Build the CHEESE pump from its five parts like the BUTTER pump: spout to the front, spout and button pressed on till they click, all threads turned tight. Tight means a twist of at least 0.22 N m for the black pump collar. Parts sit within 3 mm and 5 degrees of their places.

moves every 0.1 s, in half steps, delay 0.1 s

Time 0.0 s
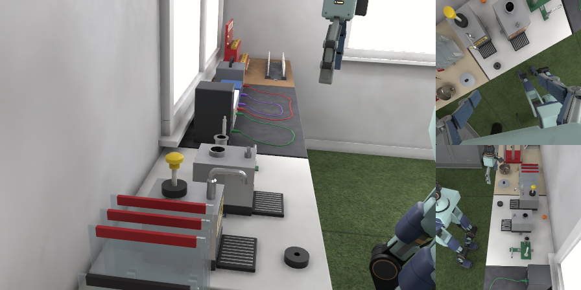C523 R558550464500600500536501593138e640457489

hold
B504502505
B516506518
B530512535
B542517548
B549521555
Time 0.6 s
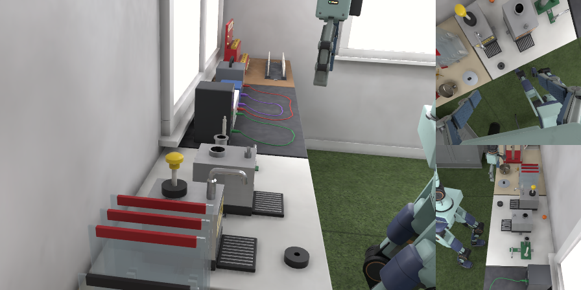C523 R551550456499600499529501596138e633457488

B550522557
B545519552
B534514541
B521509525
B508504510
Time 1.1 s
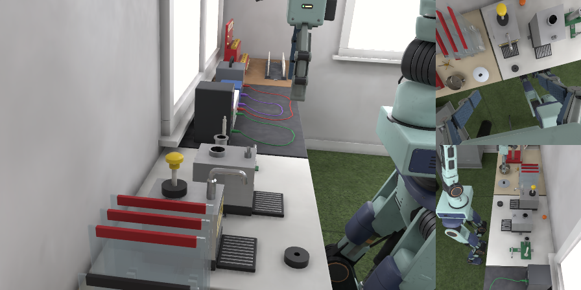C523 R534551434500600500511500599138e608457479

hold
hold
hold
hold
hold
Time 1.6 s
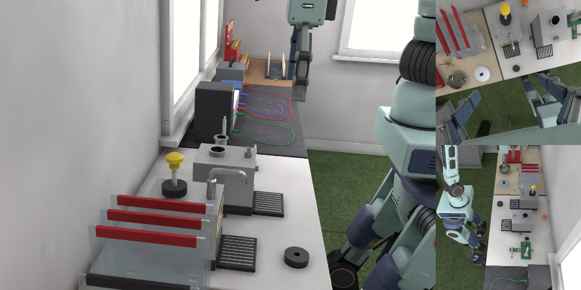C523 R534550433500600500511500599138e606457478

hold
R495494516500500500460
R491490537500500500460
R485500563500500500460
R479516586500500500460
R476528594500500500460
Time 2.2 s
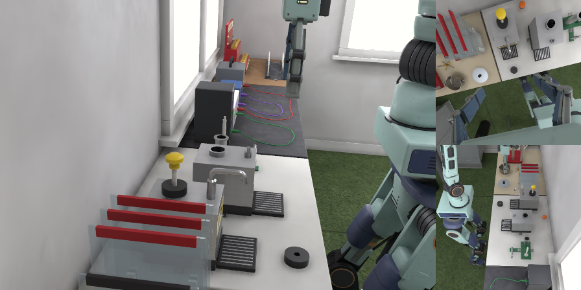C523 R532550440500600500510501599115e608457481

R474534595500500500465
R476538592
R478540592
R476542594
R476544592
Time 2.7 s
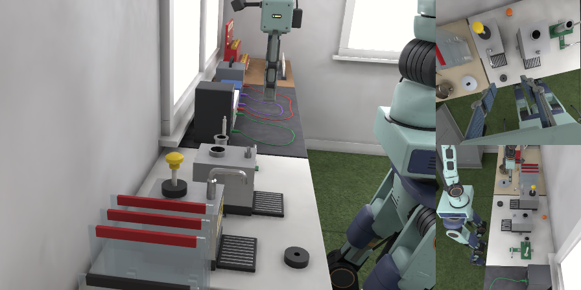C523 R526559466500600499510501599066e606457484

R476546590
R478546590
R477544588
R477546588500502500500
R475548588
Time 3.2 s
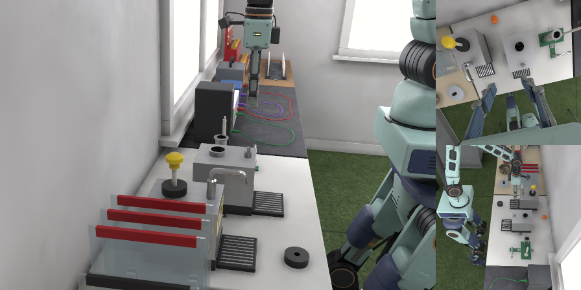C523 R519572492500600499510501599066e596459486

R478548590
R477548588
R477548586
R477550586
R477552588
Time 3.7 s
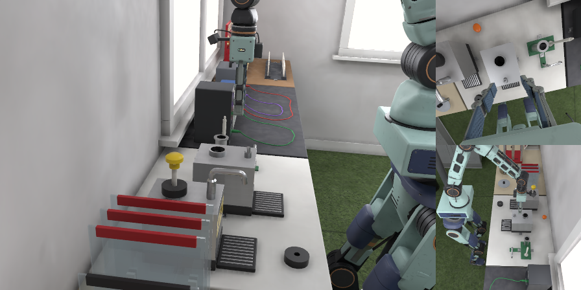C523 R513585516500600499511501599066e581466493

R477554588
R477554586
R477556584
R479556582
R479560580
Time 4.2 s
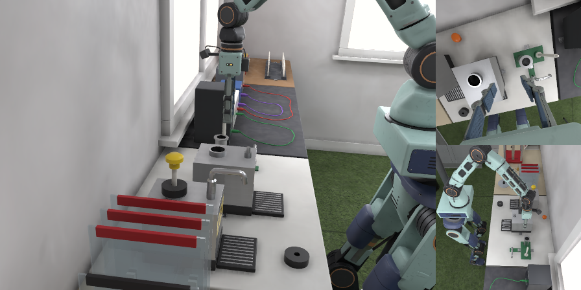C523 R507600540501600499511501599066e567477505

R482560570
R488552547
R494540525
R497522508502500500500
hold
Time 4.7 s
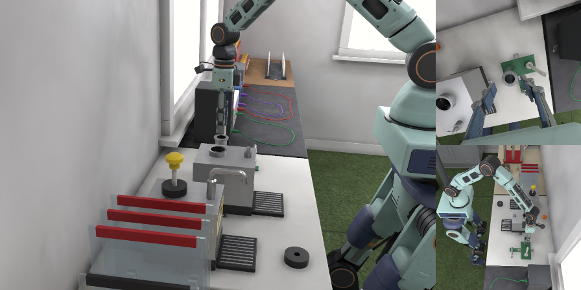C523 R503615556500600499511501599066e558490516

hold
hold
hold
hold
R502514500500500500497
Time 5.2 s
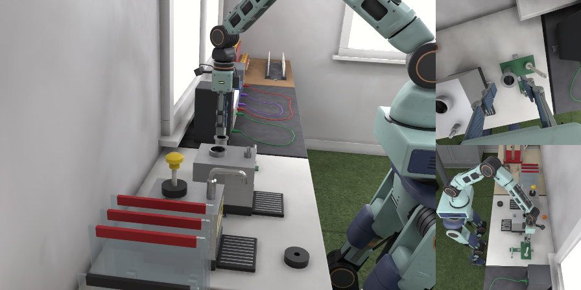C523 R503616556501600500511500599066e557490516

R502530502
R502534504
R500526502
R500514500
R500506500
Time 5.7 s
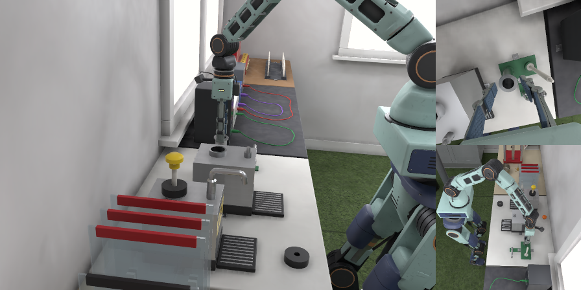C523 R503622557501600500511500599063e555493517

hold
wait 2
R500500500500500500460
R500500500500500500460
R500500500500500500460
R500500500500500500460
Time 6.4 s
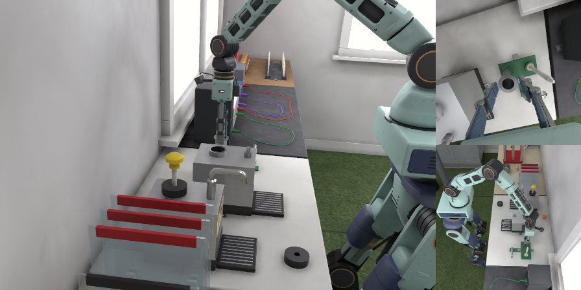C523 R503623557501600500511500599051e555494517

R500500500500500500460
R500500500500500500490
R500500500500500500490
R500500500500500500490
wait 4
R500478500
R500454500e513476485
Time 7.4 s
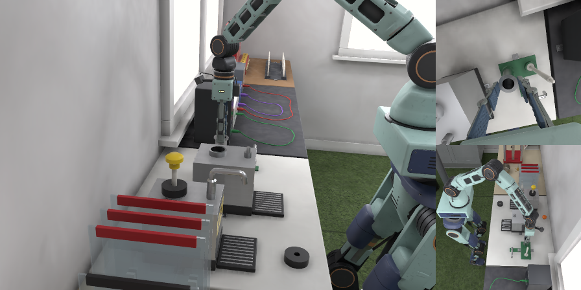C523 R503623557501600500511500599048e555494517

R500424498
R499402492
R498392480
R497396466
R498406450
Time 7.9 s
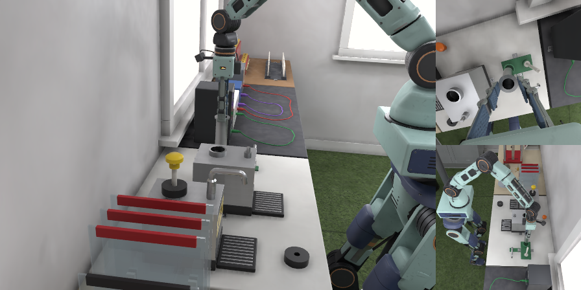C523 R503602555501600500511500599048e562483512

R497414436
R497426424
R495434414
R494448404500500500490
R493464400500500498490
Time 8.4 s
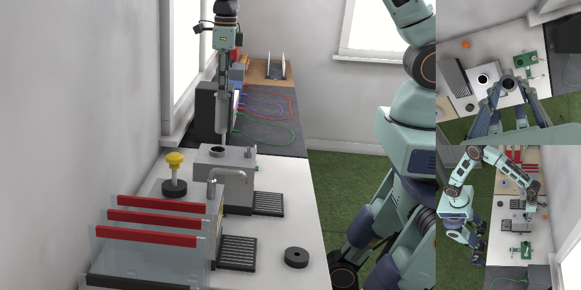C523 R502579536500600500511500599044e573472500

R493482398500500498490
R494498404
R496518432498500500500
R499530464
R499522490
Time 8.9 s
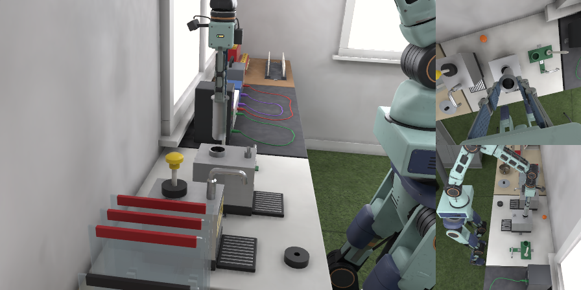C523 R500576511501600501511499599044e576468491

R500506500
hold
R500498500
hold
hold
hold
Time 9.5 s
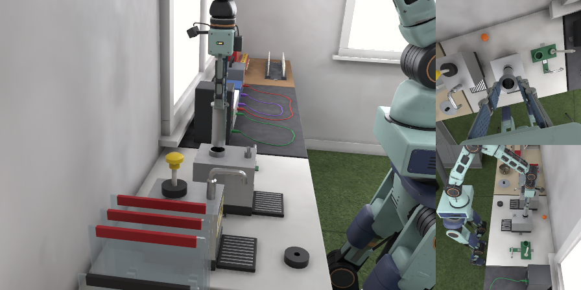C523 R500579510501600500511500599044e575469490

R498510500
R496522498
R498528498
R500532500
R502546500
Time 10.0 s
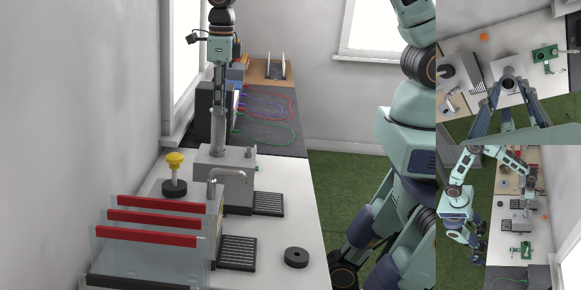C523 R500584510501600500511500599044e573470490

R500564500
R500574500
R500574500e463528495
R502570500
R500558500
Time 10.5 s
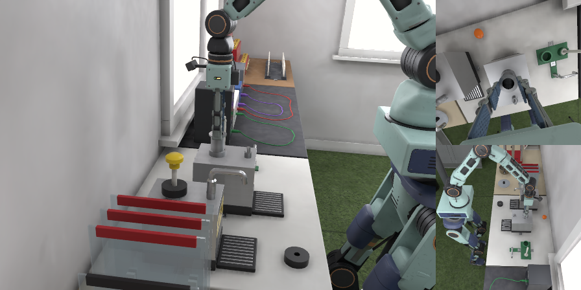C523 R500603510501600500511500599044e565476491

R500540500
R500522500
R500510500
hold
hold
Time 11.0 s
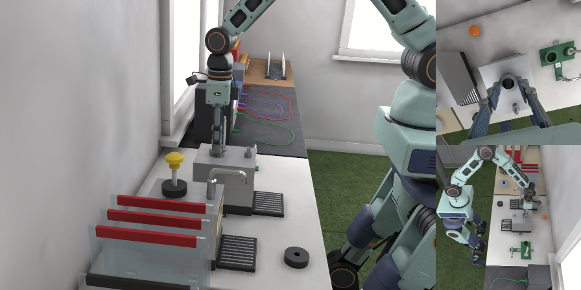C523 R500611510501600500511500599044e560481491

R500502500500500500513
hold
hold
R500500500
hold
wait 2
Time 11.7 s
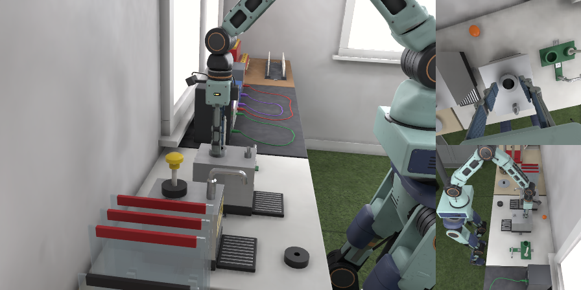C523 R500611510501600500511500599057e560481491

R500478502
R501458510
R503450538
R506452570
R508464594
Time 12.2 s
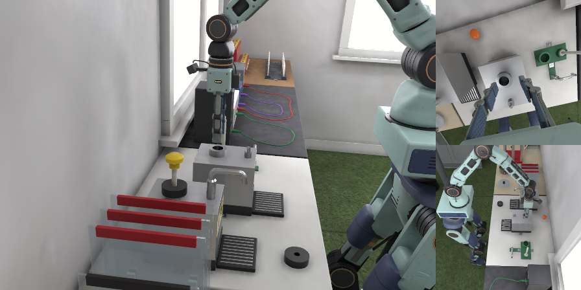C523 R500603515501600500511500599057e564478492

R507476602
R509488604498500500500
R509492608
R509496608
R507502606
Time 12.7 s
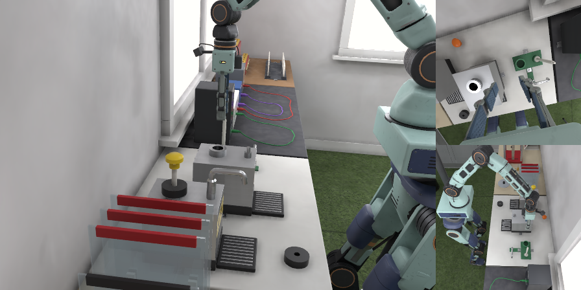C523 R503597544501600499511501599057e565478505

R507508604502500502500
R509514606
R509522602
R506530592
R503536562
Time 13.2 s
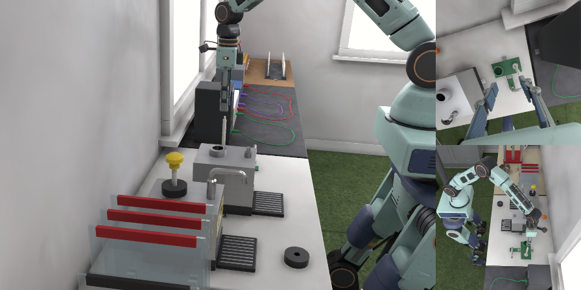C523 R505601572500600499511501599057e563486521

R503536530
R501522508
hold
R500500500
hold
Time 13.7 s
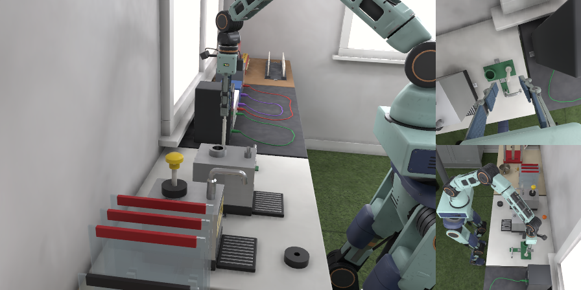C523 R506607579500600499511501599057e561492527

hold
R500514500500500500472
R500532500
R500548500
R500552500
R500544500
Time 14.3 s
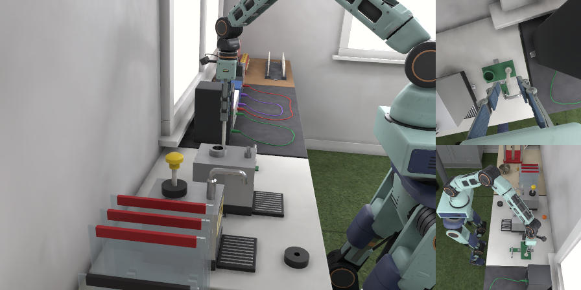C523 R506614579500600500511500599040e559495528

R498528500
R500514498
hold
R500500500
hold
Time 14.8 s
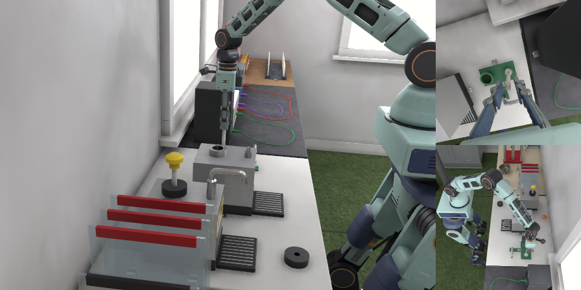C523 R506621578500600500511500599029e557499530

hold
hold
R500500500500500500470
hold
hold
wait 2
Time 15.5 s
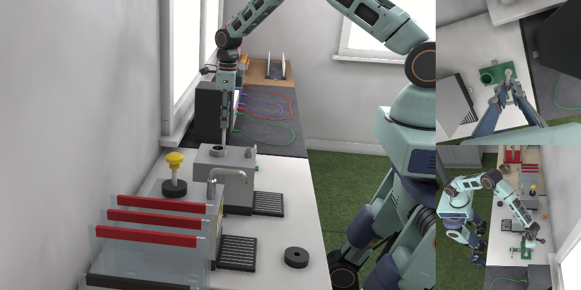C523 R506621579500600500511500599011e557499530

hold
hold
hold
R500480500
R500456498
R498434482e514462473
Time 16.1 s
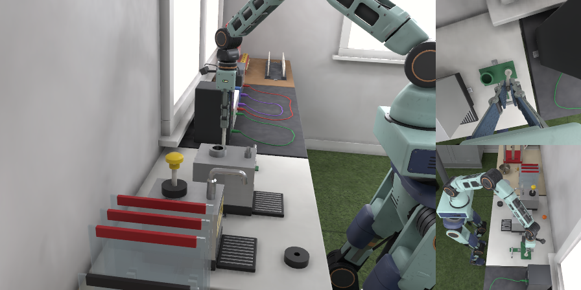C523 R506619579500600500511500599010e558498529

R497424462e517452458
R497422440e520446450
R496428426e523448446
R495436416
R494440412
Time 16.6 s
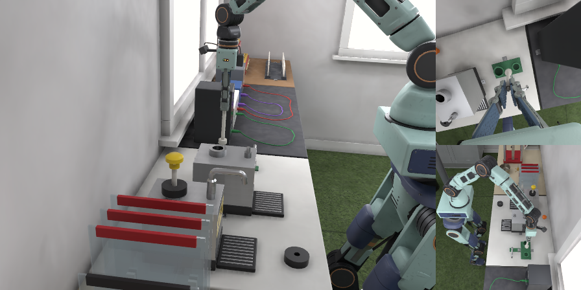C523 R505602569499600500511500599010e563485518

R492444410
R492446408
R492448406
R494450404
R494454404
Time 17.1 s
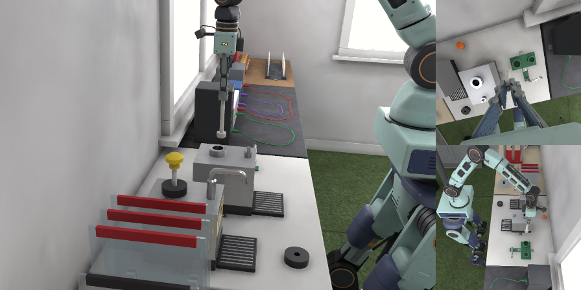C523 R503584541500600500511500599010e571473503

R492458404
R492466402
R492478406
R494500432
R497518462
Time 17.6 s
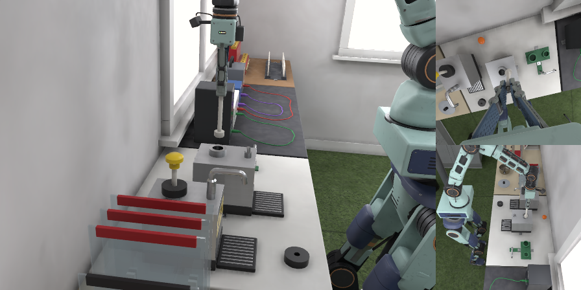C523 R501574515500600500511500599010e578468492

R499516484
R500506496500500500500
hold
hold
hold
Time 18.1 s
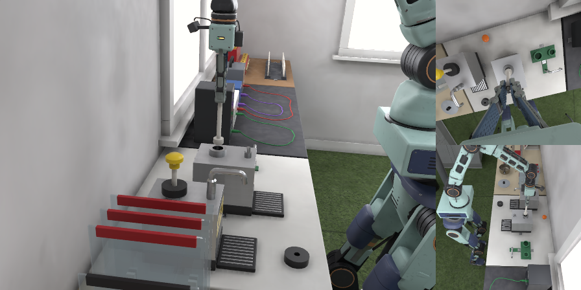C523 R500576510500600500511500599010e577468491

R500510500
R500524500
R500532500
R500536500
R502548500
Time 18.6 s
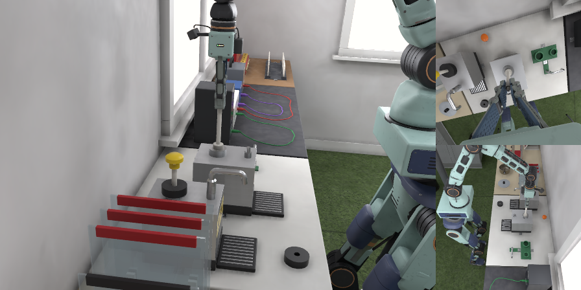C523 R500581510500600500511500599010e575469491

R502572502
R500586502
R502584502
R504576500
R504566500
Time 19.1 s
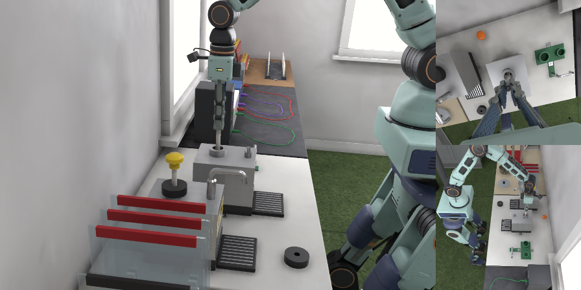C523 R500597510500600500511500599010e569474492

R502554500
R502542502
R502524502
R502508502
R502504500
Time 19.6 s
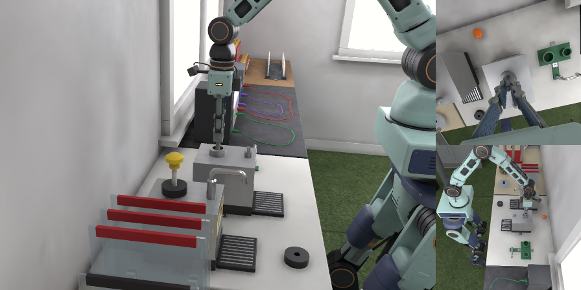C523 R500605510499600500511500599010e564477492

R502500500
hold
R502498502
hold
hold
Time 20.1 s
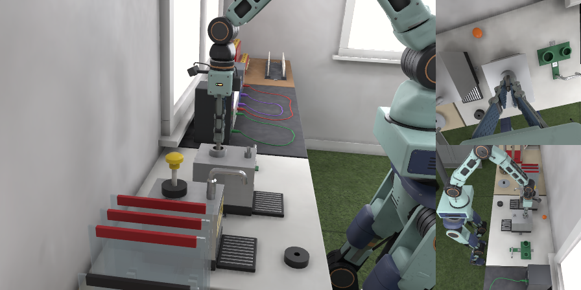C523 R501605510500600500511500599010e565477492

hold
R500500500500500500519
hold
hold
hold
hold
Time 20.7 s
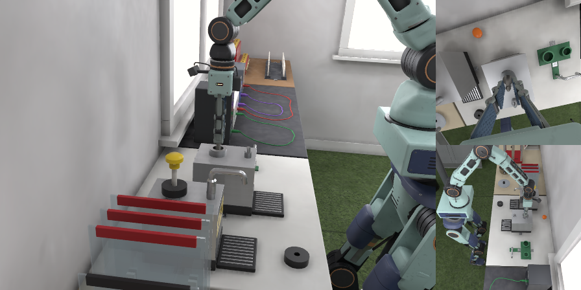C523 R501605510500600500511500599028e565477492

hold
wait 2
R500478500500500500540
R500454498500500500540
R505440492500500500540
R514440481500500500539
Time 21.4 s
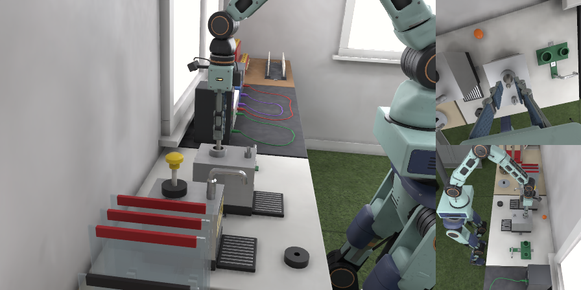C523 R501600510500600500511500599036e567475492

R536468453e540470472
R554500429
R559522419
R559534419
R559540421
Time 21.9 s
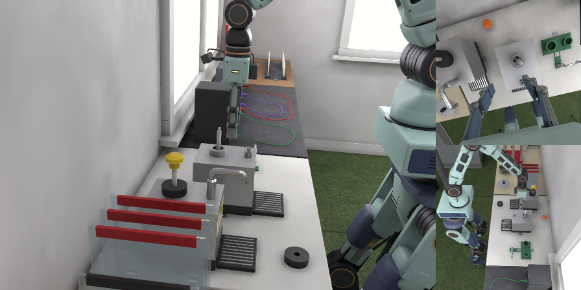C523 R511594496499600500511500599075e578467485

R559544421
R560546423
R558548425
R556552425
R556556425
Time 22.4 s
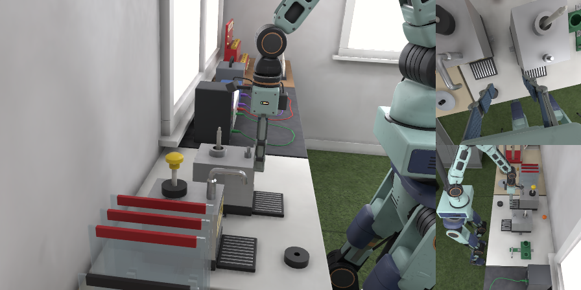C523 R526605476499600500511500599075e581467477

R552558427
R552562429
R548566434
R547570438
R539576444
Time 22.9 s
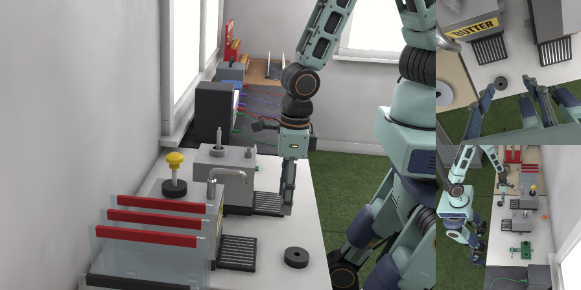C523 R541622456500600500511500599075e576473464

R534580453
R520568472
R509548489
R504526498
hold
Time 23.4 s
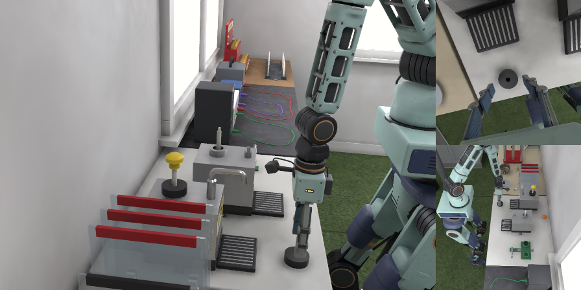C523 R549643444500600500511500599075e566486452

hold
hold
hold
R498518500
R498536500
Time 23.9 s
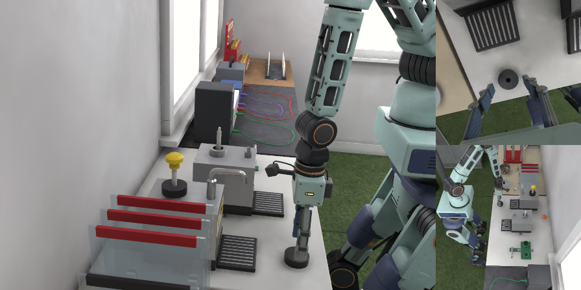C523 R549643444500600500511500599075e566487452

R498540500
R500532500
R500518500
hold
R500500500
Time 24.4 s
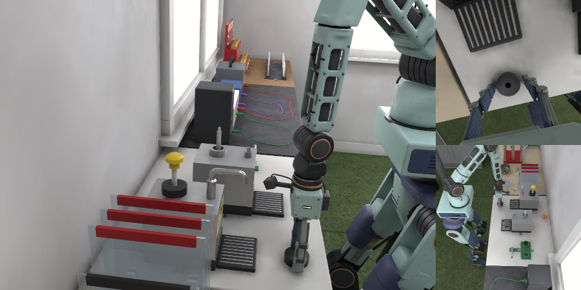C523 R549652444500600500511500599075e560494450

hold
hold
hold
R500500500500500500460
R500500500500500500460
R500500500500500500460
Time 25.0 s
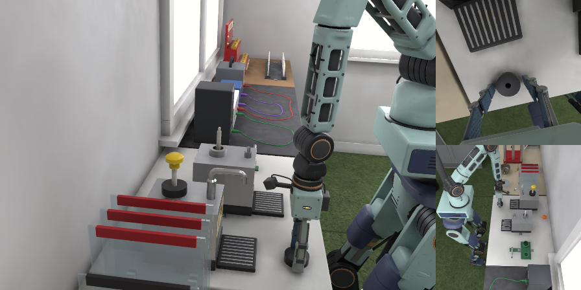C523 R549652444500600500511500599074e560494451

R500500500500500500460
R500500500500500500490
R500500500500500500490
R500500500500500500490
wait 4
R498478502
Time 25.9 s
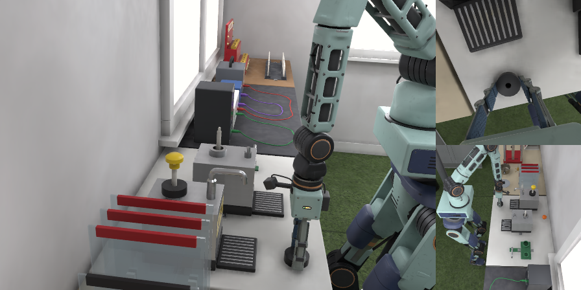C523 R549652444500600500511500599056e560494451

R495454506
R486430519
R475416534
R466414549
R461422558
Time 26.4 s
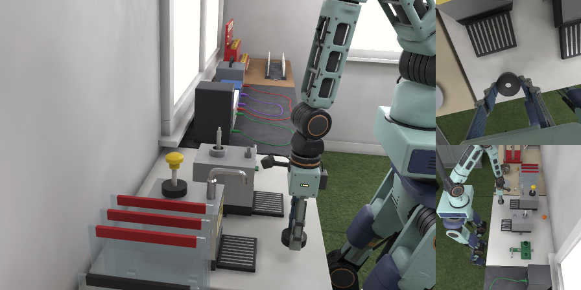C523 R546638448499600499511501599056e567482457

R453426562
R449428565
R450434567
R448436571
R446438571
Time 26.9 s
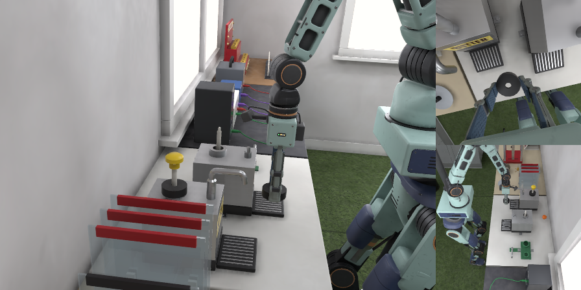C523 R534617465500600499511501599056e576470473

R446442571
R446444573
R444446575
R442450575
R444454575
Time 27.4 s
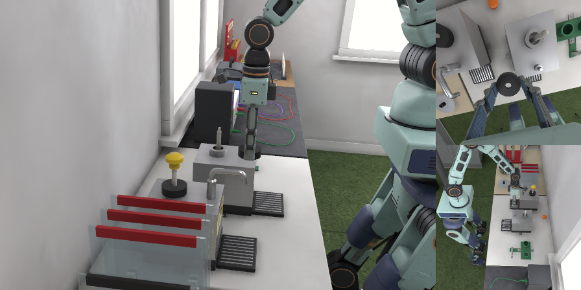C523 R520602483500600499511501599056e579467483

R441456579
R441462579
R448484569
R458506554
R476526530
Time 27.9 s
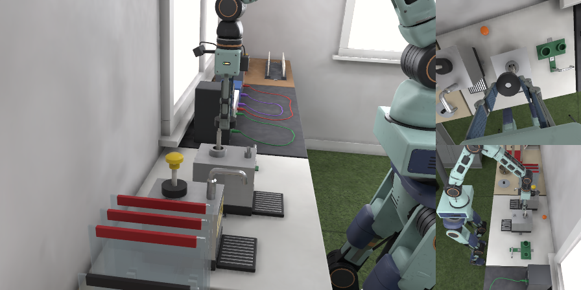C523 R503591506500600499511501599056e574470491

R493538509
R500536498
R500530498
R500516500
R502506500
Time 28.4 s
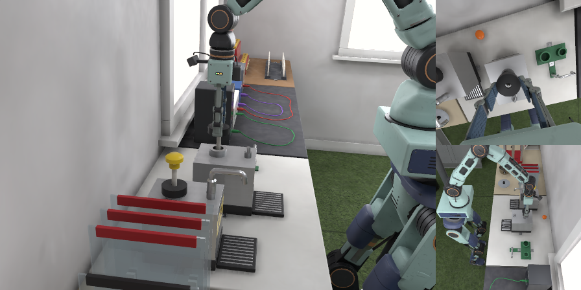C523 R500599510500600500511500599056e567475493

hold
hold
hold
R500502500
R502504500
R504508500
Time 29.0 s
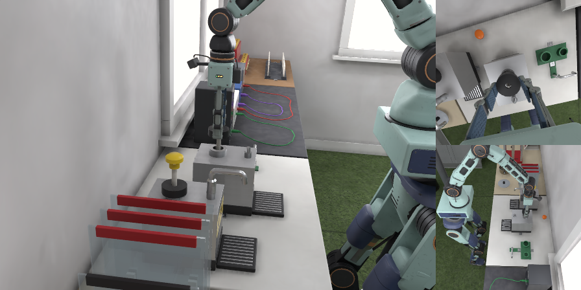C523 R500600510500600500511500599056e567475493

R502510500
R500510500
R498510500
R500510500
R500510500
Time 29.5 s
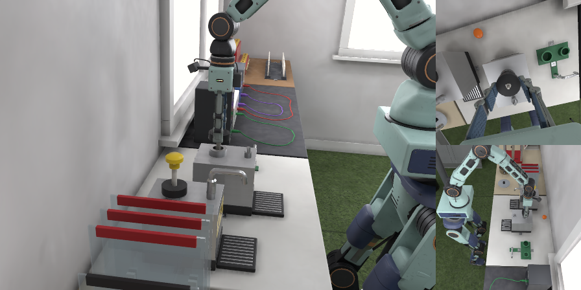C523 R501602510500600500511500599056e566476493

R500510500
R498510500
R498510498e493506493
R498510498
R500510498
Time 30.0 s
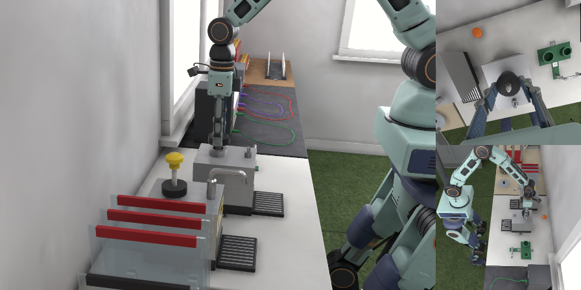C523 R500606510500600500511500599056e564477493

R500510500
R500510500
R500510500
R500512500
R500512500
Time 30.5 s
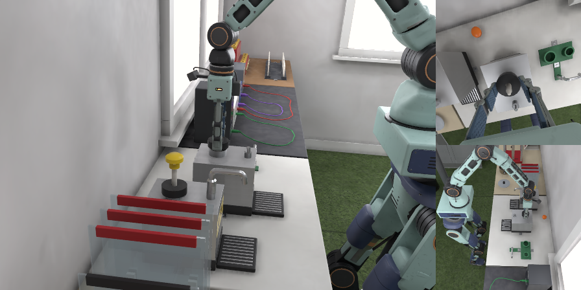C523 R500608510500600500511500599056e563478493

R500510500
R500510500
R500508500
hold
hold
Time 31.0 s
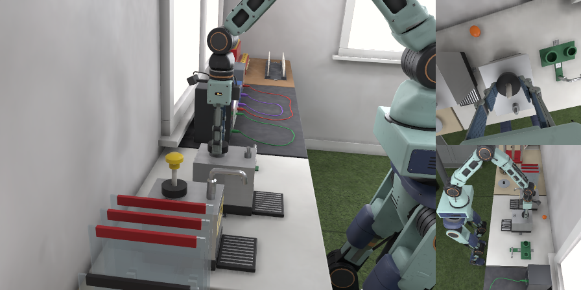C523 R500611510500600500511500599056e562480493

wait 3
R500504500
R500506500500508500500
R500506500500544500500
R500504500500582500500
R500504500500600498500
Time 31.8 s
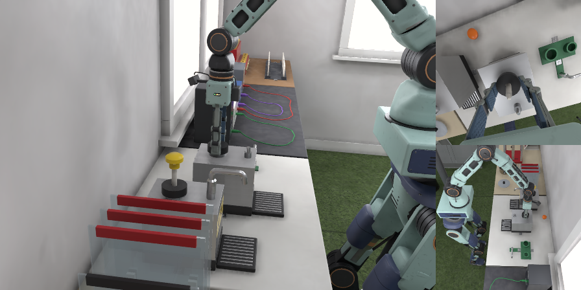C523 R500612510500600500525500597056e561480492

R500504500500604498500
R502504500500604498500
R502504500500606498500
R502504500500606498500
R502504500500604498500
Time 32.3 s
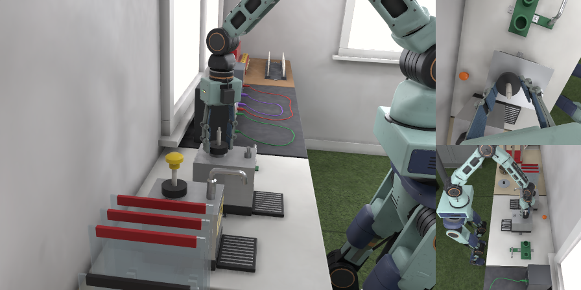C523 R500612510499600499594501534056e559482483

R502504500500606496500
R502504500498604496500
R502504500498604496500e489524461
R502504498498606496500
R502504498500604496500
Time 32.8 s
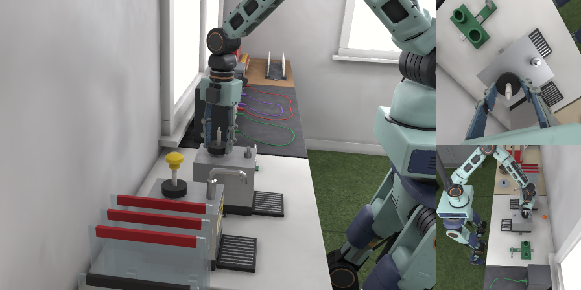C523 R500612510498600499581501441056e558486473

R502504498497606494500
R502504498498606496500
R502504498496598496500
R502504498496560496500
hold
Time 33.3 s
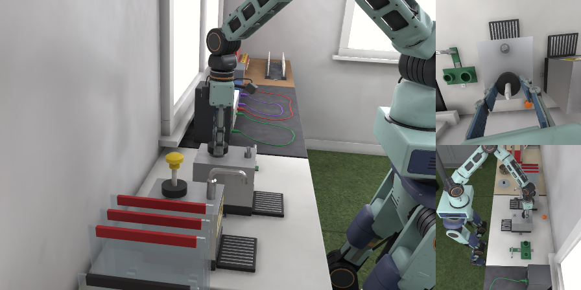C523 R500612510499600500498500400057e556491463

R502504498496504498500
hold
R500500500500500500500
hold
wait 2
R500500500500500500510
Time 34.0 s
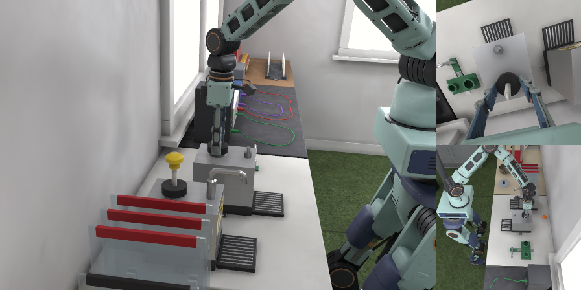C523 R500612510499600500488500401056e556492463

hold
hold
hold
R500500500500496500500
R502502500496464498500
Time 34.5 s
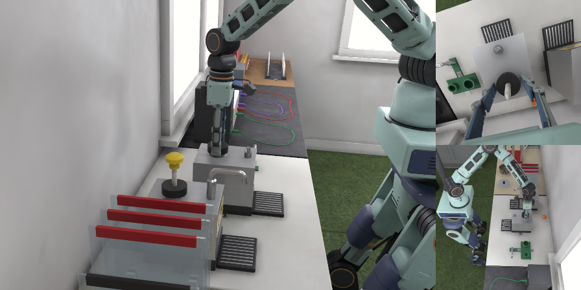C523 R500612510499600500488500401067e556492462

R504504498496424498500
R502502500498404502500
R500500498500398502500
R500500500500398502500
R500500500500396502500
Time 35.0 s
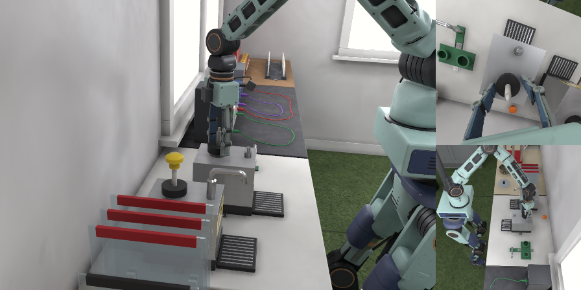C523 R501612510500600499552499415067e557488470

R500500502500396502500
R500498500500396500500
R500500500500398500500
R500500500500396502500
R500500500500396502500
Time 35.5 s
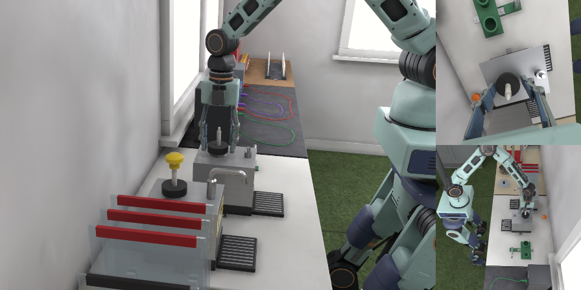C523 R500612510500600500600500496067e559484479

R500500500500398500500
R500500500500398500500
R500500500498398500500
R500500502498398500500e505494530
R500500502500396500500
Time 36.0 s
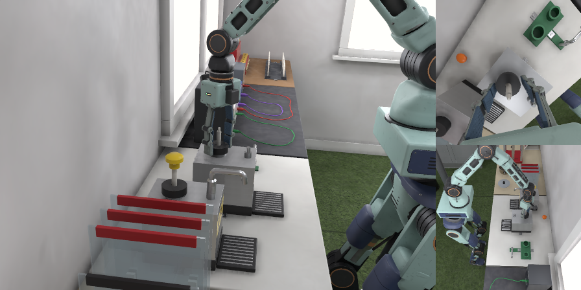C523 R501612510500600500559500581067e560481489

R500500500500396502500
R500500500500398502500
R500500500500398500500
R500500500500398500500
R500500500500396500500
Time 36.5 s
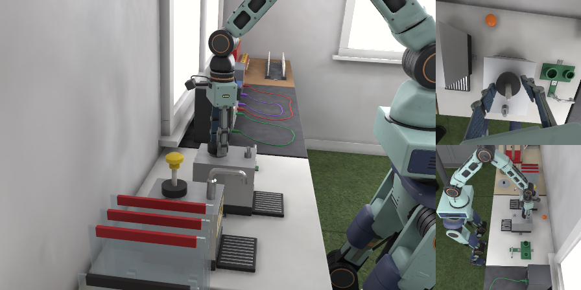C523 R500612510499600500475500597067e562480497

R500500500500398500500
R500500500500398500500
R500500502498396500500
R500500502498396500500
R500500500500398502500
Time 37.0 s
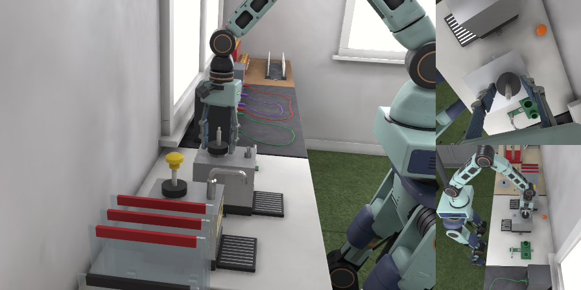C523 R501612510500600499403500523067e564480507

R500500498500398502500
R500500500500398500500
R500500502500396500500
R500500502500396500500
R500500500500398500500
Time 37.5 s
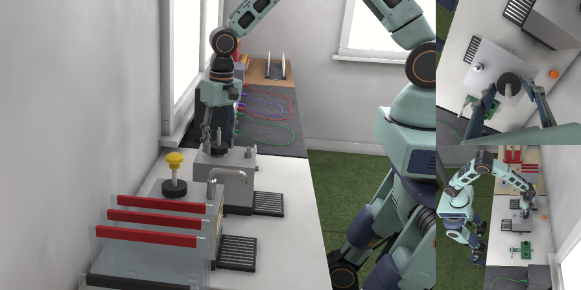C523 R500612510500600499427499431067e565482517

R500500500498402500500
R500500500498434500500
R500500500500472502500
hold
R500500500
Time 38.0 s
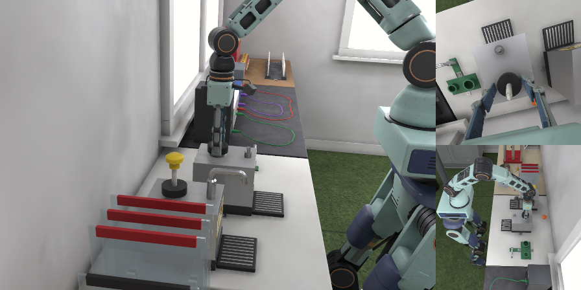C523 R500612510499600499488499401067e567485525

hold
hold
R500500500500500498488
hold
hold
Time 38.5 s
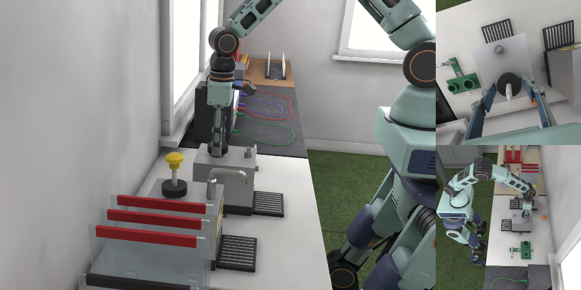C523 R501612510500600499488499401066e566485525

hold
R500500502500518500496
R500500502500558500500
R500502502500590500500
R500502502500602500500
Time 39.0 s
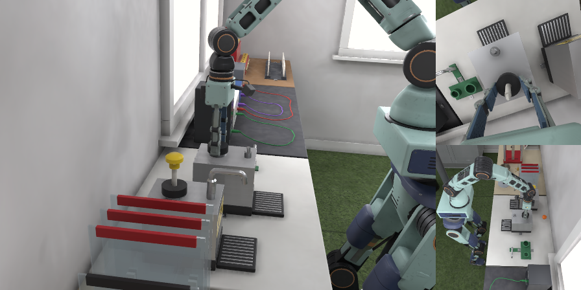C523 R500612509500600499470499405057e566484523

R500502502500604500500
R500502502500604500500e494488454
R500502502500604498500
R502502502502606498500
R502502502502604498500
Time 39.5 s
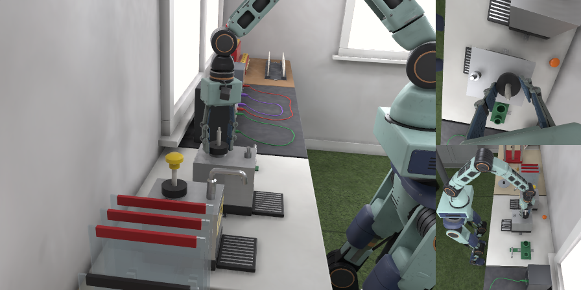C523 R500612509499600498404499472057e565481512

R502502502502604498500
R502502502500604498500
R502502502500602498500
R502502502500604496500
R502502502500604496500
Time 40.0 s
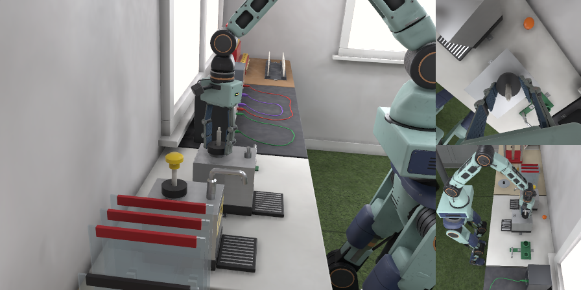C523 R500612510498600499423499564057e563480503

R502502502500604496500
R504500500500602498500
R504500500500602498500
R504500500500604498500
R504502500498604498500
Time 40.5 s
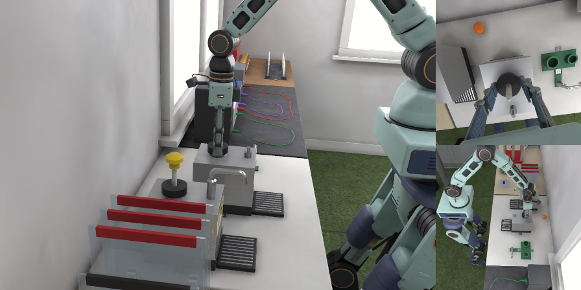C523 R500612510499600500511500599057e561480493

R504502500498604498500
R504502500500604498500
R504502498500604498500
R504502498500604498500
R504502498500602498500e490514459
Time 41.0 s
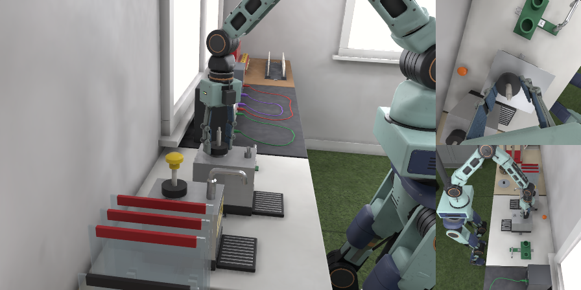C523 R500612510499600500589501546057e560482484

R504502498498602498500
R504502498498604496500
R502502498500604496500
R502502498500602496500
R502502498500602496500
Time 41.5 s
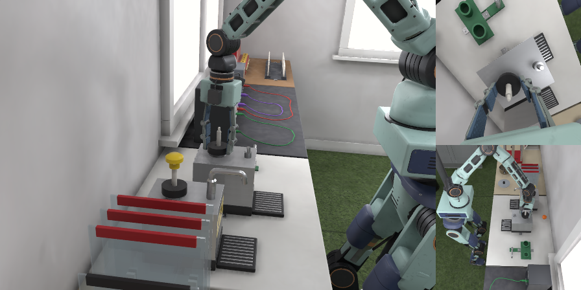C523 R500612510499600499588500452057e558486475

R502502498500602496500
R502502498498604496500
R502502498498604498500
R502502498498586498500
R502502498498546498500
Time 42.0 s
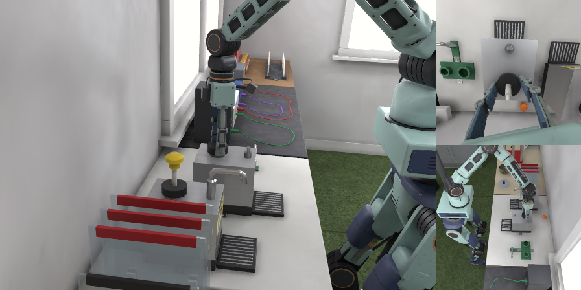C523 R500612510499600499508499400057e556491465

R502502498498514498500
hold
hold
R502502498498498498510
Re498506496
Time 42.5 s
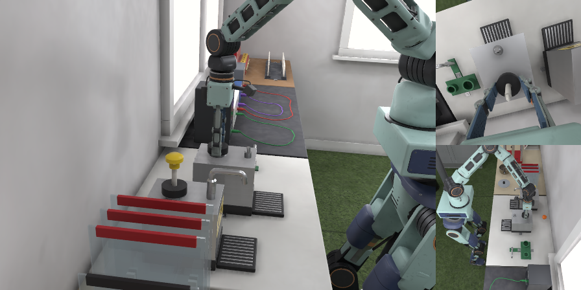C523 R500612510499600499487499401057e555492464

hold
hold
R498500502500484502500
R500500500500444502500
R500498500500410500500
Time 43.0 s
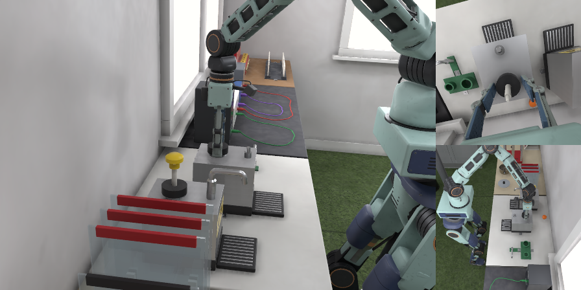C523 R500613510499600499498499400067e555492464

R500498502500398500500
R500500500500398502500
R500500500500396502500
R500500500500398502500
R500500502500398500500
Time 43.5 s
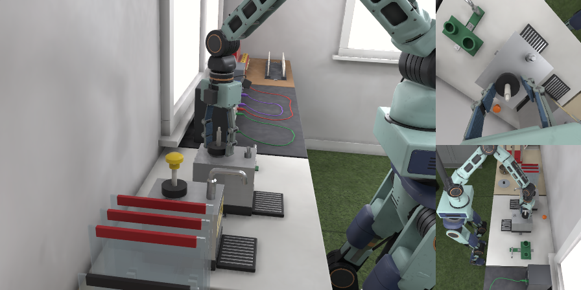C523 R501613510500600500582500442067e557487472

R500500500500398500500
R498498500498396502500
R500498500498396502500
R500500502500398500500
R500500500500398500500
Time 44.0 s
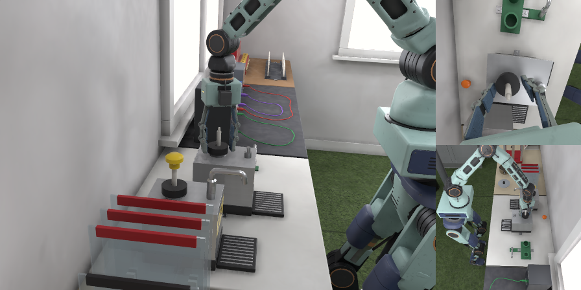C523 R501613510500600499594500535067e559483482

R500500500500396500500
R500500500500398502500
R500500500500400502500
R500500500500400500500
R500500500500396500500e505498530
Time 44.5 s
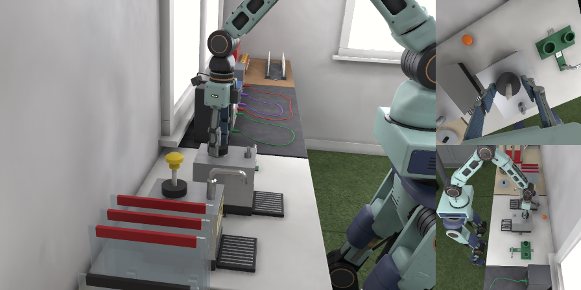C523 R500613510499600500523500597067e561481492

R500500502500396500500
R502500500500396500500
R500500500498398500500
R500500500498398500500
R500500502500396500500
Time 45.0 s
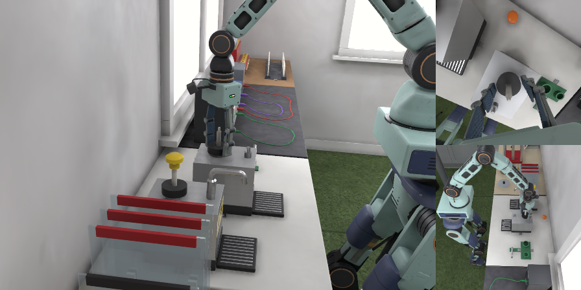C523 R500613510500600499432500573067e562480501

R500500500500398502500
R500500500500398502500
R500500502500396500500
R500500500500398500500
R500500500500398500500
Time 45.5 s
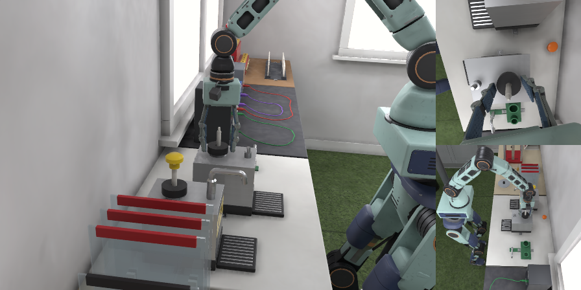C523 R500613510499600499401499484067e564481511

R500500500500396500500
R500500500500398500500
R500502500498400500500
R500500500498398500500e505510532
R498500502500412502500
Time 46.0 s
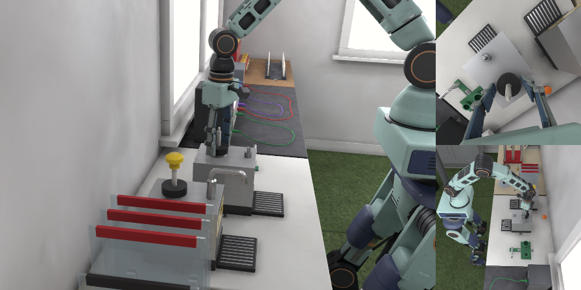C523 R501613510500600499459499409067e566484521

R500500500500454502500
hold
hold
hold
R500500500500500500487
hold
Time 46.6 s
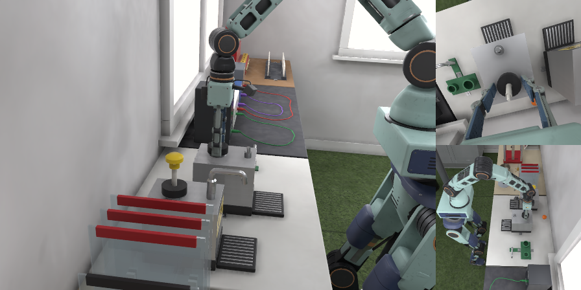C523 R501613510499600499488499401067e566485524

hold
hold
R500500502500516500500
R500500502500556498496
R500502502500592498500
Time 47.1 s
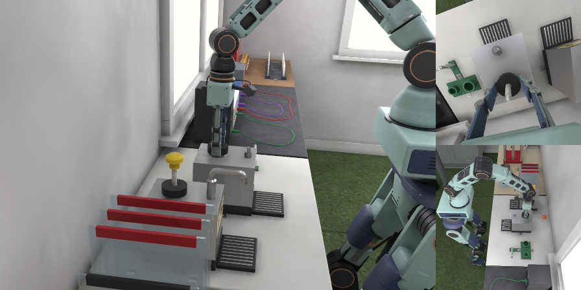C523 R501613509499600498478498403057e566485523

R500502502500602500500
R500502502502604500500
R500502502500602498500
R500502502500604498500
R500502502502604498500
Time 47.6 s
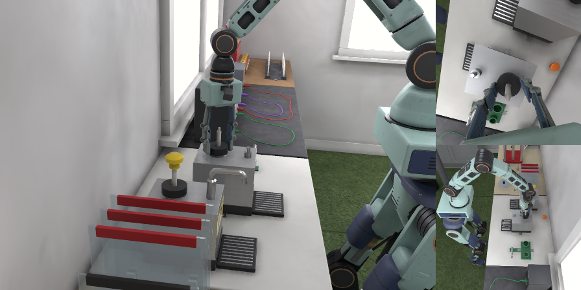C523 R500613509499600498407499463057e565482515

R502502502502604498500
R502502502502604498500
R502502502502604498500
R502502502500604498500
R502502502500604496500
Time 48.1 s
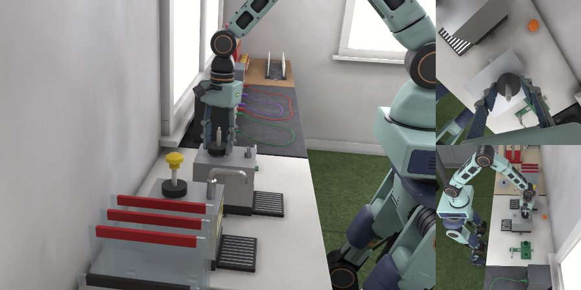C523 R500613509498600499418499557057e563480505

R502502502500602496500
R504502502500604496500
R504502502500602498500
R504502500498602498500
R504502500498602498500
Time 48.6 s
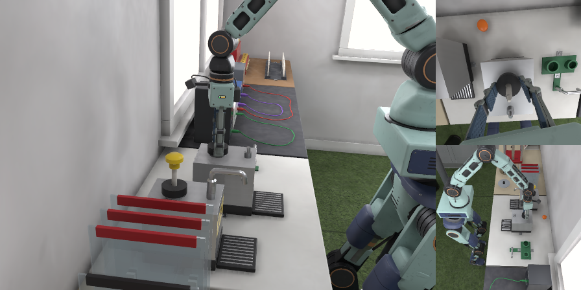C523 R500613510499600500502500600057e562480495

R504500500498602496500e491508461
R504500500498604496500
R504500498500602498500
R504502498500604498500
R504502498500602498500
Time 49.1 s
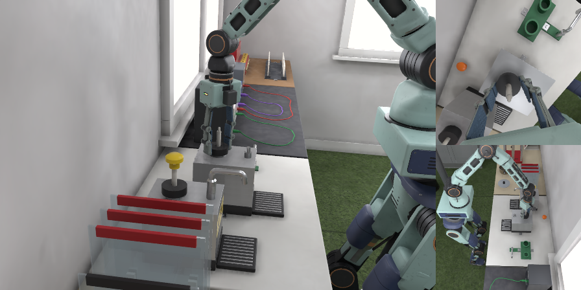C523 R500613510499600499584501554057e559482486

R504502498500602498500
R504502498500602496500
R504502498500604496500
R502502498500604496500
R502502498500604496500
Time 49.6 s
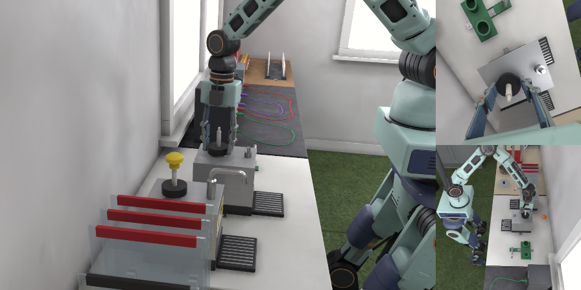C523 R500613510499600499592501460057e558485477

R502502498500602496500
R502502498500602496500
R502502498498602496500
R502502498498604498500e491526465
R502502498498586498500
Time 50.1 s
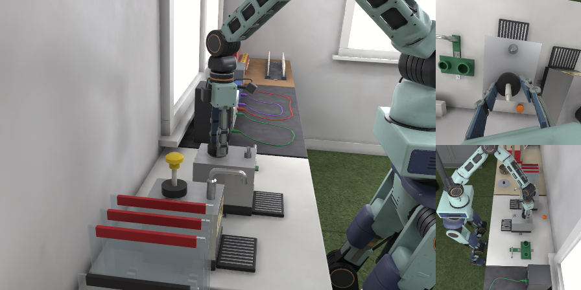C523 R500613510499600499518499402057e556490467

R502502498498546498500
hold
hold
R502502498498498498510
hold
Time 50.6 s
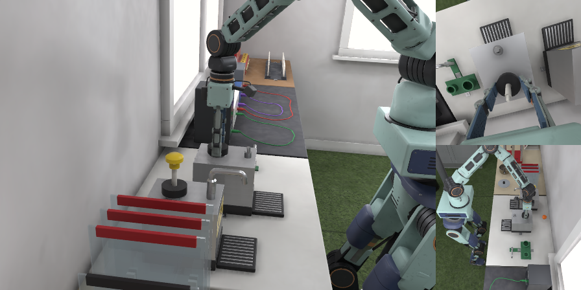C523 R500613510499600499487499401057e555493463

hold
hold
R498500500500496500500
R498500500500464500500
R500500500500424502500
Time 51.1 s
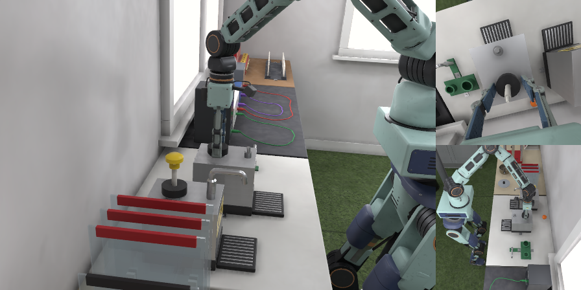C523 R500613510500600499492499400067e555493463

R500498502500402502500
R500498502500396502500
R500500500500398502500
R500500500500396500500
R500500500500398500500
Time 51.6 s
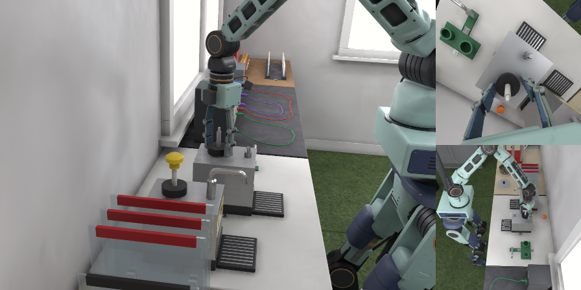C523 R501613510500600499575499434067e557488472

R500500500498398502500
R500500502498396502500
R500498502500396502500
R498498500500396502500
R500500498500396500500e504492526
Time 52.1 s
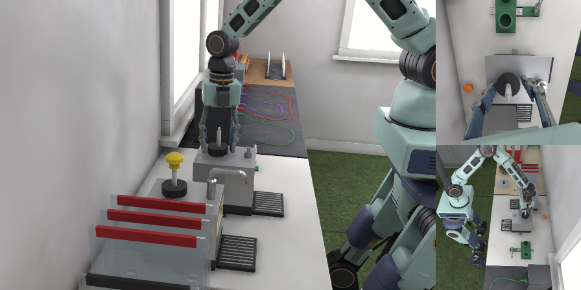C523 R500613510500600499597500526067e559483481

R500500500500396500500
R500500500500398500500
R500500502500398502500
R500500500500398502500
R500500500500398500500
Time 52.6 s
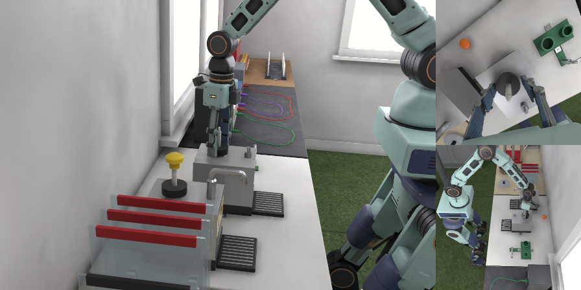C523 R500613510499600500532500595067e560481490

R500500500500396500500
R500500500500396500500
R502500500500398500500
R500500500498396500500
R500500502498396500500
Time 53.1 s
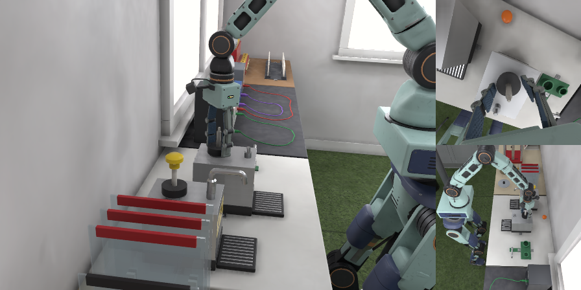C523 R500613510499600500439500580067e562480499

R500500502500398500500
R500500500500400502500
R500500498500432502500
R500500500500474500500
hold
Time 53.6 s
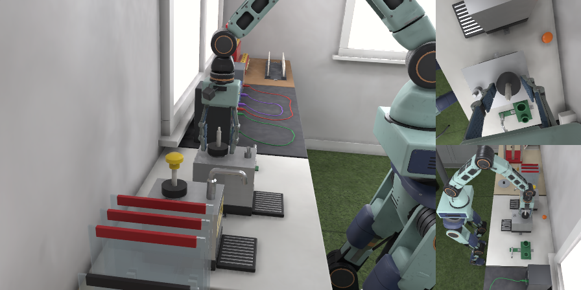C523 R500613510499600499401499512067e564481509

hold
R500500500500502500460
R500500500500502500460
R500500500500500500460
R502500500500500500490
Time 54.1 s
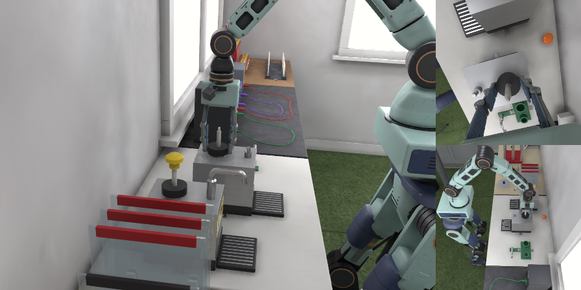C523 R500613510499600499401499512057e564481509

R502500500500504500490
R502500500500534500490
R502500500500572500500
R502502500500592498500
R502502500500594498500
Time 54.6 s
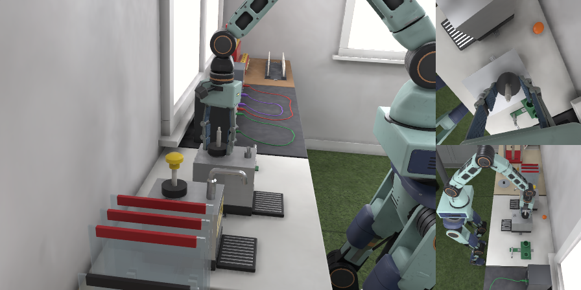C523 R500613510499600499408499538056e563480506

R502502500500596498500
R502502500500596498500
R502502500500596498500e493504462
R502502500498598498500
R502502500498598498500
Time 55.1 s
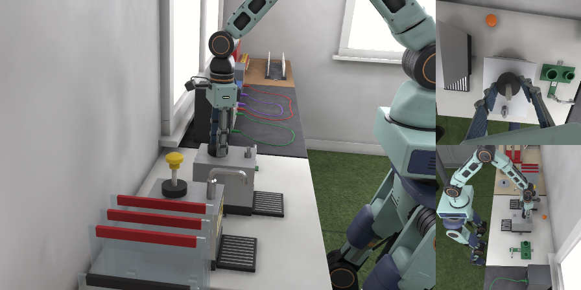C523 R500613510499600500483500599056e562480497

R502502500498596498500
R502502500498596498500
R502502500498596498500
R502502500498596498500
R502502500498596498500
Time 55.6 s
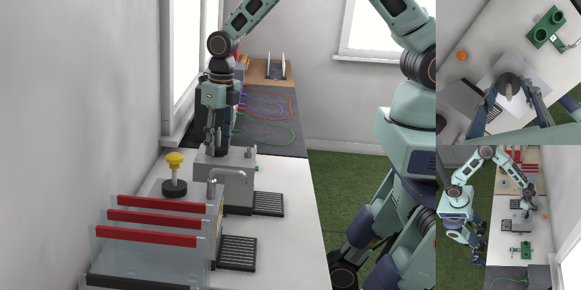C523 R500613510499600501568500573057e560482487

R502502500498596498500
R502502500498596498500
R502502500498582498500e491512471
R502502500498562498500
R502502500498542498500
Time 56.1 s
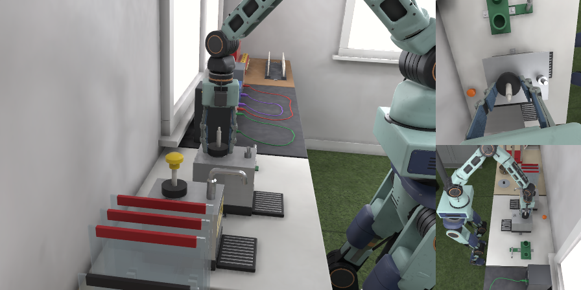C523 R500613510500600500600500498057e558484479

R502502500500528498500
R504502500500520498500
R504502500500516498500
R502502500500512498500
hold
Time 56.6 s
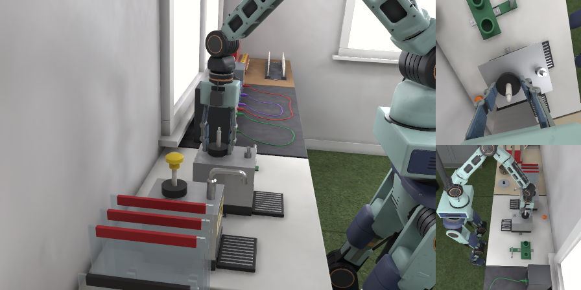C523 R500613510500600499598500478057e558485477

hold
R504502500500506498510
hold
R502500500
hold
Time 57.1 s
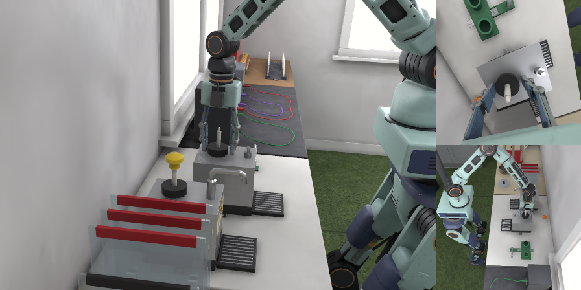C523 R501613510500600499597500476067e558485477

hold
hold
R498478500
R500454500500498500500
R500434500500488502500
R500430500502478500500
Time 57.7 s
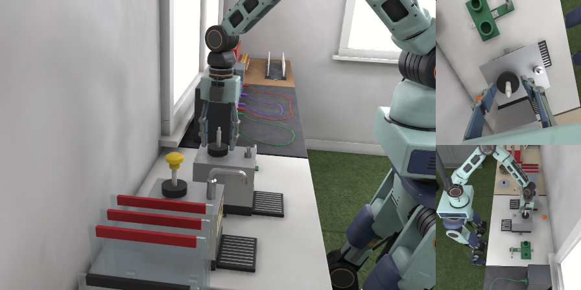C523 R500608510500600499597500476067e560483476

R498434500502470500500
R496446498502466500500
R487454491504464500500
R472462480504464500500
R455476470502464500500
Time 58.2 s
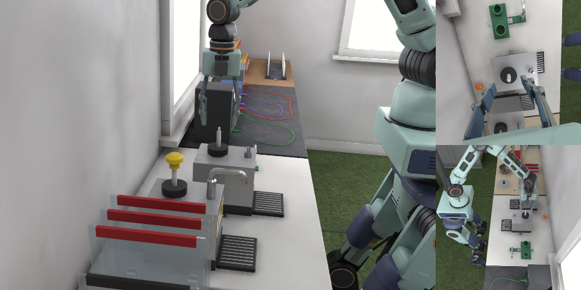C523 R499592509500600502600500504067e568476477

R447492466502464500500
R445512467502464502500
R443526467502464502500
R445538471502464502500
R447546472502464504500
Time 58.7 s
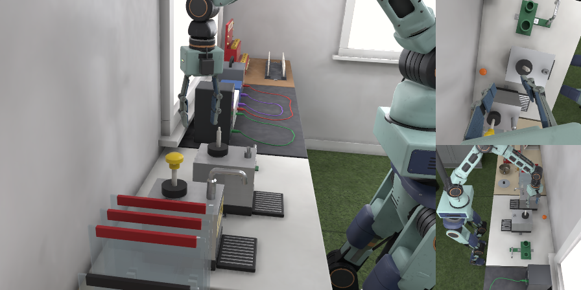C523 R486591500498600504593500538067e562481475

R452548478502464504500
R454550480502464504500
R456554482502464504500
R456558482502464504500
R459558485500466504500
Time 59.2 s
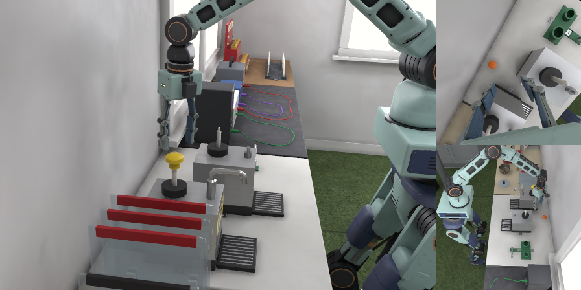C523 R472605494495600505574500567067e552493475

R461558489500464504500
R461560491500464504500
R461562491500464504500
R464564497502464504500
R466562503501464506500
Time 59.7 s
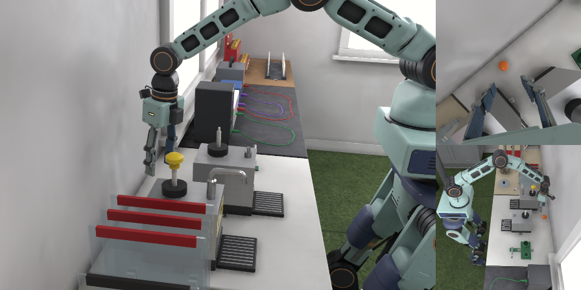C523 R461622491491600504547500588067e543507479

R470562507501464506500
R475560510500466504500
R481552512500478502500
R487540513500492502500
R493522509500498502500
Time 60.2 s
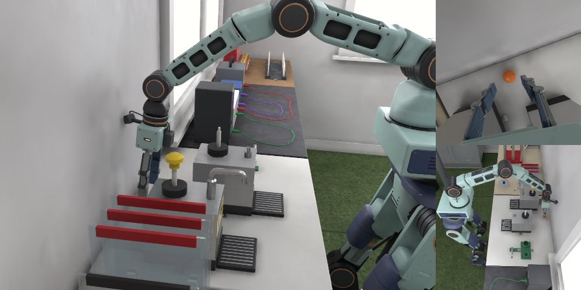C523 R454638493488599502519500598067e537522484

hold
hold
hold
hold
R500520498500500500487
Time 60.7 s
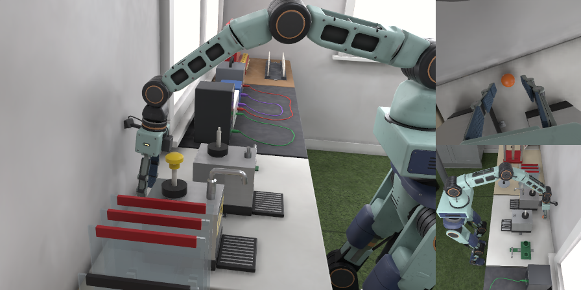C523 R453641494487599502518500598067e536524485

R498540498
R496544500
R494534501
R496518500
R500506500
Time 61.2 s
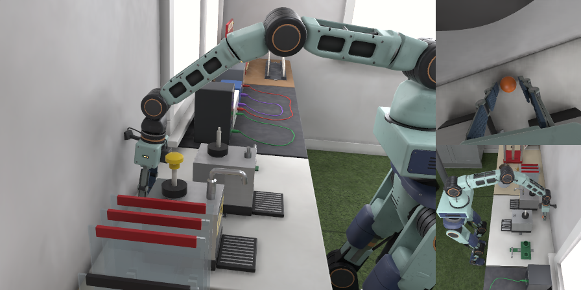C523 R452650493487599502518500598054e534531486

hold
hold
hold
R500500500500500500460
R500500500500500500460
R500500500500500500460
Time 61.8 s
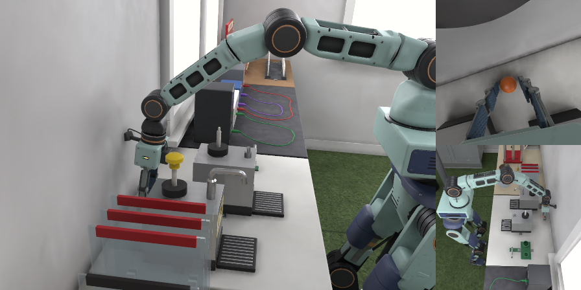C523 R452650493487599502518500598051e534532486

R500500500500500500460
hold
hold
hold
hold
R502480500
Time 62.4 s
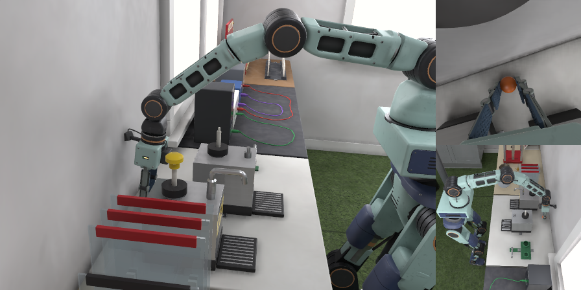C523 R452650493487599502518500598037e534532486

R506454501500498500500
R514428505
R527412510500498500500e524414494
R539406513
R547408514500498498500
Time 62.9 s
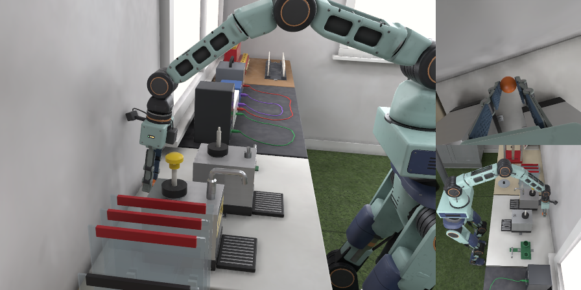C523 R456633495486599502516501599037e538517485

R554410517
R556414519500498496500
R560416521
R564418523500498498500
R566422524
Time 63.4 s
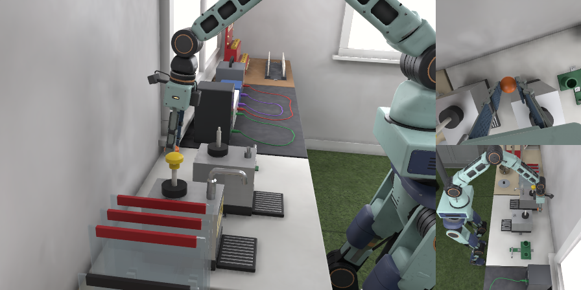C523 R471609500486599501514501599037e551492486

R568424524
R570428524500498498500
R572432524
R576438526502498498500
R574450526
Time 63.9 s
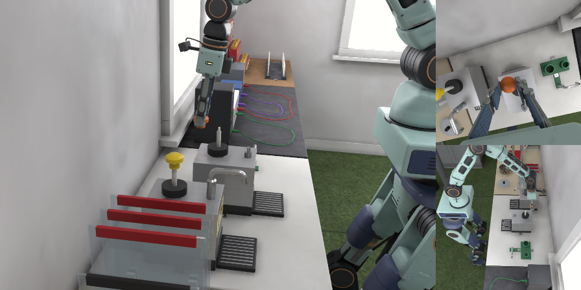C523 R491589506486599501513501599037e571473489

R554480519500498496500
R531506513
R510514505
hold
R500500500
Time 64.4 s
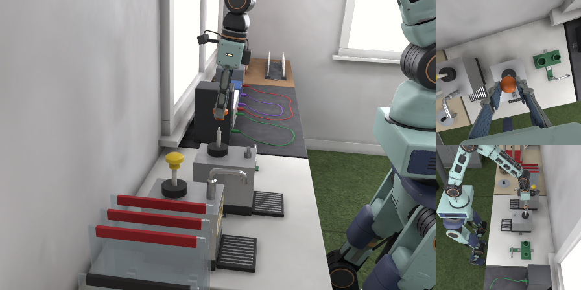C523 R501586510487599501512501599037e580466491

hold
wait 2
R500516500
R498532500
R498536500
R500528500
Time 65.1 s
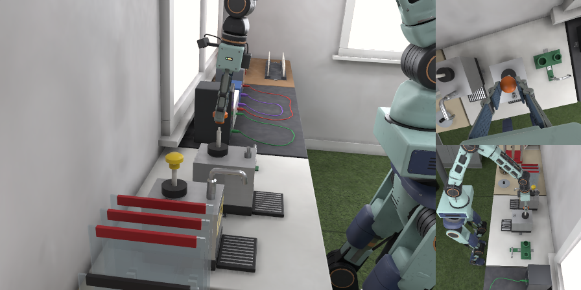C523 R501589510487599501512501599037e578468491

R500524500
R500526500
R500524500
R502528500500500500500
R502524500
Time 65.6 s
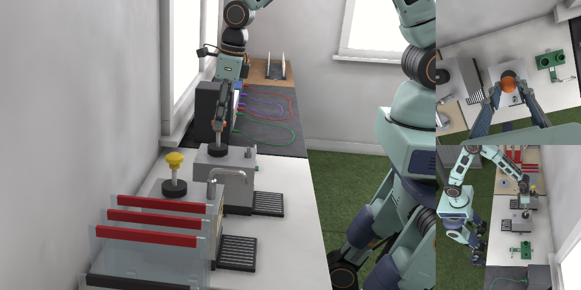C523 R500595510486599501512501599037e575469492

R502516500
R502510500
R502504500
hold
hold
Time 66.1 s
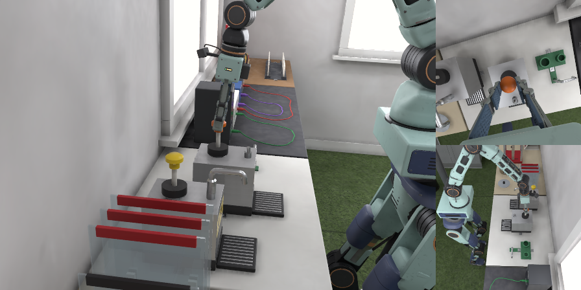C523 R500595510486599501512501599037e576469492

hold
R500500500500500500500
hold
hold
hold
R500500500500500500514
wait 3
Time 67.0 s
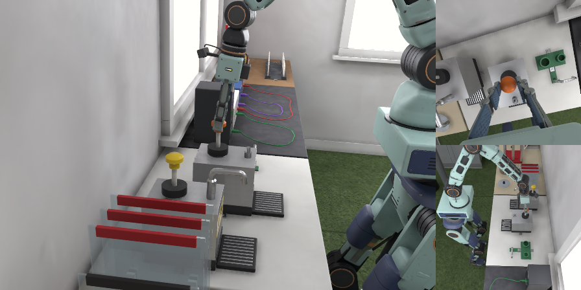C523 R501595510486599501512501599045e576469492

hold
hold
R502488500500486498500
R506474501500470496500
R509464509502466496500
R514462519502466496500
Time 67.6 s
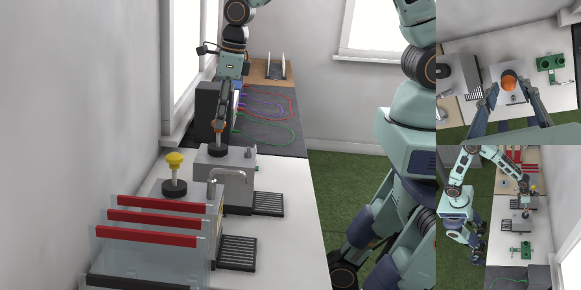C523 R501592510487599499501501600051e577468493

R523478538500466496500
R533498559500464498500
R536516567500466498500
R536524567500466498500
R536532565502466496500
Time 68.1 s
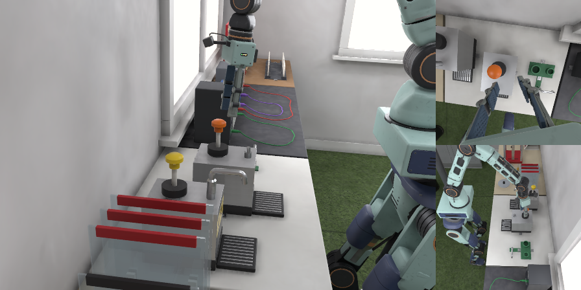C523 R508588522490599497469500595051e581467500

R534534563502466498500
R533536561502466498500
R536538563502466498500
R533544561502466498500
R531544558502466498500
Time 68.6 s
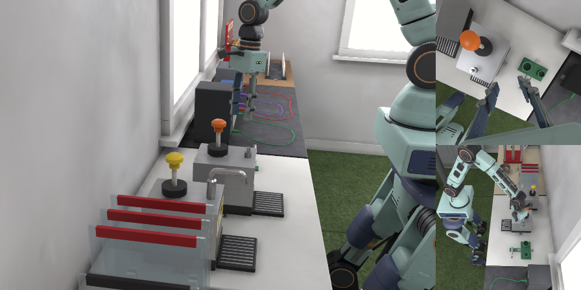C523 R518598540494600495440500580051e580470511

R531546558502466498500
R531548556504466500500
R529552554504466500500
R529556552504464500500
R524560548502466500500
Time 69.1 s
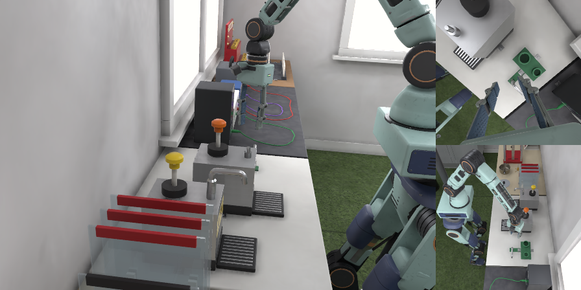C523 R526611555497600496417500556051e577476524

R524562542502466500500
R517562533504466500500
R512560523504468500500
R507548511504466500500
R502532504504468500500
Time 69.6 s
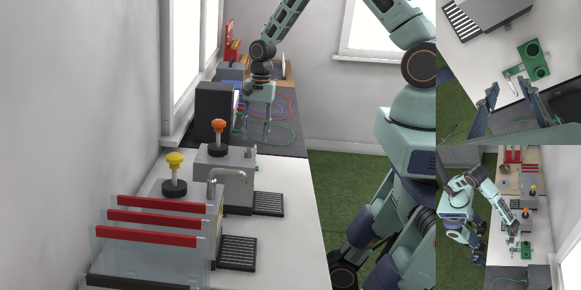C523 R532628565499600497404500526051e574487537

R500514500504482500500
R500504500502494500500
R500500500
hold
hold
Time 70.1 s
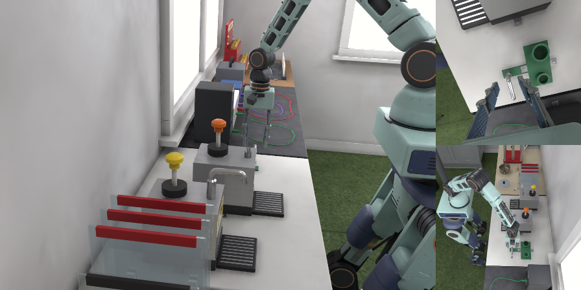C523 R532632566500600499401500511051e573489538

R500514500500500500480
R500528500
R500538500
R498542500
R500536500
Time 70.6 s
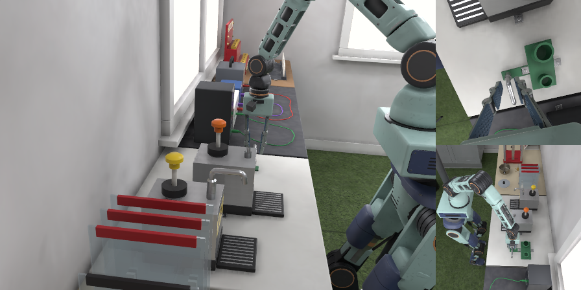C523 R532639566500600499401500511031e571493540

R500526500
R500512502
R500504500
hold
hold
hold
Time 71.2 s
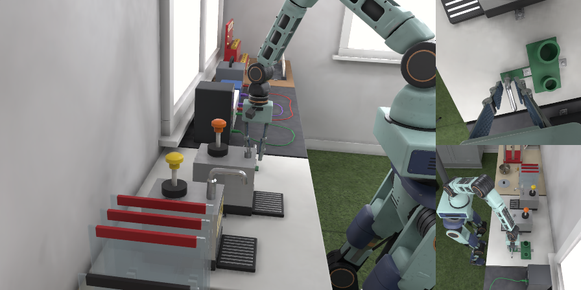C523 R532644566500600499401500511031e568497542

R500500500500500500468
hold
hold
hold
hold
hold
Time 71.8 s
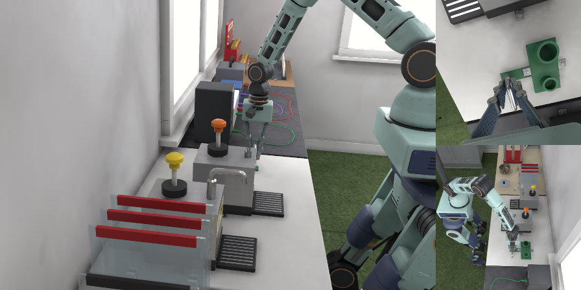C523 R532643566500600499401500511013e568497542

hold
hold
R500488500500504500500
R500466498500510500500
R497440484500526500500e509454461
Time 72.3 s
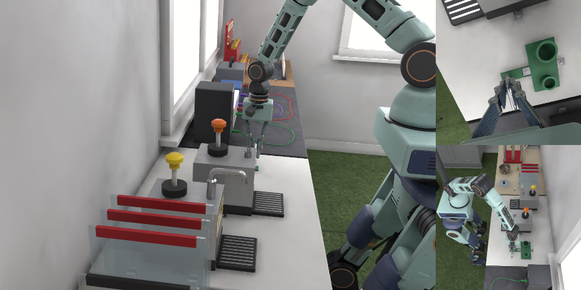C523 R532641566500600499401500513011e569496541

R493424466500546500500
R492420451500554498500
R491426441500556498500
R488430433500556498500
R486432429500556498500
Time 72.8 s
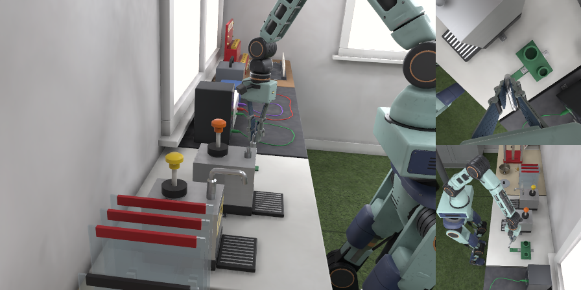C523 R530621554499600500417499556011e572481526

R488436427498556498500
R487436423498556500500
R487440423500556500500
R485442421500556498500
R485446421498556498500
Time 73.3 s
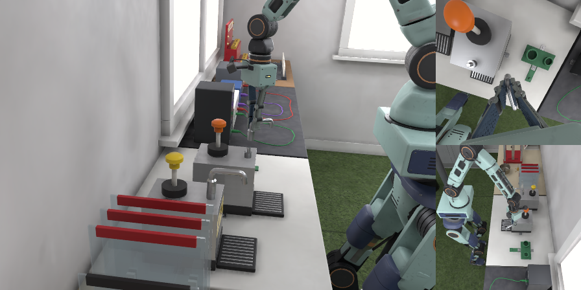C523 R526603533499600500457500590011e578469505

R485448419498558498500
R487456417500558498500
R485468419500554498500
R489492443500536500500
R493512470498520500500
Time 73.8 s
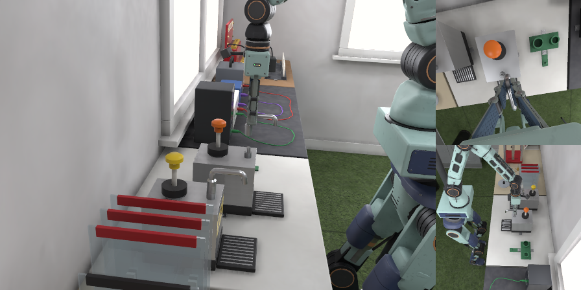C523 R522592511500600500506500600011e585464491

R497514488498508500500
hold
hold
hold
hold
R506510496
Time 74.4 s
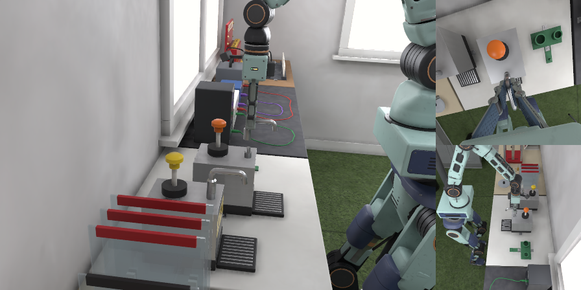C523 R521594509499600499511501599011e584465490

R509518491
R507520491
R506518496
R502518498
R500516500
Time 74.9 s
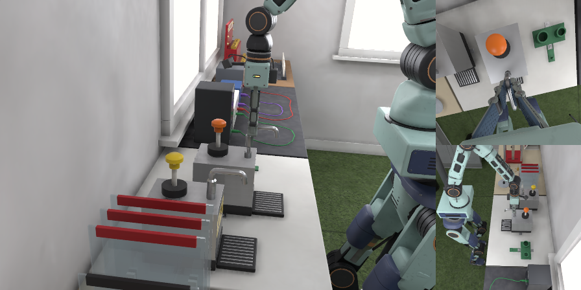C523 R523599507499600499511501599011e583465489

hold
R500502500
hold
hold
R500508500
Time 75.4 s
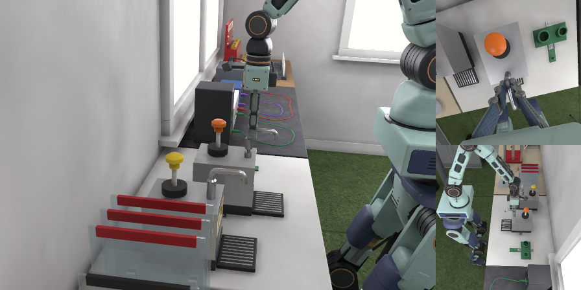C523 R523600507499600499511501599011e581466489

R500516500
R500520500
R500520500
R502520500
R500526500
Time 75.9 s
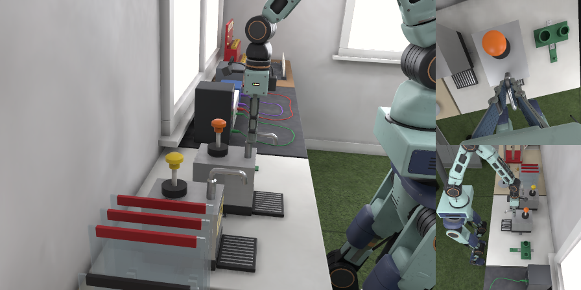C523 R523603507499600500511500599011e579467490

R500520500
R500512500
R502504500
R502498500
R500496500
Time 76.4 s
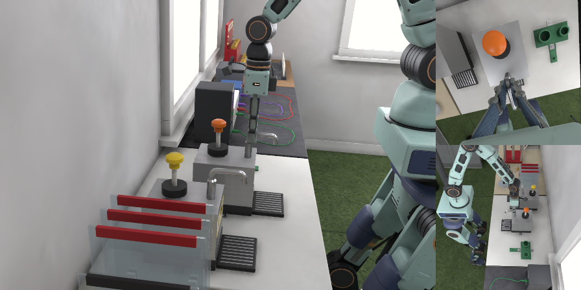C523 R523603507499600500511500599011e579467490

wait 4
R500500500500500500500
hold
hold
hold
R500500500500500500520
hold
hold
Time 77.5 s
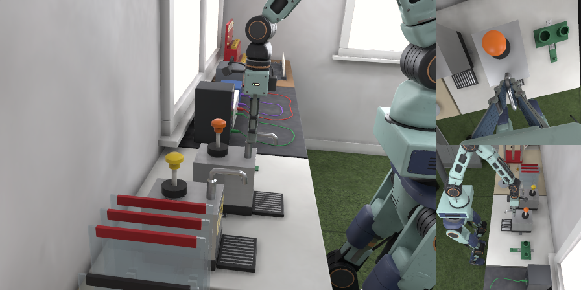C523 R523603507499600500511500599012e579467490

hold
hold
hold
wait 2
R502480500
R502458500500500498500
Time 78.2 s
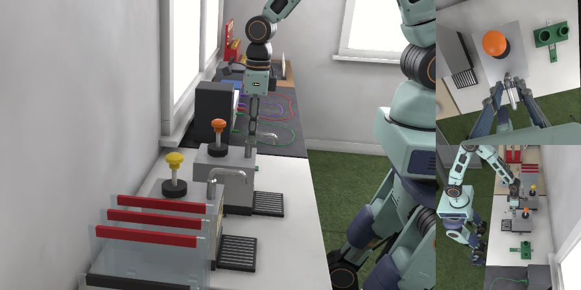C523 R523603507499600500511500599032e579467490

R500438500
R500424502
R504416502
R514422499
R530438495
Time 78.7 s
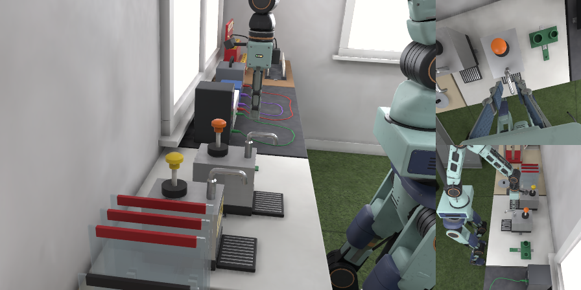C523 R524583507500600500511501599032e591461489

R546456494
R546472496
R536482497
R518492496
R506498497
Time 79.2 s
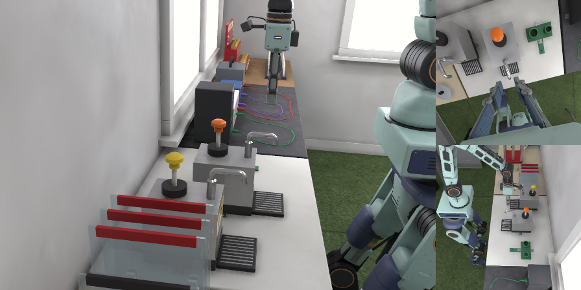C523 R534574506499600499511501599032e607457490

R500502500
hold
hold
hold
hold
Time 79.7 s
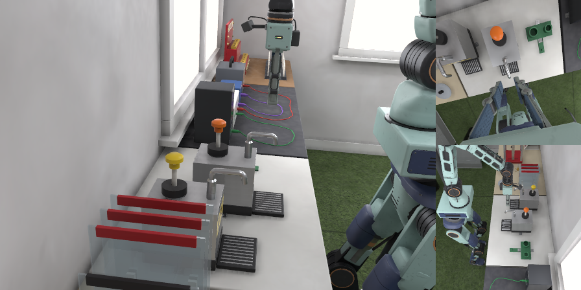C523 R534574506500600499511501599032e607457490

hold
hold
hold
hold
hold
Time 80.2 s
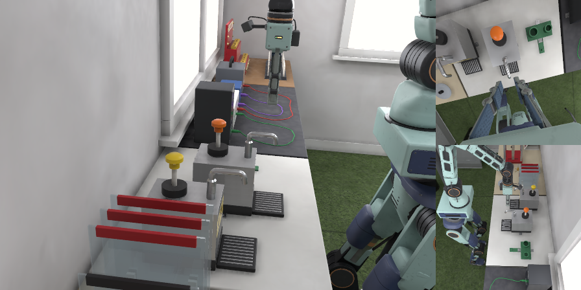C523 R534574506500600499511501599032e607457490

done
